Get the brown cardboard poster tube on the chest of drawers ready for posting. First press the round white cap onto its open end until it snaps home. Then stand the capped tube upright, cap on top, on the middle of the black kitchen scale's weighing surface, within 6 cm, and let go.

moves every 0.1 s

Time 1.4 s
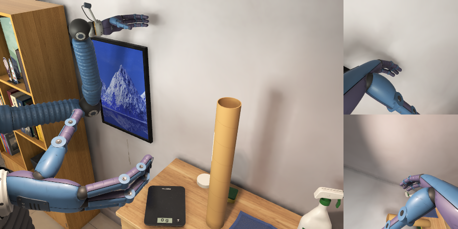C531 R477567342553484583581537455116t515473639i523611642m506611642r489611637e407687313 L467572546593497463463503407116t515527639i523389642m506389642r489389637e391688585

R498498501 L498499501
Li499500500m500502500
Li497500500m499521499r500512501
L498498502i495500500m499554482r499550491
Li494500500m500567458r500572464
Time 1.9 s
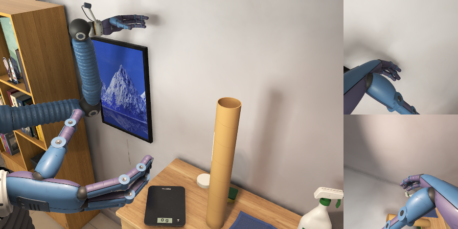C531 R477567342553484583581537455116t515473639i523611642m506611642r489611637e407687313 L467572546593497463463503407102t515527639i519389642m505431632r489424634e391688585

Li495500500m501550443r502561437
Lr502528445
Lr502506471
Lm500500495r501500492
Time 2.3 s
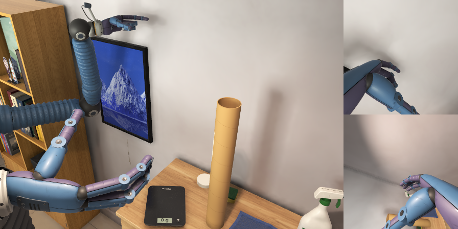C531 R477567342553484583581537455116t515473639i523611642m506611642r489611637e407687313 L467572546593497463463503407085t515527639i515389642m506466582r491469572e391688585

Lt500499500i500501500
R499500504499500500500t500503501i500496500m500496500r500496500 L500502500t500496502i500504500r500500499
R500503507498500500500t500504502i500495500m500495500r500495500 L502507498500500501500t500494502i500505500
R502507512497500500500i500495500m500495500r500495500 L506515496501500503500i500505500
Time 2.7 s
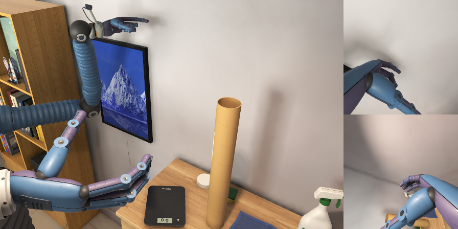C531 R478569343553486584581536455116t515476640i523606642m506607642r489607637e407688313 L468574545593498463463502407078t515523640i515394642m506465581r491469571e391689585

R504511516496501501500t500504502i500501500m499500500r500496500 L509523493502501504500t500495502i500502501
R506517521495501502500t500508503i500498501m500499500 L513531490502501505500t500498500i500504500e497519498
R508521525494501502500t500502501i500498500m500498500 L516537488502500506500i500502500e496520499
R509523528493501502500t500504501i500497500 L518540487503500507500t500502499
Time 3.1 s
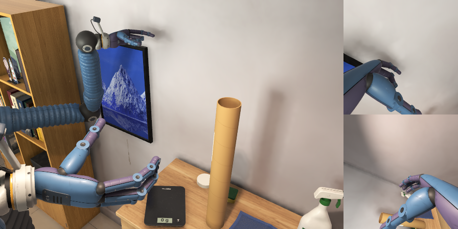C531 R482578352555494584580534451108t515482642i523604643m506605642r490604637e407692314 L475589540593507463462502407073t515519641i515397642m506465581r491469571e390696585

R510526530492501502500t500510502i500491500m500494500 L518542486503501507500i500499500
R510526531492501502500t500518504i499488501m500493500 L518542485503501507500
R510527531492501503500t500494499i500502500m500501500 L519543485503501507500e497520495
R510527531492501503500 L519543486503501507500e496518496
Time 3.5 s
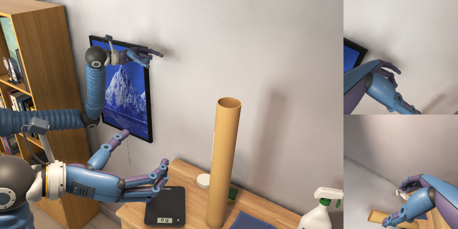C531 R487591365556506583578531445098t515488644i523599643m506601642r490604637e407697315 L484609534591518462461503408075t515521641i515397642m506465581r491469571e389705582

R509527531492501502500m500504500 L518543486503501508500e497518494
R510526531492501502500 L518542486503501508500e498517492
R510527531492501503500 L519543486503501507500e498517492
R511527531492501503500 L520543486503500507500e498517493
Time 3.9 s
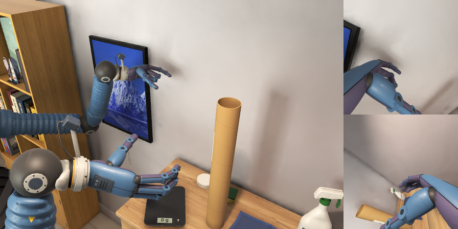C531 R492604378557518580575527440109t515479641i523604643m506604642r490604637e407701317 L492629527587530462460502409075t515521641i515397642m506465581r491469571e387712580

R511527532492501502500 L519543485503500507500e499515492
R510527532492501502500 L519542485503501507500
R510527532492502502500 L519541486503501507500
R510526531492502502500 L519542486503501507500e500513489
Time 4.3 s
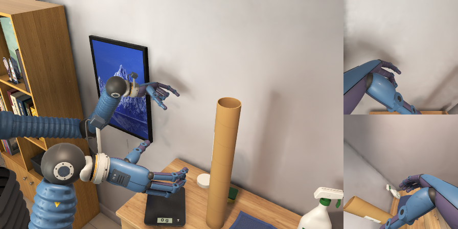C531 R497617391558529576573522436109t515479641i523604643m506604642r490604637e409704321 L501648520583541463459502409075t515521641i515397642m506465581r491469571e387718576

R510526531492501503500 L519543486503501507500e500512490
R510527532492501503500 L518543487503501507500e500512490
R511527532492501502500 L518544488503500507500e500512489
R512526531492501502500 L518544489503500507500e500512489
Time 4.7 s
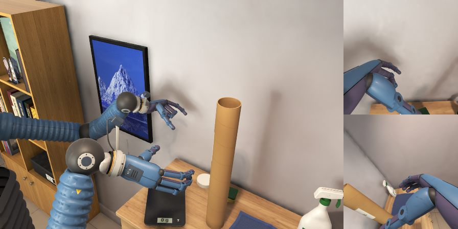C531 R502629402558538572572518433109t515479641i523604643m506604642r490604637e411706326 L509666515579550464458502409075t515521641i515397642m506465581r491469571e387723572

R512526531492501503500 L518544490502501506500e500512489
R513526531492502503500 L517546492502501506500e499513490
R514525531492502502500 L516546493502500506500e499512489
R515525531491501502500 L516545494503500506500e499511489
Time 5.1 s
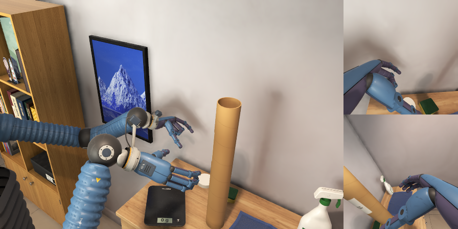C531 R509643417558550564569511429109t515479641i523604643m506604642r490604637e415707332 L518689511573559466457501410075t515521641i515397642m506465581r491469571e386728568

R517525530491501503500 L515546494503501506500e499510490
R517523529492502503500 L514546496502501505500e498511490
R517520527492502502500 L514545498502500505500e498511490
R516516523492501502500 L512541499502500504500e499509491
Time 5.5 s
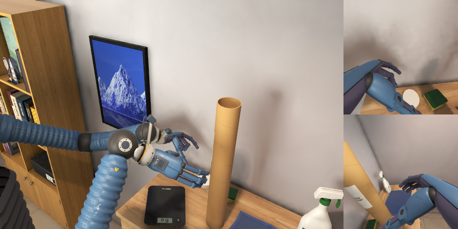C531 R517654428557560556567505426109t515479641i523604643m506604642r490604637e419706341 L524710509567566467456501410075t515521641i515397642m506465581r491469571e385733565

R515514519493501502500 L510537499501500504500e499508492
R513510516495501501500 L508530500501500503500
R511508514496501501500 L506524500501501502500
R508506510496501501500 L504518501501500502500
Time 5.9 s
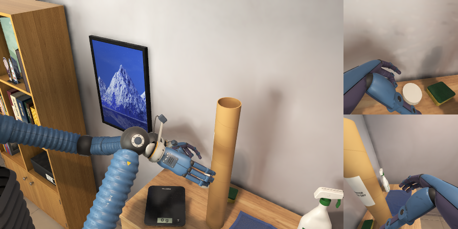C531 R523659433556565551567501425109t515479641i523604643m506604642r490604637e422704347 L528723509564570468455500411075t515521641i515397642m506465581r491469571e385736562

R505503508 L503512501
R503501505499500500500 L501506500
L499501500500500500500
hold
hold
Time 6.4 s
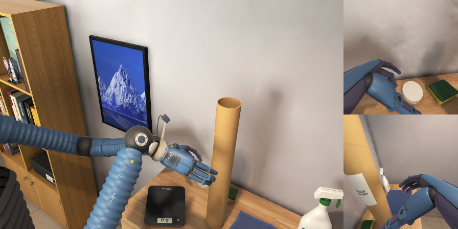C531 R525661435556567549566500425109t515479641i523604643m506604642r490604637e423704349 L529727509564571468456500410075t515521641i515397642m506465581r491469571e384737561

L499498501
hold
R498497501 L499497501
R497496502 L498496502
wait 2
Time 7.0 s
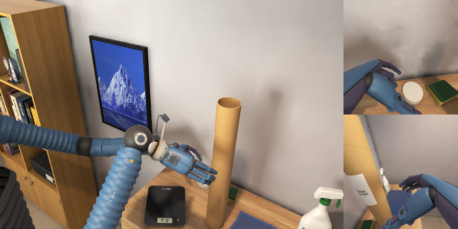C531 R524660435556567549566500425109t515479641i523604643m506604642r490604637e423704349 L529726509564571469456500410075t515521641i515397642m506465581r491469571e384737561

hold
R502499504 L502501500
R505501507 L505505499
R510504511 L508510498
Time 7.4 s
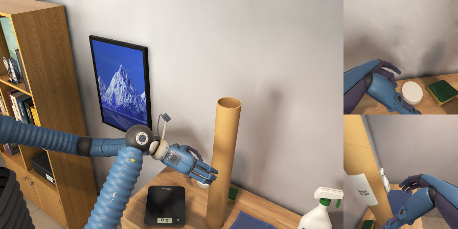C531 R526661437556567549566500425109t515479641i523604643m506604642r490604637e423704351 L530728509564571468456500410075t515521641i515397642m506465581r491469571e385737560

R513506515e505498514 L511513498e505498492
R516506518 L513515497
R517506518499500500500 L514517498500500500500
R517507518 L511518497
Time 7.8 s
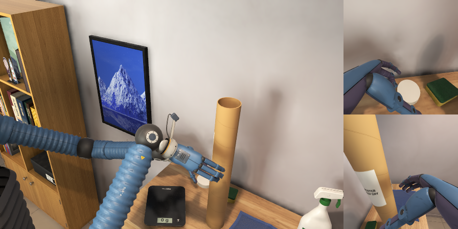C531 R533664443556567549567500425109t515479641i523604643m506604642r490604637e425703357 L536735508563571468456500410075t515521641i515397642m506465581r491469571e387737557

R515506517500500500500 L508517498
R512505514 L504514498
R509503511 L501512499
R507502508 L499509499
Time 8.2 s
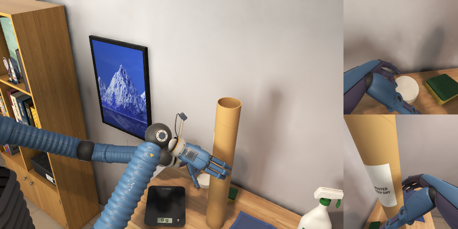C531 R539668449555567549567500425109t515479641i523604643m506604642r490604637e427702363 L539742506563571468455500410075t515521641i515397642m506465581r491469571e387739554

R504500507 L498507500e501500499
R502499504 Le502498500
hold
hold
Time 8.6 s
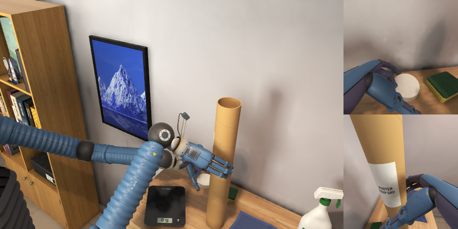C531 R541668451555567549567500425109t515479641i523604643m506604642r490604637e428702365 L538744506563571468456500410075t515521641i515397642m506465581r491469571e386739554

R498498500
hold
hold
Rt500502501
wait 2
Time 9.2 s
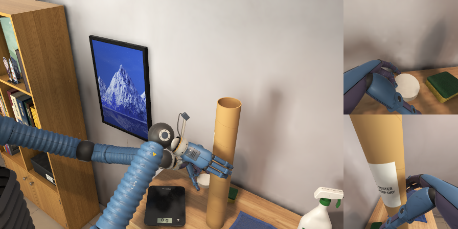C531 R541668451555567549567500425108t515481642i523604643m506604642r490604637e428702365 L538744506563571468456500410075t515521641i515397642m506465581r491469571e386739554

Rt501506502
Rt502516504
Rt502519504
Rt502519504
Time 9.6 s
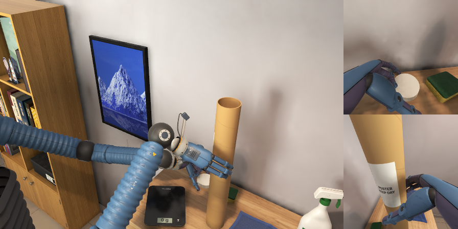C531 R541668451555567549567500425091t517498646i523604643m506604642r490604637e428702365 L538744506563571468456500410075t515521641i515397642m506465581r491469571e386739554

Rt502517502
Rt502517501
Rt502518501
Rt502516500
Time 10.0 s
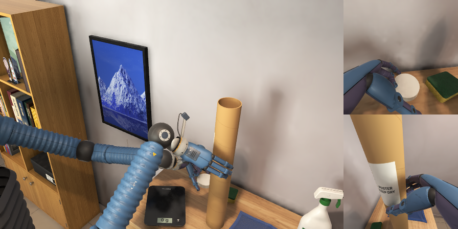C531 R541668451555567549567500425071t520518648i523604642m506604642r490604637e428702365 L538744506563571468456500410075t515521641i515397642m506465581r491469571e386739554

Rt502516500
Rt502516499 Lt500497501
Rt502516499 Lt500498501
Rt501518498 Lt500498501
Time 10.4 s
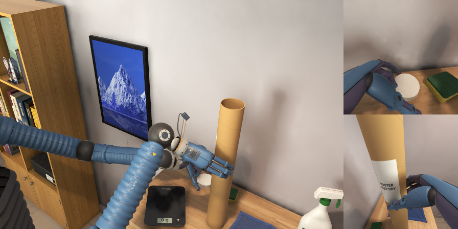C531 R541668451555567549567500425068t522526648i523609642m506607642r490604637e428702365 L538744506563571468456500410074t515519642i515397642m506465581r491469571e386739554

Rt501515498i500493501m500496500 Lt500498501
Lt501489504
Ri500491501m500494500 Lt502481505
Lt502480504
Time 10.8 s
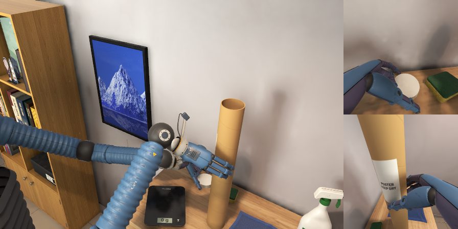C531 R541668451555567549567500425067t522527648i523610641m506607642r490604637e428702365 L538744506563571468456500410063t516509645i515397642m506465581r491469571e386739554

Lt503480503
Lt503481502
Lt502484501
Lt502483500
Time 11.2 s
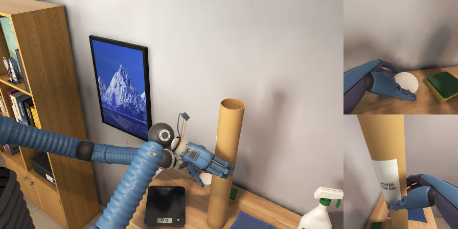C531 R541668451555567549567500425067t522526648i523610641m505607641r490604637e428702365 L538744506563571468456500410041t520486648i515394642m506465581r491469571e386739554

Lt502480499
Li500504501
L498498500t500487500i500509501
L497492499t499492500i500513502
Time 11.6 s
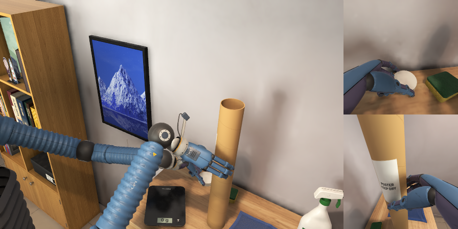C531 R541669451555567549567500425067t521526648i523610641m505607641r490604637e428702365 L538744506563571468456500410036t521478648i515388640m506465581r491469571e386739554

L496485497
L494475493i501512502
L492467491
L491457490e511485497
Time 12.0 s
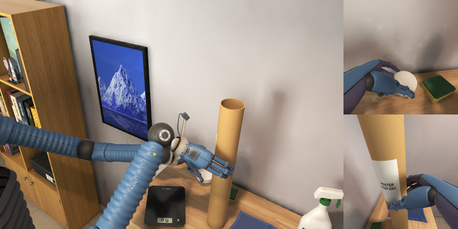C531 R541668451555567549567500425067t521527648i523610641m505607641r490604637e428702365 L536733503563571468456500410037t520480648i516390641m506465581r491469571e388737554

L491451488e513481497
L493447489500501501500e514479495
L495447491e516477493
L499446495499501501500e517474493
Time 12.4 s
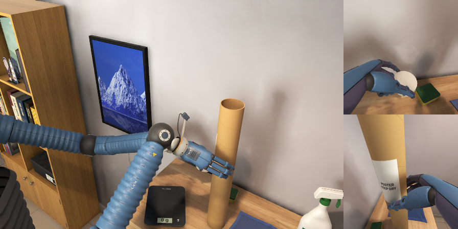C531 R541668451555567549567500425067t521527648i523610641m505607641r490604637e428702365 L534712499563571468455499411037t520480648i516390641m506465581r491469571e393729553

Re501498501 L502445496e517471492
L504444498498501501500e517469491
L505445500498501501500e517467491
L505446501498501501500e516467490
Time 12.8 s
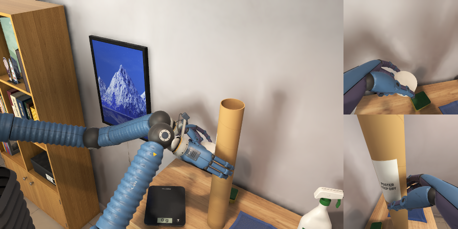C531 R541669451555567549567500425067t521527648i523610641m505607641r490604637e428702365 L536689498561571465454496411037t520480648i516391641m506465581r491469571e400716550

L505445500e515465490
L506445500498501500500e515463489
L506445500498501500500e514463488
L505445500498502501500e512462488
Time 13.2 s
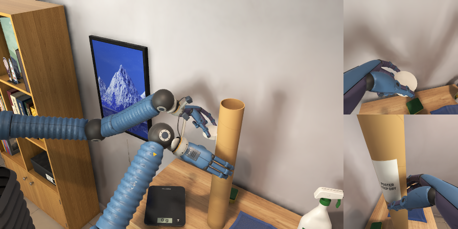C531 R541669451555567549567500425067t521527648i523610641m505607641r490604637e428702364 L539666497560571462452493412037t520480648i516391641m506465581r491469571e406700547

R498497501 L505445500
R497492502 L505445501499501501500
R495487505 L505446500
R489483510499499499500 L505445501498501500500
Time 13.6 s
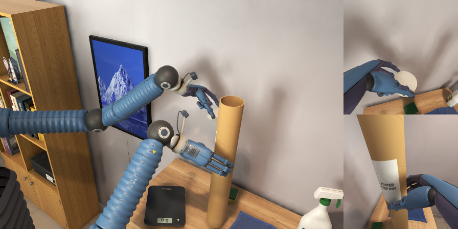C531 R540666451555567549566500425067t521527648i523610641m505607641r490604637e428701365 L542646497558571460451491413037t520480648i516391641m506465581r491469571e411682541

R483483516 L504445501498501500500e507452484
R477488522499498499500 L504445501498501500500e505449484
R474494526e501502510 L504445501498501500500e502448481
R474499526500498500500e500503509 L505446500e500446476
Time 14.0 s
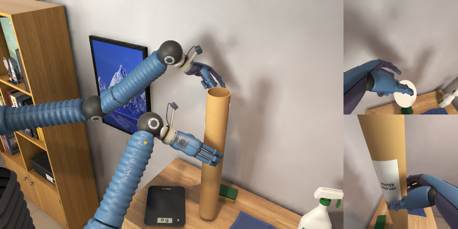C531 R530663461555567550568498427067t521527648i523610641m505607641r490604637e429700368 L545620496556570456449488415025t520472648i516400642m506465581r491469571e413662535

R477499522500498500500 L504444498499501500500e498442474
R483509515 L499451492498501501500e495447473
R491509508500499500500 L496461489e494458479
R496505503 L496480493
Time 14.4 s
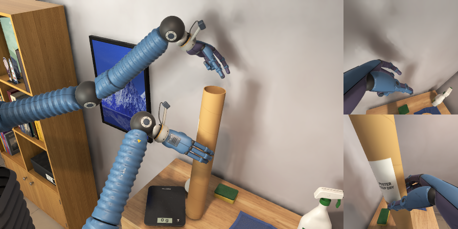C531 R525666466554567551569499428067t521526648i523609641m505607641r490604637e428702370 L546603493554570454448485416023t520471648i516401642m506465581r491469571e411640526

R499499501
hold
hold
hold
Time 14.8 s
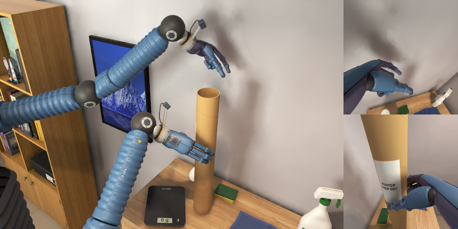C531 R525666467553567551570499428067t521527648i523610641m505607641r490604637e428703370 L546602493555570455448486416023t520471648i516401642m506465581r491469571e411639525

hold
hold
R498498501
L498499502
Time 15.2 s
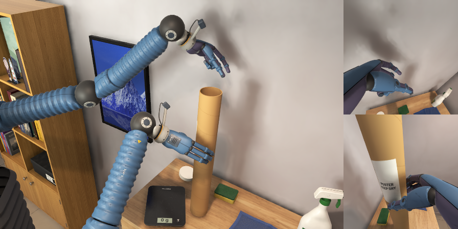C531 R525666466553567551570499428067t521527648i523610641m505606641r490604637e428703370 L546602493555570455448486416023t520471648i516401642m506465581r491469571e411639525

hold
hold
hold
hold
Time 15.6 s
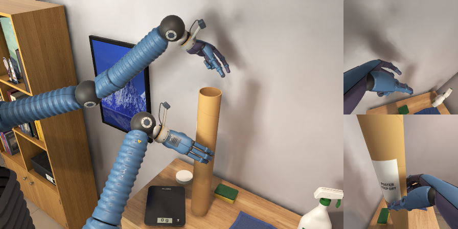C531 R525666467553567551570499428067t521527648i523610641m505606641r490604637e428703370 L546602493555570455448486416023t520471648i516401642m506465581r491469571e411639526

hold
hold
L495505503t498514501i499501500
L492512505t495548494i499497500
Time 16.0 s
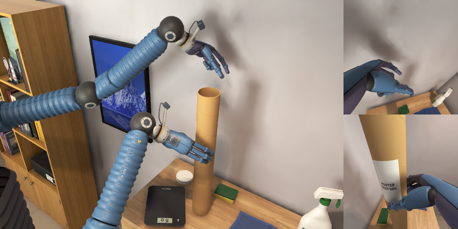C531 R525666466553567551570499428066t521527648i523610641m505606641r490604637e428703370 L545604493555570455449486415030t519478648i515401642m506465581r491469571e411641526

L490522508501501499500t495547493i499496500
L487530509501502499500t497533493
L484539511501502499500
L482544513501503499500
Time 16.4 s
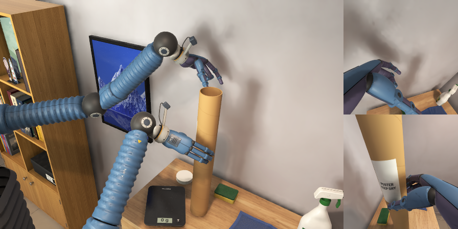C531 R525666467553567551570499428067t521527648i523610641m505606641r490604637e428703370 L540619497556570455447489416074t515520641i515397643m506465581r491469571e412659536

L481547513502503499500e495554530
L480548513502503499500e492553529
L480549513e490552525
L481549512501502499500e488549524
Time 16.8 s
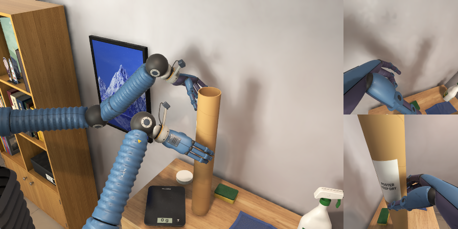C531 R525666467553567551570499428067t521527648i523610641m505606641r490604637e428703370 L532640502555570455444492418075t515520641i515397643m506465581r491469571e409682549

L481549512502503499500
R499498500 L482550512
L482550512501502500500
L483549511501502499500e480542520
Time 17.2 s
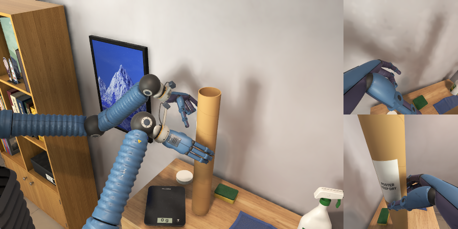C531 R525666467553567551570499428066t521527648i523610641m505606641r490604637e428703370 L524662507555570455441494419075t515521641i515397643m506465581r491469571e402702559

L483549511501502499500e478540521
L483549511501502499500e477539519
L483550511501502500500e476538516
L484549510501502500500e475536515
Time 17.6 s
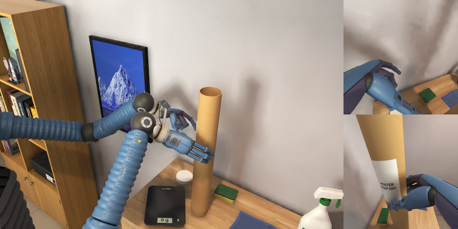C531 R525666467553567551570499428067t521527648i523610641m505606641r490604637e428703370 L518684512555570455439496421075t515521641i515397643m506465581r491469571e391719568

L484549510501501499500e474535515
L484550510501501499500e473534514
L485549510501502500500e472531513
L485547509501502500500e473528511
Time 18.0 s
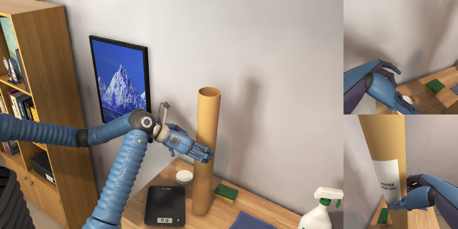C531 R525666467554567551570499428066t521527648i523610641m505606641r490604637e428703370 L511706516554571455437498422075t515521641i515397643m506465581r491469571e379734575

L486543508501501499500e474525510
L488538506e478522508
L490530506
L491524504501501500500
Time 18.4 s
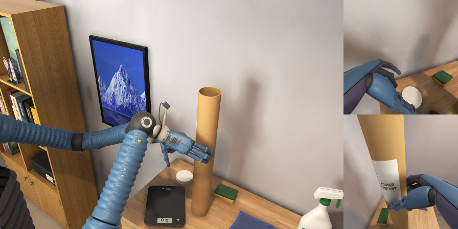C531 R525666467553568551570499428067t521527648i523610641m505606641r490604637e428703370 L507721519555570455437499422075t515521641i515397643m506465581r491469571e369743579

L494516503
L496511502
L497505501
hold
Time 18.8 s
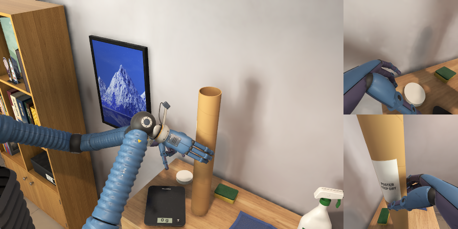C531 R525666467553567551570499428067t521527648i523610641m505606641r490604637e428703370 L505727520555571455436500423075t515521641i515397643m506465581r491469571e365746580

hold
hold
hold
L499498498
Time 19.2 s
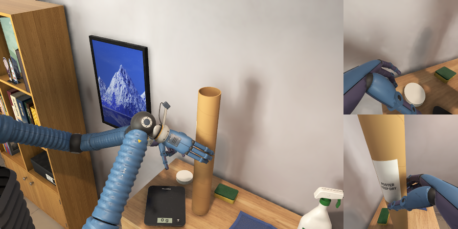C531 R525666467553568551570499428066t521527648i523610641m505606641r490604637e428703370 L505727520554571455436500423075t515521641i515397643m506465581r491469571e365746580

L499498497
hold
hold
hold
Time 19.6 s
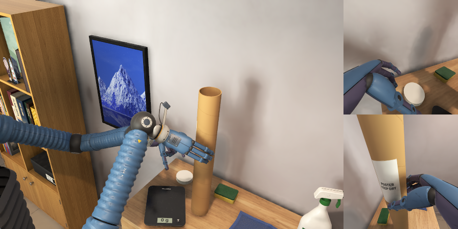C531 R525666467553567551570499428066t521527648i523610641m505606641r490604637e428703370 L505727520554571455436500423075t515521641i515397643m506465581r491469571e365746580

L502502497
L505507494
L509512490
L513516488e506503487
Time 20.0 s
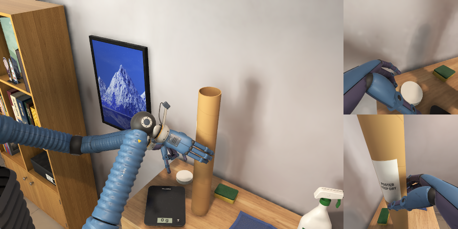C531 R525666467554568551570499428066t521527648i523610641m505606641r490604637e428703370 L509731517554571455436500423075t515521641i515397643m506465581r491469571e366747577

L514520487e506504486
L512520488e505505486
L507520491e502507489
L503517494e499507492
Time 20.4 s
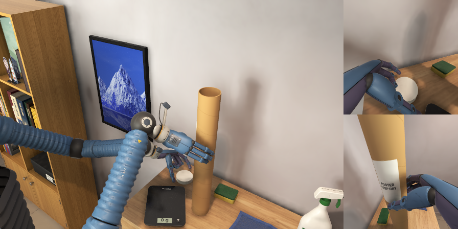C531 R525666467553568551570499428066t521527648i523610641m505606641r490604637e428703370 L513740513554571455436500423075t515521641i515397643m506465581r491469571e368749573

L499513497e498506495
L498508499
L498504500
hold
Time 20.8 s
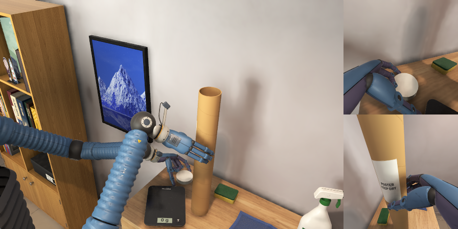C531 R525666467554567551570499428066t521527648i523610641m505606641r490604637e428703370 L513745512554571455436500423075t515521641i515397643m506465581r491469571e366751572

hold
hold
hold
hold
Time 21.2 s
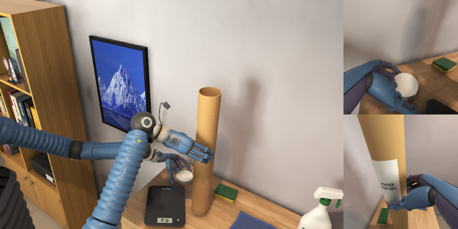C531 R525666467554567551570499428066t521527648i523610641m505606641r490604637e428703370 L513745512554571455436500423075t515521641i515397643m506465581r491469571e366751572

hold
L499498501
hold
hold
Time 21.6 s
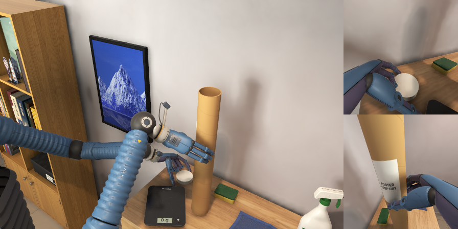C531 R525666467553567551570499428066t521527648i523610641m505606641r490604637e428703370 L513745513554571455436500423075t515521641i515397643m506465581r491469571e366751572

hold
Lt500498501
hold
hold
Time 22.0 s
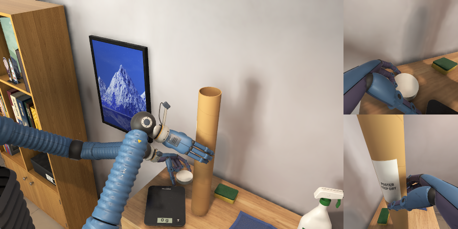C531 R525666467553567551570499428066t521527648i523610641m505606641r490604637e428703370 L513745513554571455436500423073t515519642i515397643m506465581r491469571e366751572

Lt501493502
Lt502483504
Lt502482504
Lt502483503
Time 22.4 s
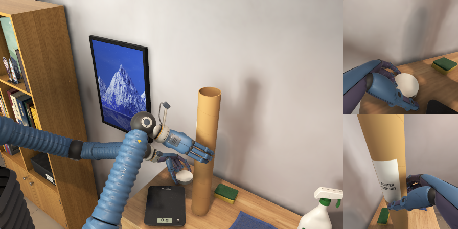C531 R525666467553567551570499428066t521527648i523610641m505606641r490604637e428703370 L513745513554571455436500423056t517502646i515397643m506465581r491469571e366751572

Lt502484502
Lt502484502
Lt502484501
Lt502484500
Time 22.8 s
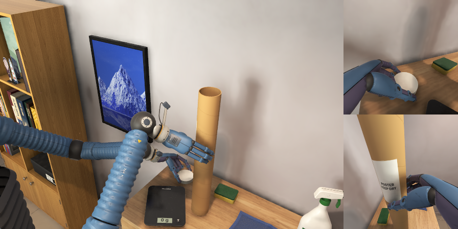C531 R525666467553567551570499428066t521527648i523610641m505606641r490604637e428703370 L513745513554571455436500423042t519487648i515394642m506465581r491469571e366751572

Lt502483500
Lt502481500
Lt501485500i501508501
Lt500490500i501512502
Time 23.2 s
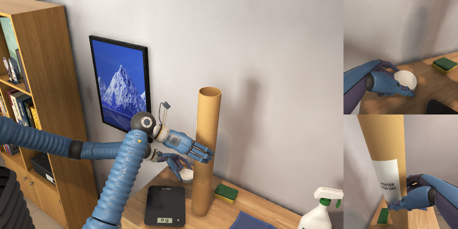C531 R525666467553567551570499428066t521527648i523610641m505606641r490604637e428703370 L513745513554571455436500423037t521478648i515388640m506465581r491469571e366751572

hold
hold
R497501500 L497491498
R497504501 L496483495
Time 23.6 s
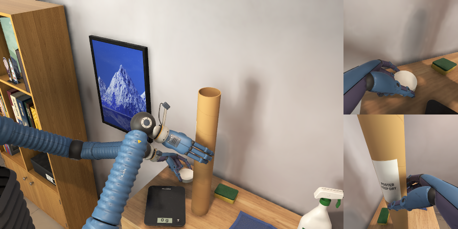C531 R525667467553568551570499428066t521527648i523610641m505606641r490604637e428703370 L513743512555571455436500423038t520480648i515389641m506465581r491469571e367751572

R497505501499500499500 L494474492
R497503500 L492467490e510490498
R498501500 L491459489e513486499
L491452488e517483497
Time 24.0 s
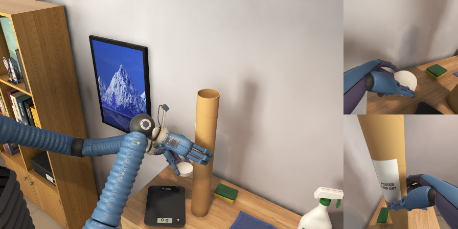C531 R524669467554567550570497428066t521527648i524610641m505606641r490604637e428704370 L511730509555571455436500423038t520480648i515389641m506465581r491469571e370747572

L493449489e520481495
L496446491499501501500e522478494
L499445494e523475494
L502445496499501501500e524472493
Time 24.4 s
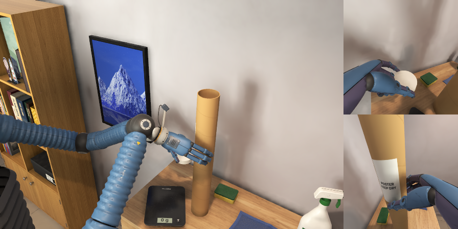C531 R524669468554567550570497428066t522527648i524610641m505606641r490604637e428705370 L509706505554571454436499423038t520480648i515389641m506465581r491469571e379738570

L505445499499501501500e524470493
L506445500499501501500e523469492
L506446500499501501500e523467492
L506445499498501501500e522466491
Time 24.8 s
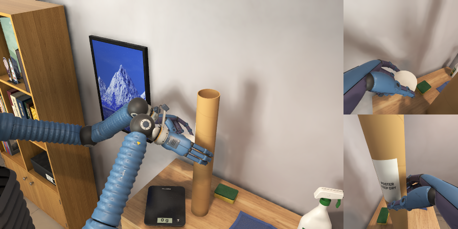C531 R524669468554567550570497428066t522527648i524610641m505606641r490604637e428704370 L512683505552571452435496424038t520480648i515389641m506465581r491469571e389724568

L506445500498501501500e521466490
L506445500499501501500e520464490
L506446500499501501500e519463490
L506445501499501501500
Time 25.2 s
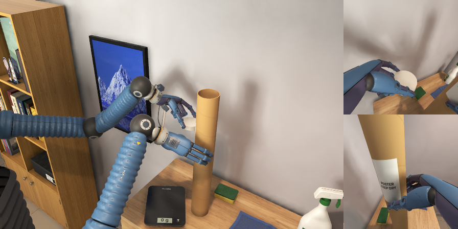C531 R524669467554567550570497428066t522527648i524610641m505606641r490604637e428705370 L515660505549571449434493426038t520480648i515389641m506465581r491469571e397709564

L506445500499501501500
L506445499499501501500
L506445500498501501500
L505445500e512456489
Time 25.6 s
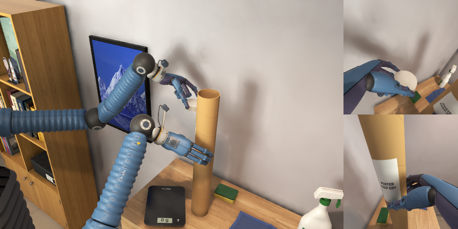C531 R524669467554567550570497428066t522527648i524610641m505606641r490604637e428705370 L518640504547570447432490427038t520480648i515389641m506465581r491469571e404691558

L505446500499501501500e510453490
L506446501499501501500e506445497
L506445500499501501500e504444495
Re500501501 L505445499498501500500e501444494
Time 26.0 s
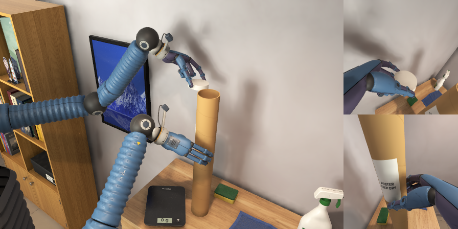C531 R524669467554567550570497428066t522527648i524610641m505606641r490604637e428704370 L522614504544571445431487429038t520480648i515389641m506465581r491469571e407668556

R498499500 L505450490498501500500e501447489
L504454483499500500500e502453480
L503466474499500500500e504467473
L501479468499501500500e505479473
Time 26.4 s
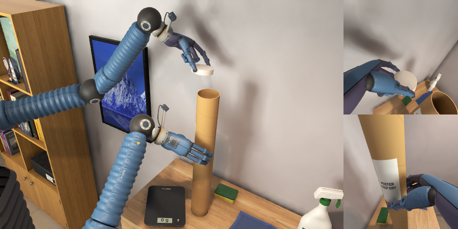C531 R524669467554567550570497428066t522527648i524610641m505606641r490604637e428704370 L524599497543570443431485429038t520480648i515389641m506465581r491469571e408648549

L500491470e505490477
L499495474e504494482
L499499482
L498499488499500500500
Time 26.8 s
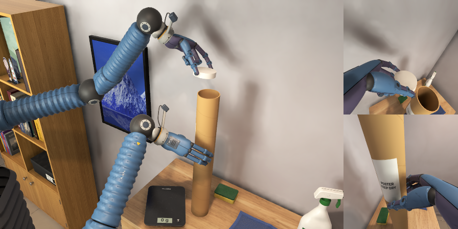C531 R524669467554567550570497428066t522527648i524610641m505606641r490604637e428704370 L524597486543570443430485430038t520480648i515389641m506465581r491469571e409645542

hold
L498498500
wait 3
L498499501
L497499502
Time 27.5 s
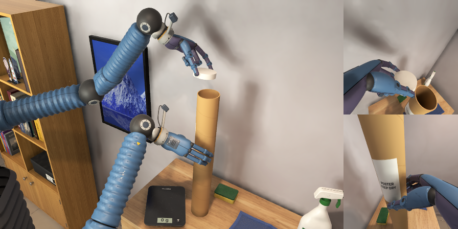C531 R524669467554567550570497428066t522527648i524610641m505606641r490604637e428704370 L524597484543569442430484430038t520480648i515389641m506465581r491469571e409645541

hold
hold
hold
L500500496500498501500
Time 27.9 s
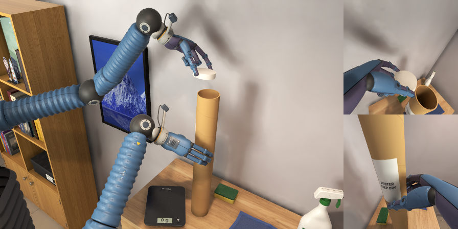C531 R524669467554567550570497428066t522527648i524610641m505606641r490604637e428704370 L524597485543569442430484430038t520480648i515389641m506465581r491469571e409645542

L502501489501496501500
L503502481501494501500
L504504475501492501500
L505505472501490501500
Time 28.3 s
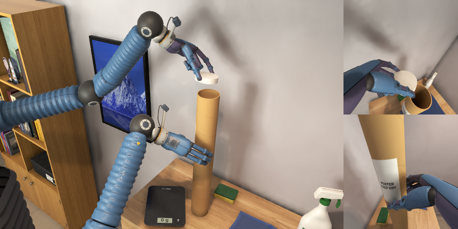C531 R524669467554567550570497428066t522527648i524610641m505606641r490604637e428704370 L526599478546571447437484424038t520480648i515389641m506465581r491469571e410643535

L506505471501490501500
L504504475501491501500
L502505480501493501500
L499505487500496500500e500498490
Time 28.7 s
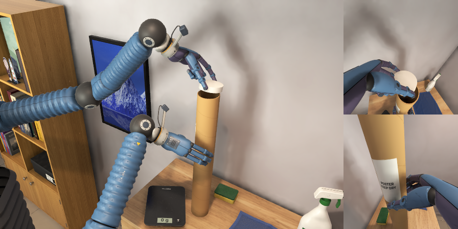C531 R524669467554567550570497428066t522527648i524610641m505606641r490604637e428704370 L529602468551572453447484417038t520480648i515389641m506465581r491469571e411641524

L496504493e500498500
L494502497e500499502
L493500497500500500500e499497502
L493498497e500498499
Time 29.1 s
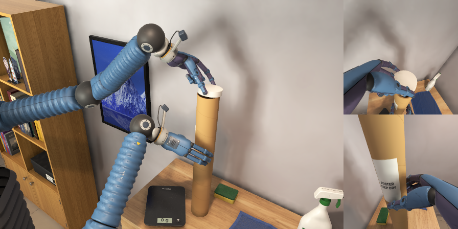C531 R524669467554567550570497428066t522527648i524610641m505606641r490604637e428704370 L528604464552572455449484416038t521480648i515389641m506465581r491469571e411640526

L494498496501500499500e501501497
L495500496502500499500
L495500497502500498500
hold
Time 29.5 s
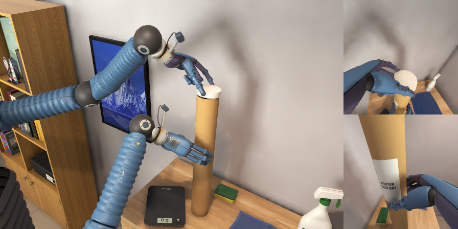C531 R524669467554567550570497428066t522527648i524610641m505606641r490604637e428704370 L526604462554572457449487415038t521479648i516389641m506465581r491469571e411640526

L497499501
hold
hold
L498498501500502500500
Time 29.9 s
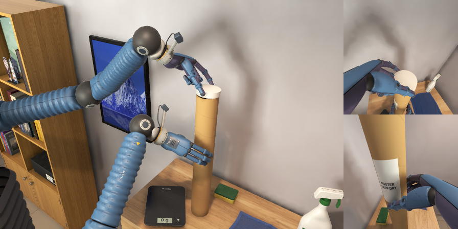C531 R524669467554567550570497428066t522527648i524610641m505606641r490604637e428704370 L526604462554572457448488415038t521479648i516389641m506465581r491469571e411641527

L498498501499504500500
L498499502499505500500
L498499503499505500500
hold
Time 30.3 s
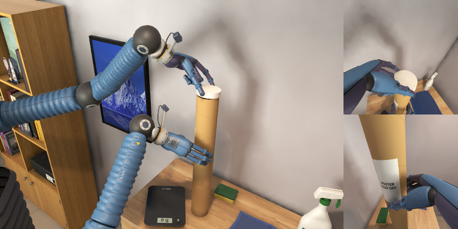C531 R524669467554567550569497428066t522527648i524610641m505606641r490604637e428704370 L526604462551572453443487419037t521479648i515389640m506465581r491469571e411642528

hold
hold
L498499501500503500500
L498499502499505500500
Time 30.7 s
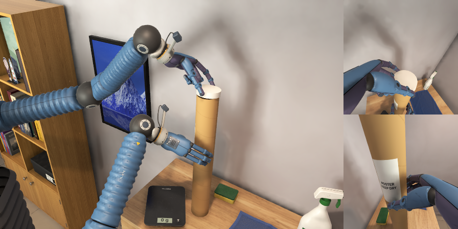C531 R524669467554567550569497428066t522527648i524610641m505606641r490604637e428704370 L526604462551572452442487419037t521479648i515389640m506465581r491469571e411642529

L498499504499505499500
L498499503499505499500
L498498502
hold
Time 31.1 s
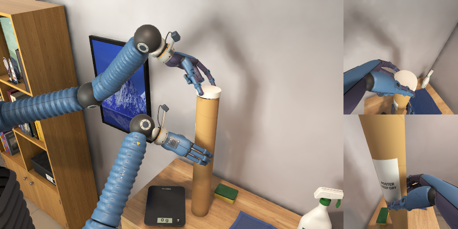C531 R524669467554567550569497428066t522527648i524610641m505607641r490604637e428704370 L526604463548571448436487424037t521479648i515389640m506465581r491469571e411644531

hold
L497498500500502500500
L497498502499504500500
L498498503499505500500
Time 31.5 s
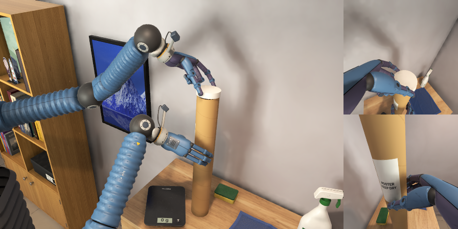C531 R524669467554567550569497428066t522527648i524610641m505606641r490604637e428704370 L525604462546571447434487426037t520479648i515389640m506465581r491469571e411644531

L499498504499505499500
hold
L498499501500502500500
hold
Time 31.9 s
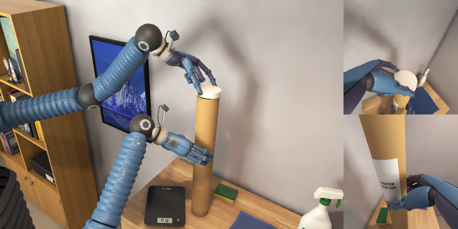C531 R524669467554567550569497428066t522527648i524610641m505607641r490604637e428704370 L526604463544570444431487429037t520479648i515389640m506465581r491469571e411645532

hold
L498498502499502500500
L498498503499504500500
L498499503499505500500
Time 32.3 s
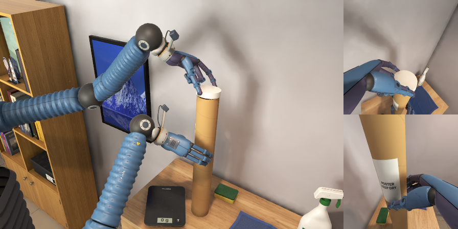C531 R524669467554567550569497428066t522527648i524610641m505607641r490604637e428704370 L525604463542570443429487431037t520479648i515389640m506465581r491469571e411646533

L498499503499505499500
hold
L498498501
hold
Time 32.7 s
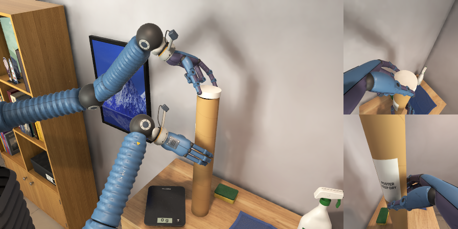C531 R524669467555567550569497428066t522527648i523610641m505607641r490604637e428704370 L525604464541570441426487434037t521478648i514389640m506465581r491469571e411647534

hold
L498498501500503500500
L498498502500505500500
L499498503499506500500
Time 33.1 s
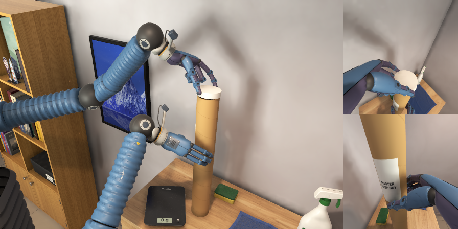C531 R524669467555567550569497428066t522528648i523611641m505607641r490604637e428704370 L525604463539570440424487436036t521478648i514389640m506465581r491469571e411647534

L499499503499505500500
L498499502
L498498500500502500500
hold
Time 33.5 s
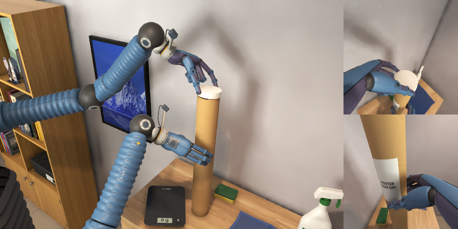C531 R524669467555567550569497428066t523528648i523611640m505607641r490604637e428704370 L525604464536570438422487439036t521478648i514389640m506465581r491469571e411648535

hold
L498499501499503499500
L498499502499505499500
L498499503499506500500
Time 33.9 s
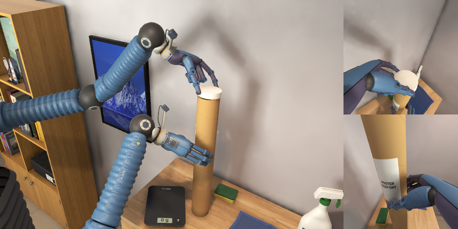C531 R524669467555567550569497428066t523528648i523611640m505607641r490604637e428704370 L525604464535569437419488442036t521478648i514389640m506465581r491469571e411648535

L498498502499506500500
hold
L498499500
hold
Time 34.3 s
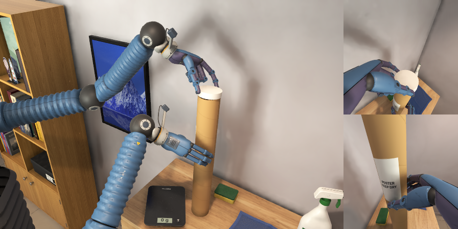C531 R524669467555567550569497428066t523529648i523612640m505608641r490604637e428704370 L525604464532569435417487446035t521477648i514389640m506465581r491469571e411649536

hold
L499493501500497501500
L500487504500493501500e498484495
L499483511500491501500t501492500e497484497
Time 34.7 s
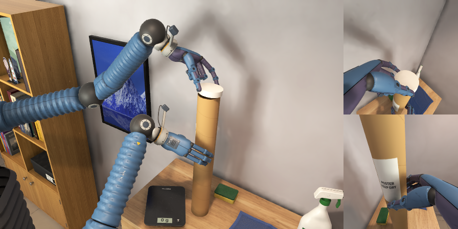C531 R524669467554567550569497428066t523528648i524611640m505607641r490604637e428704370 L526602465534569436420486442035t520477648i515390641m506465581r491469571e411646535

L497485522500490502500e497487502
L496490528500492501500
L496493531500495501500
L496497530500496501500
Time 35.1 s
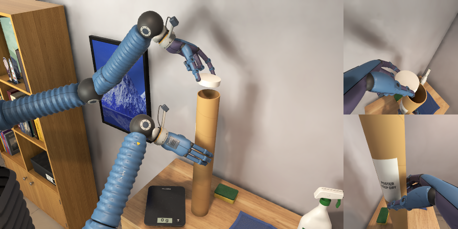C531 R524669467554567550570497428066t523527648i524611641m505607641r490604637e428704370 L525598475540570441427485433035t520478648i515391641m506465581r491469571e409642539

L495496526500496500500
L496497519
L496497514500499500500
L497498507
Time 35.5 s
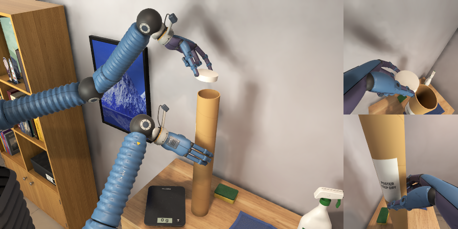C531 R524669467554567550570497428066t523527648i524610641m505607641r490604637e428704370 L524597484542570442430485430035t520478648i515391641m506465581r491469571e408643544

hold
hold
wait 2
L500499495499501500500
L502501488498503500500
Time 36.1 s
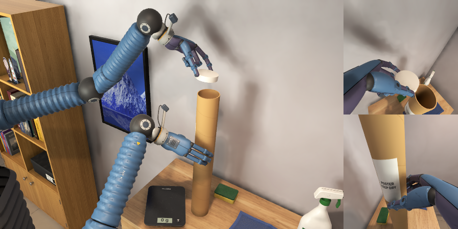C531 R524669467554567550570497428066t523527648i524610641m505607641r490604637e428704370 L524598483541569441429484431035t520478648i515391641m506465581r491469571e408643544

L504504479497505499500
L506506474496506499500
L505506473496506499500e504505485
L503506476497505499500
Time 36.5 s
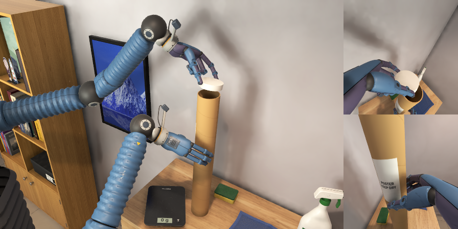C531 R524669467554567550570497428066t523527648i524610641m505607641r490604637e428704370 L527600473537566435424482438035t520478648i515391641m506465581r491469571e410645538

L499506485498503499500
L496506491
L494503495
L493500496
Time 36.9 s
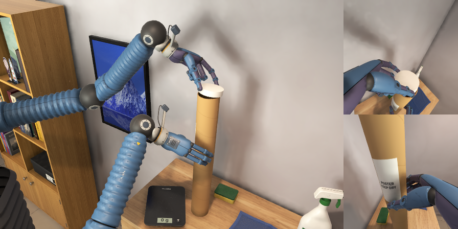C531 R524669467554567550570497428066t523527648i524610641m505607641r490604637e428705370 L526603467536565433422481440035t520478648i515391641m506465581r491469571e411649537

L492498496500501499500
L492499496
L493499497501500499500
L494499497502500498500
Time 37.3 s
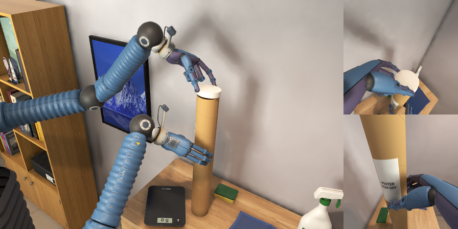C531 R524669467554567550570497428066t522527648i524610641m505607641r490604637e428705370 L524603465537565434422483440035t520477648i515390641m506465581r491469571e411650537

hold
hold
hold
L497498501500500499500
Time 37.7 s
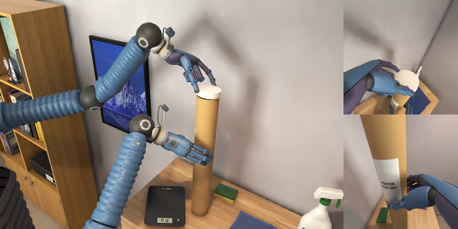C531 R524669467554567550569498428066t522527648i524610641m505607641r490604637e428704370 L524603465538565434422485440035t520477648i515390641m506465581r491469571e411650538

L497498500501499498500
L497499500502499498500
L497498500502499498500
L497498501502500497500
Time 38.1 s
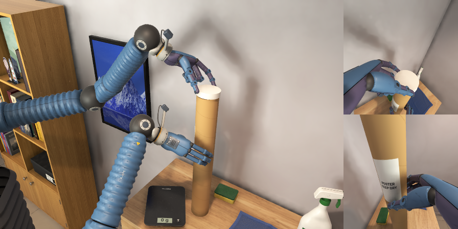C531 R524669467554567550569498428066t522527648i524610641m505607641r490604637e428704370 L523604464541566437422489438035t520477648i515390641m506465581r491469571e411651538

L497498501502501497500
L497499501502502497500
L497499501502503498500
L497499501501502498500
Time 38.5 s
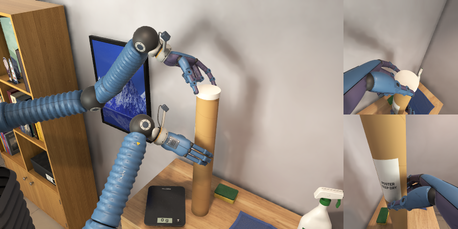C531 R524669467554567550569498428066t522527648i524610641m505607641r490604637e428705370 L523604465541566438420493440035t520477648i515390641m506465581r491469571e411652540

L497498500501500498500
L497499500502499498500
L497499499502498498500
L497499500501498498500
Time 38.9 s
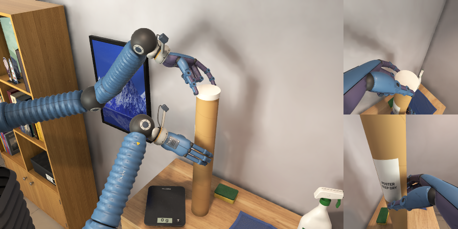C531 R524669467554567550569497428066t522527648i524610641m505607641r490604637e428704370 L523604464545567440421498439035t520477648i515390641m506465581r491469571e411653540

L498498501501500498500
L498499502500502499500
hold
L499500502499501501500
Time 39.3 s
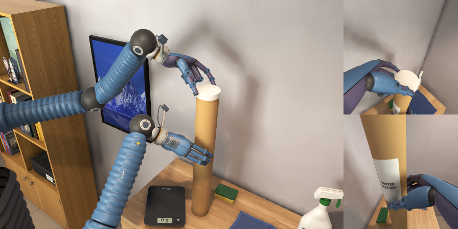C531 R524669467554567550569498428066t522527648i524610641m505607641r490604637e428705370 L523605464544566440420499440035t520477648i515390641m506465581r491469571e411654541

L500500502499500501500
L501501503499499501500
L501502503
L501503503
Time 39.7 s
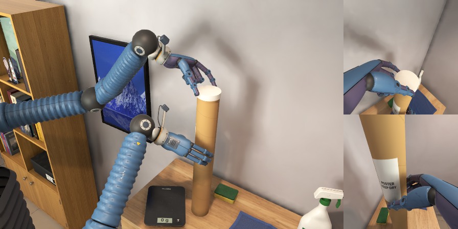C531 R524669467554567550570498428066t523528648i524610641m505607641r490604637e428705370 L524606465544566439421497439035t521477648i515390641m506465581r491469571e411654541

L500503503
L499502503
L499500502
hold
hold
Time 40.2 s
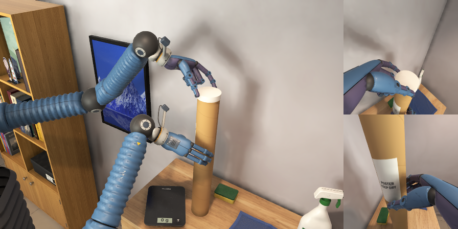C531 R524669467554567550570497428066t523528648i524610641m505607641r490604637e428705370 L524607466544566439421497439035t521478648i515391641m506465581r491469571e411655541

Lt500493500i500507501
Lt500498500i500502501
Lt500500501i500499500
Lt500502499
Lt500502497i500499500
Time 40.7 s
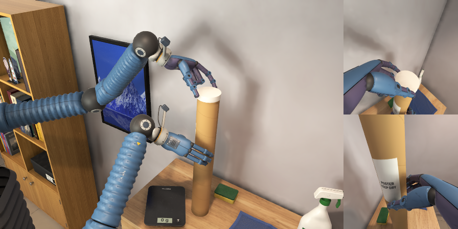C531 R524669467554567550570497428066t523527648i524610641m505607641r490604637e428705370 L524607466544566439421497439039t520482648i515390641m506465581r491469571e411655541

Li500499500
Li500497500
Lt499512501
Lt497531498i500499501
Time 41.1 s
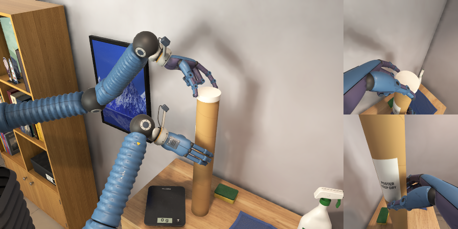C531 R524669467554567550570497428066t523527648i524610641m505607641r490604637e428705370 L524607466544566439421497439043t520484646i515387641m506465581r491469571e411655541

Lt496538494i500501501
Lt497527494i500502501
Lt498516495
Lt499508497
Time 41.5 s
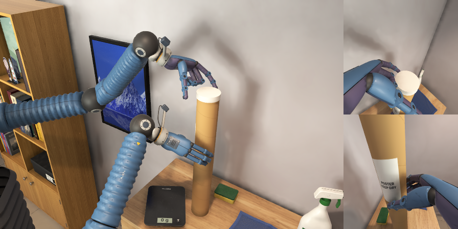C531 R524669467554567550570497428066t523527648i524610641m505607641r490604637e428705370 L524607466544566439421497439080t516521641i515388642m506465581r491469571e411655541

hold
hold
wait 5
L498499501
hold
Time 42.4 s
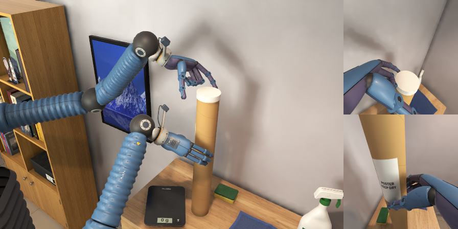C531 R524669467554567550570497428066t523527648i524610641m505607641r490604637e428705370 L524607466544566439421497439085t516526639i515389642m506465581r491469571e411655541

L498498501
L498492501
L499487499
L504488492
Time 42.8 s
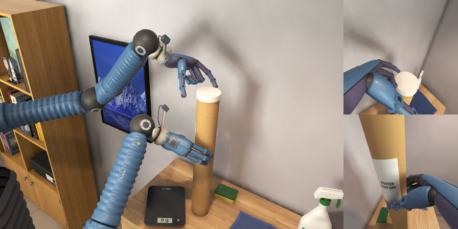C531 R524669467554567550570497428066t523527648i524610641m505607641r490604637e428705370 L524606466544566439421497439085t516526639i515389642m506465581r491469571e411654540

L508492484e503486480
L511495479e502487478
L512496479500500500500
L512500480
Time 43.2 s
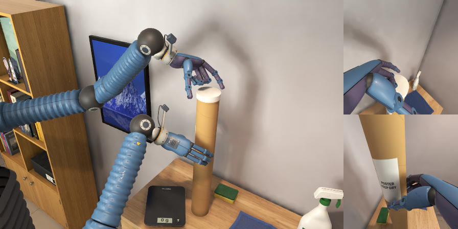C531 R524669467554567550570497428066t523527648i524610641m505607641r490604637e428705370 L529603457543567439420497440085t516526639i515389642m506465581r491469571e412648532

L510499483
L505503490
L501506496
L499507500
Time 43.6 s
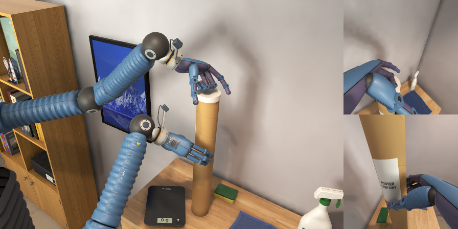C531 R524669467554567550570498428066t523527648i524610641m505607641r490604637e428705370 L533605452543567439420497440085t516526639i515389642m506465581r491469571e412647527

L499505501
L499504501
L498503501
L498504501
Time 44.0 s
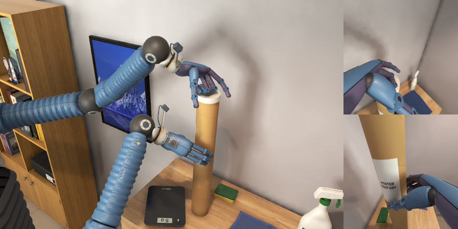C531 R524669467554567550570497428066t523527648i524610641m505607641r490604637e428705370 L533607452544567439420497439085t516526639i515389642m506465581r491469570e412649527

L498506501
L499508501
L500510501
L501511501r501499500
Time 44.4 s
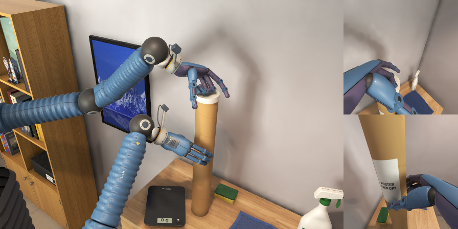C531 R524669467554567550570497428066t522527648i524610641m505606641r490604637e428705370 L532608452544568441420499440085t516526639i515389642m506465581r491469570e412650528

L502511500
Lr501499501
L502510500
L502506500r502499501
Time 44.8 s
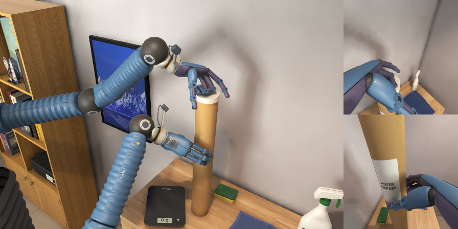C531 R524669467554567550570497428066t522526648i524610641m505606641r490604637e428705370 L532608452544568442420500440085t516526639i515389642m506465581r490469570e412649527

L502501500
L501496500
L499492500
hold
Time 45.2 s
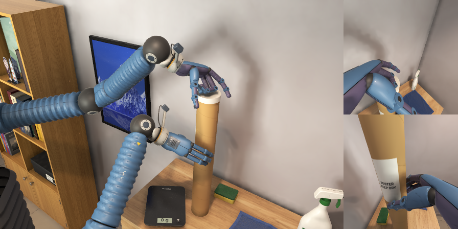C531 R524669467554567550570497428066t523527648i524610641m505606641r490604637e428705370 L533607452543568440420498440085t516526639i515389642m506465581r492468571e412648526

hold
L497497502r499501500
L498497502
hold
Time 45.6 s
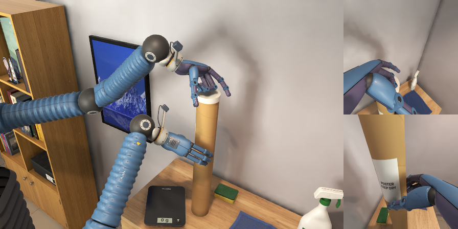C531 R524669467554567550570497428066t523527648i524610641m505606641r490604637e428705370 L533606452544567439421497439085t516526639i515389642m506465581r492469571e412648526

hold
hold
hold
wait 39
L498494501
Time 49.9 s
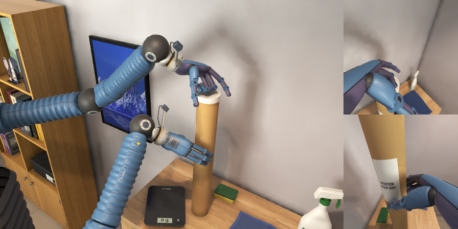C531 R524669467554567550570497428066t523527648i524610641m505606641r490604637e428705370 L533606452544566439421497439085t516526639i515389642m506465581r491469571e412648526

L498489501
L498485501e498487495
L498481502
L498472502e496474489
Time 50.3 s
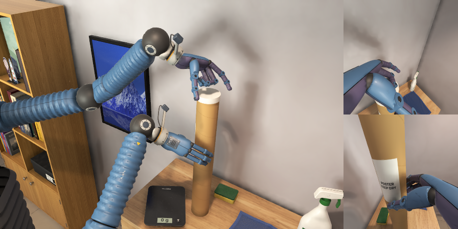C531 R524669467554567550570497428066t523527648i524610641m505606641r490604637e428704370 L533600452543567439420497439085t516526639i515389642m506465581r491469571e412643525

R498498501 L498463502e491461490
R498492501 L498456505e486448492
R497484502 L498453512e483445493
R492475503 L499463527e486463500
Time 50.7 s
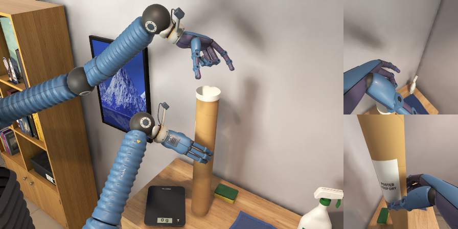C531 R524667467554568550570498428066t521527648i524610641m505606641r490604637e428703370 L534584453543567439420497440085t516526639i515389642m506465581r491469571e406623523

R484471505500499500500 L500476542e492483510
R470479507499498500500 L502492550
R458488509499497500500 L502500550
R451494508500497500500e497508494 L502503547
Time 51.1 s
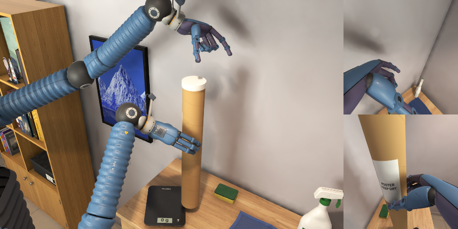C531 R510659470552568552572497431066t521527648i524610641m505606641r490604637e429701371 L535580475544566439421497439085t516526639i515389642m506465581r491469571e404620532

R451497507500497500500e497508494 L501502542
R455498506500497500500e497508496 L500501534
R460498505500497500500 L499500529
R468501504 L499500521
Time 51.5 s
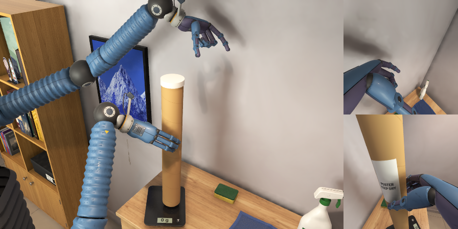C531 R492658472551568554574498433066t521527648i524610641m505606641r490604637e428704369 L536580489544566439420497439085t516526639i515389642m506465581r491469571e403623541

R475505504 L500501515
R484507503500499500500 L500500507
R492506501
R496503500
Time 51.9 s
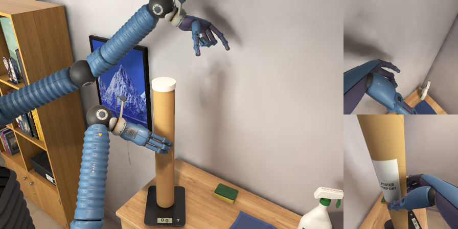C531 R487662473550568554575498434066t521527648i524610641m505606641r490604637e427707369 L536581492544566439420497439085t516526639i515389642m506465581r491469571e403623543

hold
hold
hold
hold
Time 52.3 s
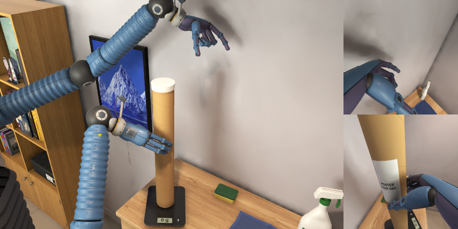C531 R486662473550568554575498434066t521527648i524610641m505606641r490604637e427708369 L536581492544566439421497439085t516526639i515389642m506465581r491469571e403623543

L498499501
R499498500
hold
hold
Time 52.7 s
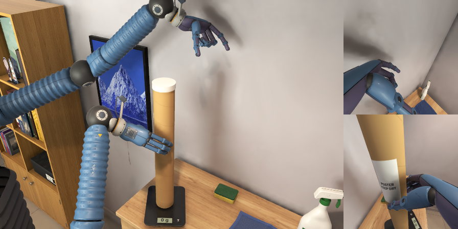C531 R487662473550568554575498434066t521527648i524610641m505606641r490604637e427708369 L536581492544566439420497439085t516526639i515389642m506465581r491469571e403623543

hold
hold
hold
hold
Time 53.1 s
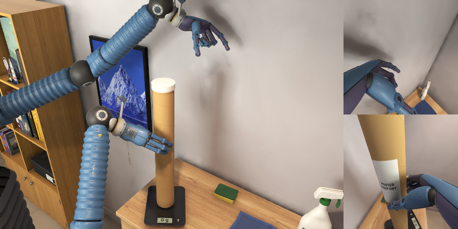C531 R487662473550568554575498434066t521527648i524610641m505606641r490604637e427708369 L536581492544566439420497439085t516526639i515389642m506465581r491469571e403623543

hold
hold
hold
hold
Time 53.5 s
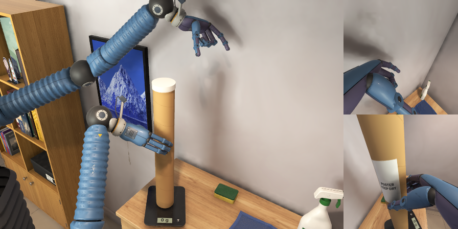C531 R487662473550568554575498434066t521527648i524610641m505606641r490604637e427708369 L536581492544566439420497439085t516526639i515389642m506465581r491469571e403623543

hold
hold
hold
hold
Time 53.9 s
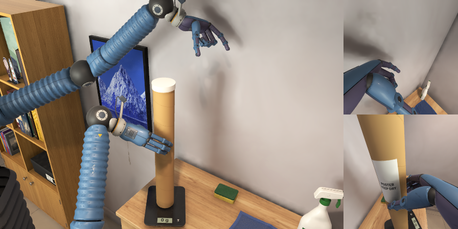C531 R487662473550568554575498434066t521527648i524610641m505606641r490604637e427708369 L536581492544566439420497439085t516526639i515389642m506465581r491469571e403623543

hold
hold
R499499500
R499502499
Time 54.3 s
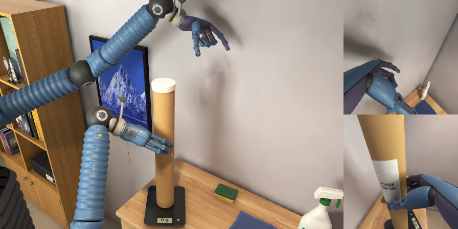C531 R487663473550568554575498434066t521527648i524610641m505606641r490604637e427708369 L536581492544566439420497439085t516526639i515389642m506465581r491469571e403623543

R499503499
R499502500
R499502500
R498502500e499502497
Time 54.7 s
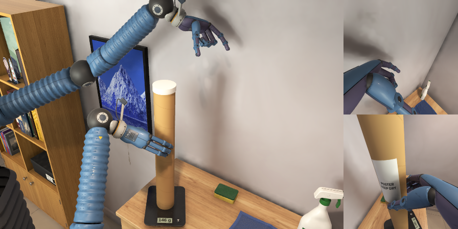C531 R487664473550568554575498434066t522527648i524610641m505606641r490604637e426709368 L536581492544566439421497439085t516526639i515389642m506465581r491469571e403623543

R498498501e500501501
R499497501
hold
hold
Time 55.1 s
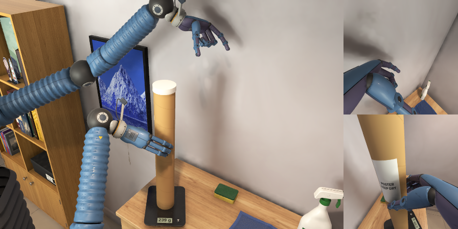C531 R487664473550568554575498434066t522527648i524610641m505606641r490604637e426709368 L536581492544566439421497439085t516526639i515389642m506465581r491469571e403623543

hold
hold
hold
hold
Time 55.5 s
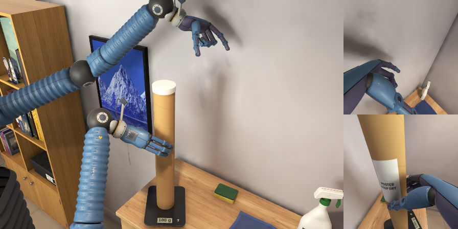C531 R487664473550568554575498434066t522527648i524610641m505606641r490604637e426709368 L536581492544566439421497439085t516526639i515389642m506465581r491469571e403623543

Rt500506499i500496501m500498500
R499498500t500500499i500501500m500501500
Rt500499498r500501500
R500498499t500498497i500501500m500501500
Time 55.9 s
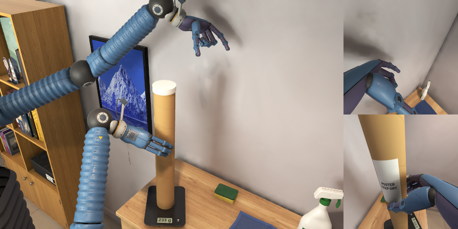C531 R487664473550568554575498434070t521525647i524611641m505608641r490605637e426709368 L536581492544566439421497439085t516526639i515389642m506465581r491469571e403623543

R500498499m500501500r500502500
R500498498t500498499i500502500m500502500r500503500
R496497495t500491501i500503500m500504500r500506500
R492496490t497469500i499501501
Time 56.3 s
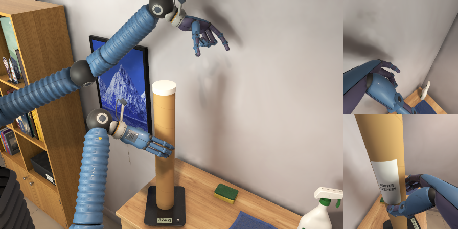C531 R487664471550568554575498434080t521518646i524614641m505611641r489610638e426709367 L536581492544566439420497439085t516526639i515389642m506465581r491469571e403623543

R486495484t496461496i499498501m501501500
R482494478500500501500t496466494m501500501r500501500
R477492473t497480494
R473490470t498489497e493501475
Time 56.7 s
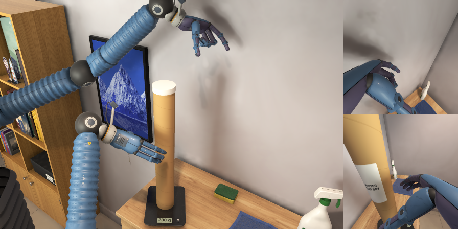C531 R480662462549568554575498434116t517479641i523612642m506611642r489611638e424711360 L536581492544566439420497439085t516526639i515389642m506465581r491469571e403623543

R472488469t499494498i500499501
R472487471e493498475
R475488475e493488467
R478488478e493475460
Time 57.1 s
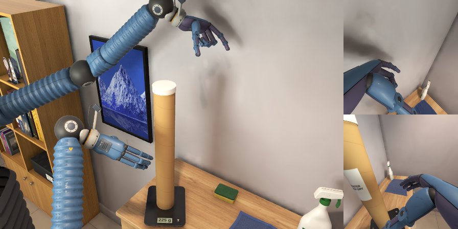C531 R468657448550568554575498434116t516474639i523611642m506611642r489611638e421708348 L536581492544566439420497439085t516526639i515389642m506465581r491469571e403623543

R481489482e493473462
R484491486e493477468
R488493490e494483477
R492495493e495489484
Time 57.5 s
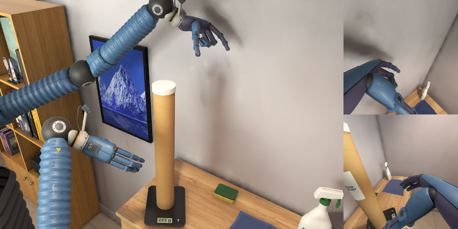C531 R463655442550568554575498434116t516474639i523611643m506611642r489611638e419697335 L536581492544566439421497439085t516526639i515389642m506465581r491469571e403623543

R495496498e497496490
hold
hold
hold
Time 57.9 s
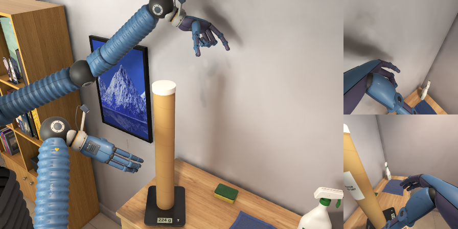C531 R462654441549568554575498434116t516474639i523611643m506611642r489611638e418695333 L536581492544566439420497439085t516526639i515389642m506465581r491469571e403623543

R498498501
hold
hold
hold
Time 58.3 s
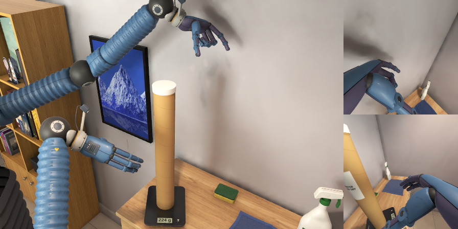C531 R462654441549568554575498434116t516474639i523611643m506611642r489611638e418695333 L536581492544566439420497439085t516526639i515389642m506465581r491469571e403623543

hold
hold
hold
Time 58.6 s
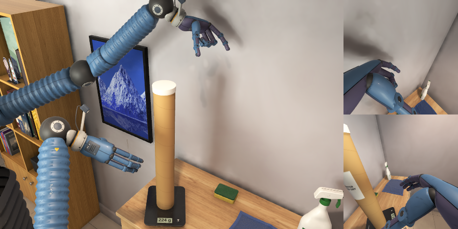C531 R462654441549568554575498434116t516474639i523611643m506611642r489611638e418695333 L536581492544566439421497439085t516526639i515389642m506465581r491469571e403623543

hold
hold
hold
hold
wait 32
done
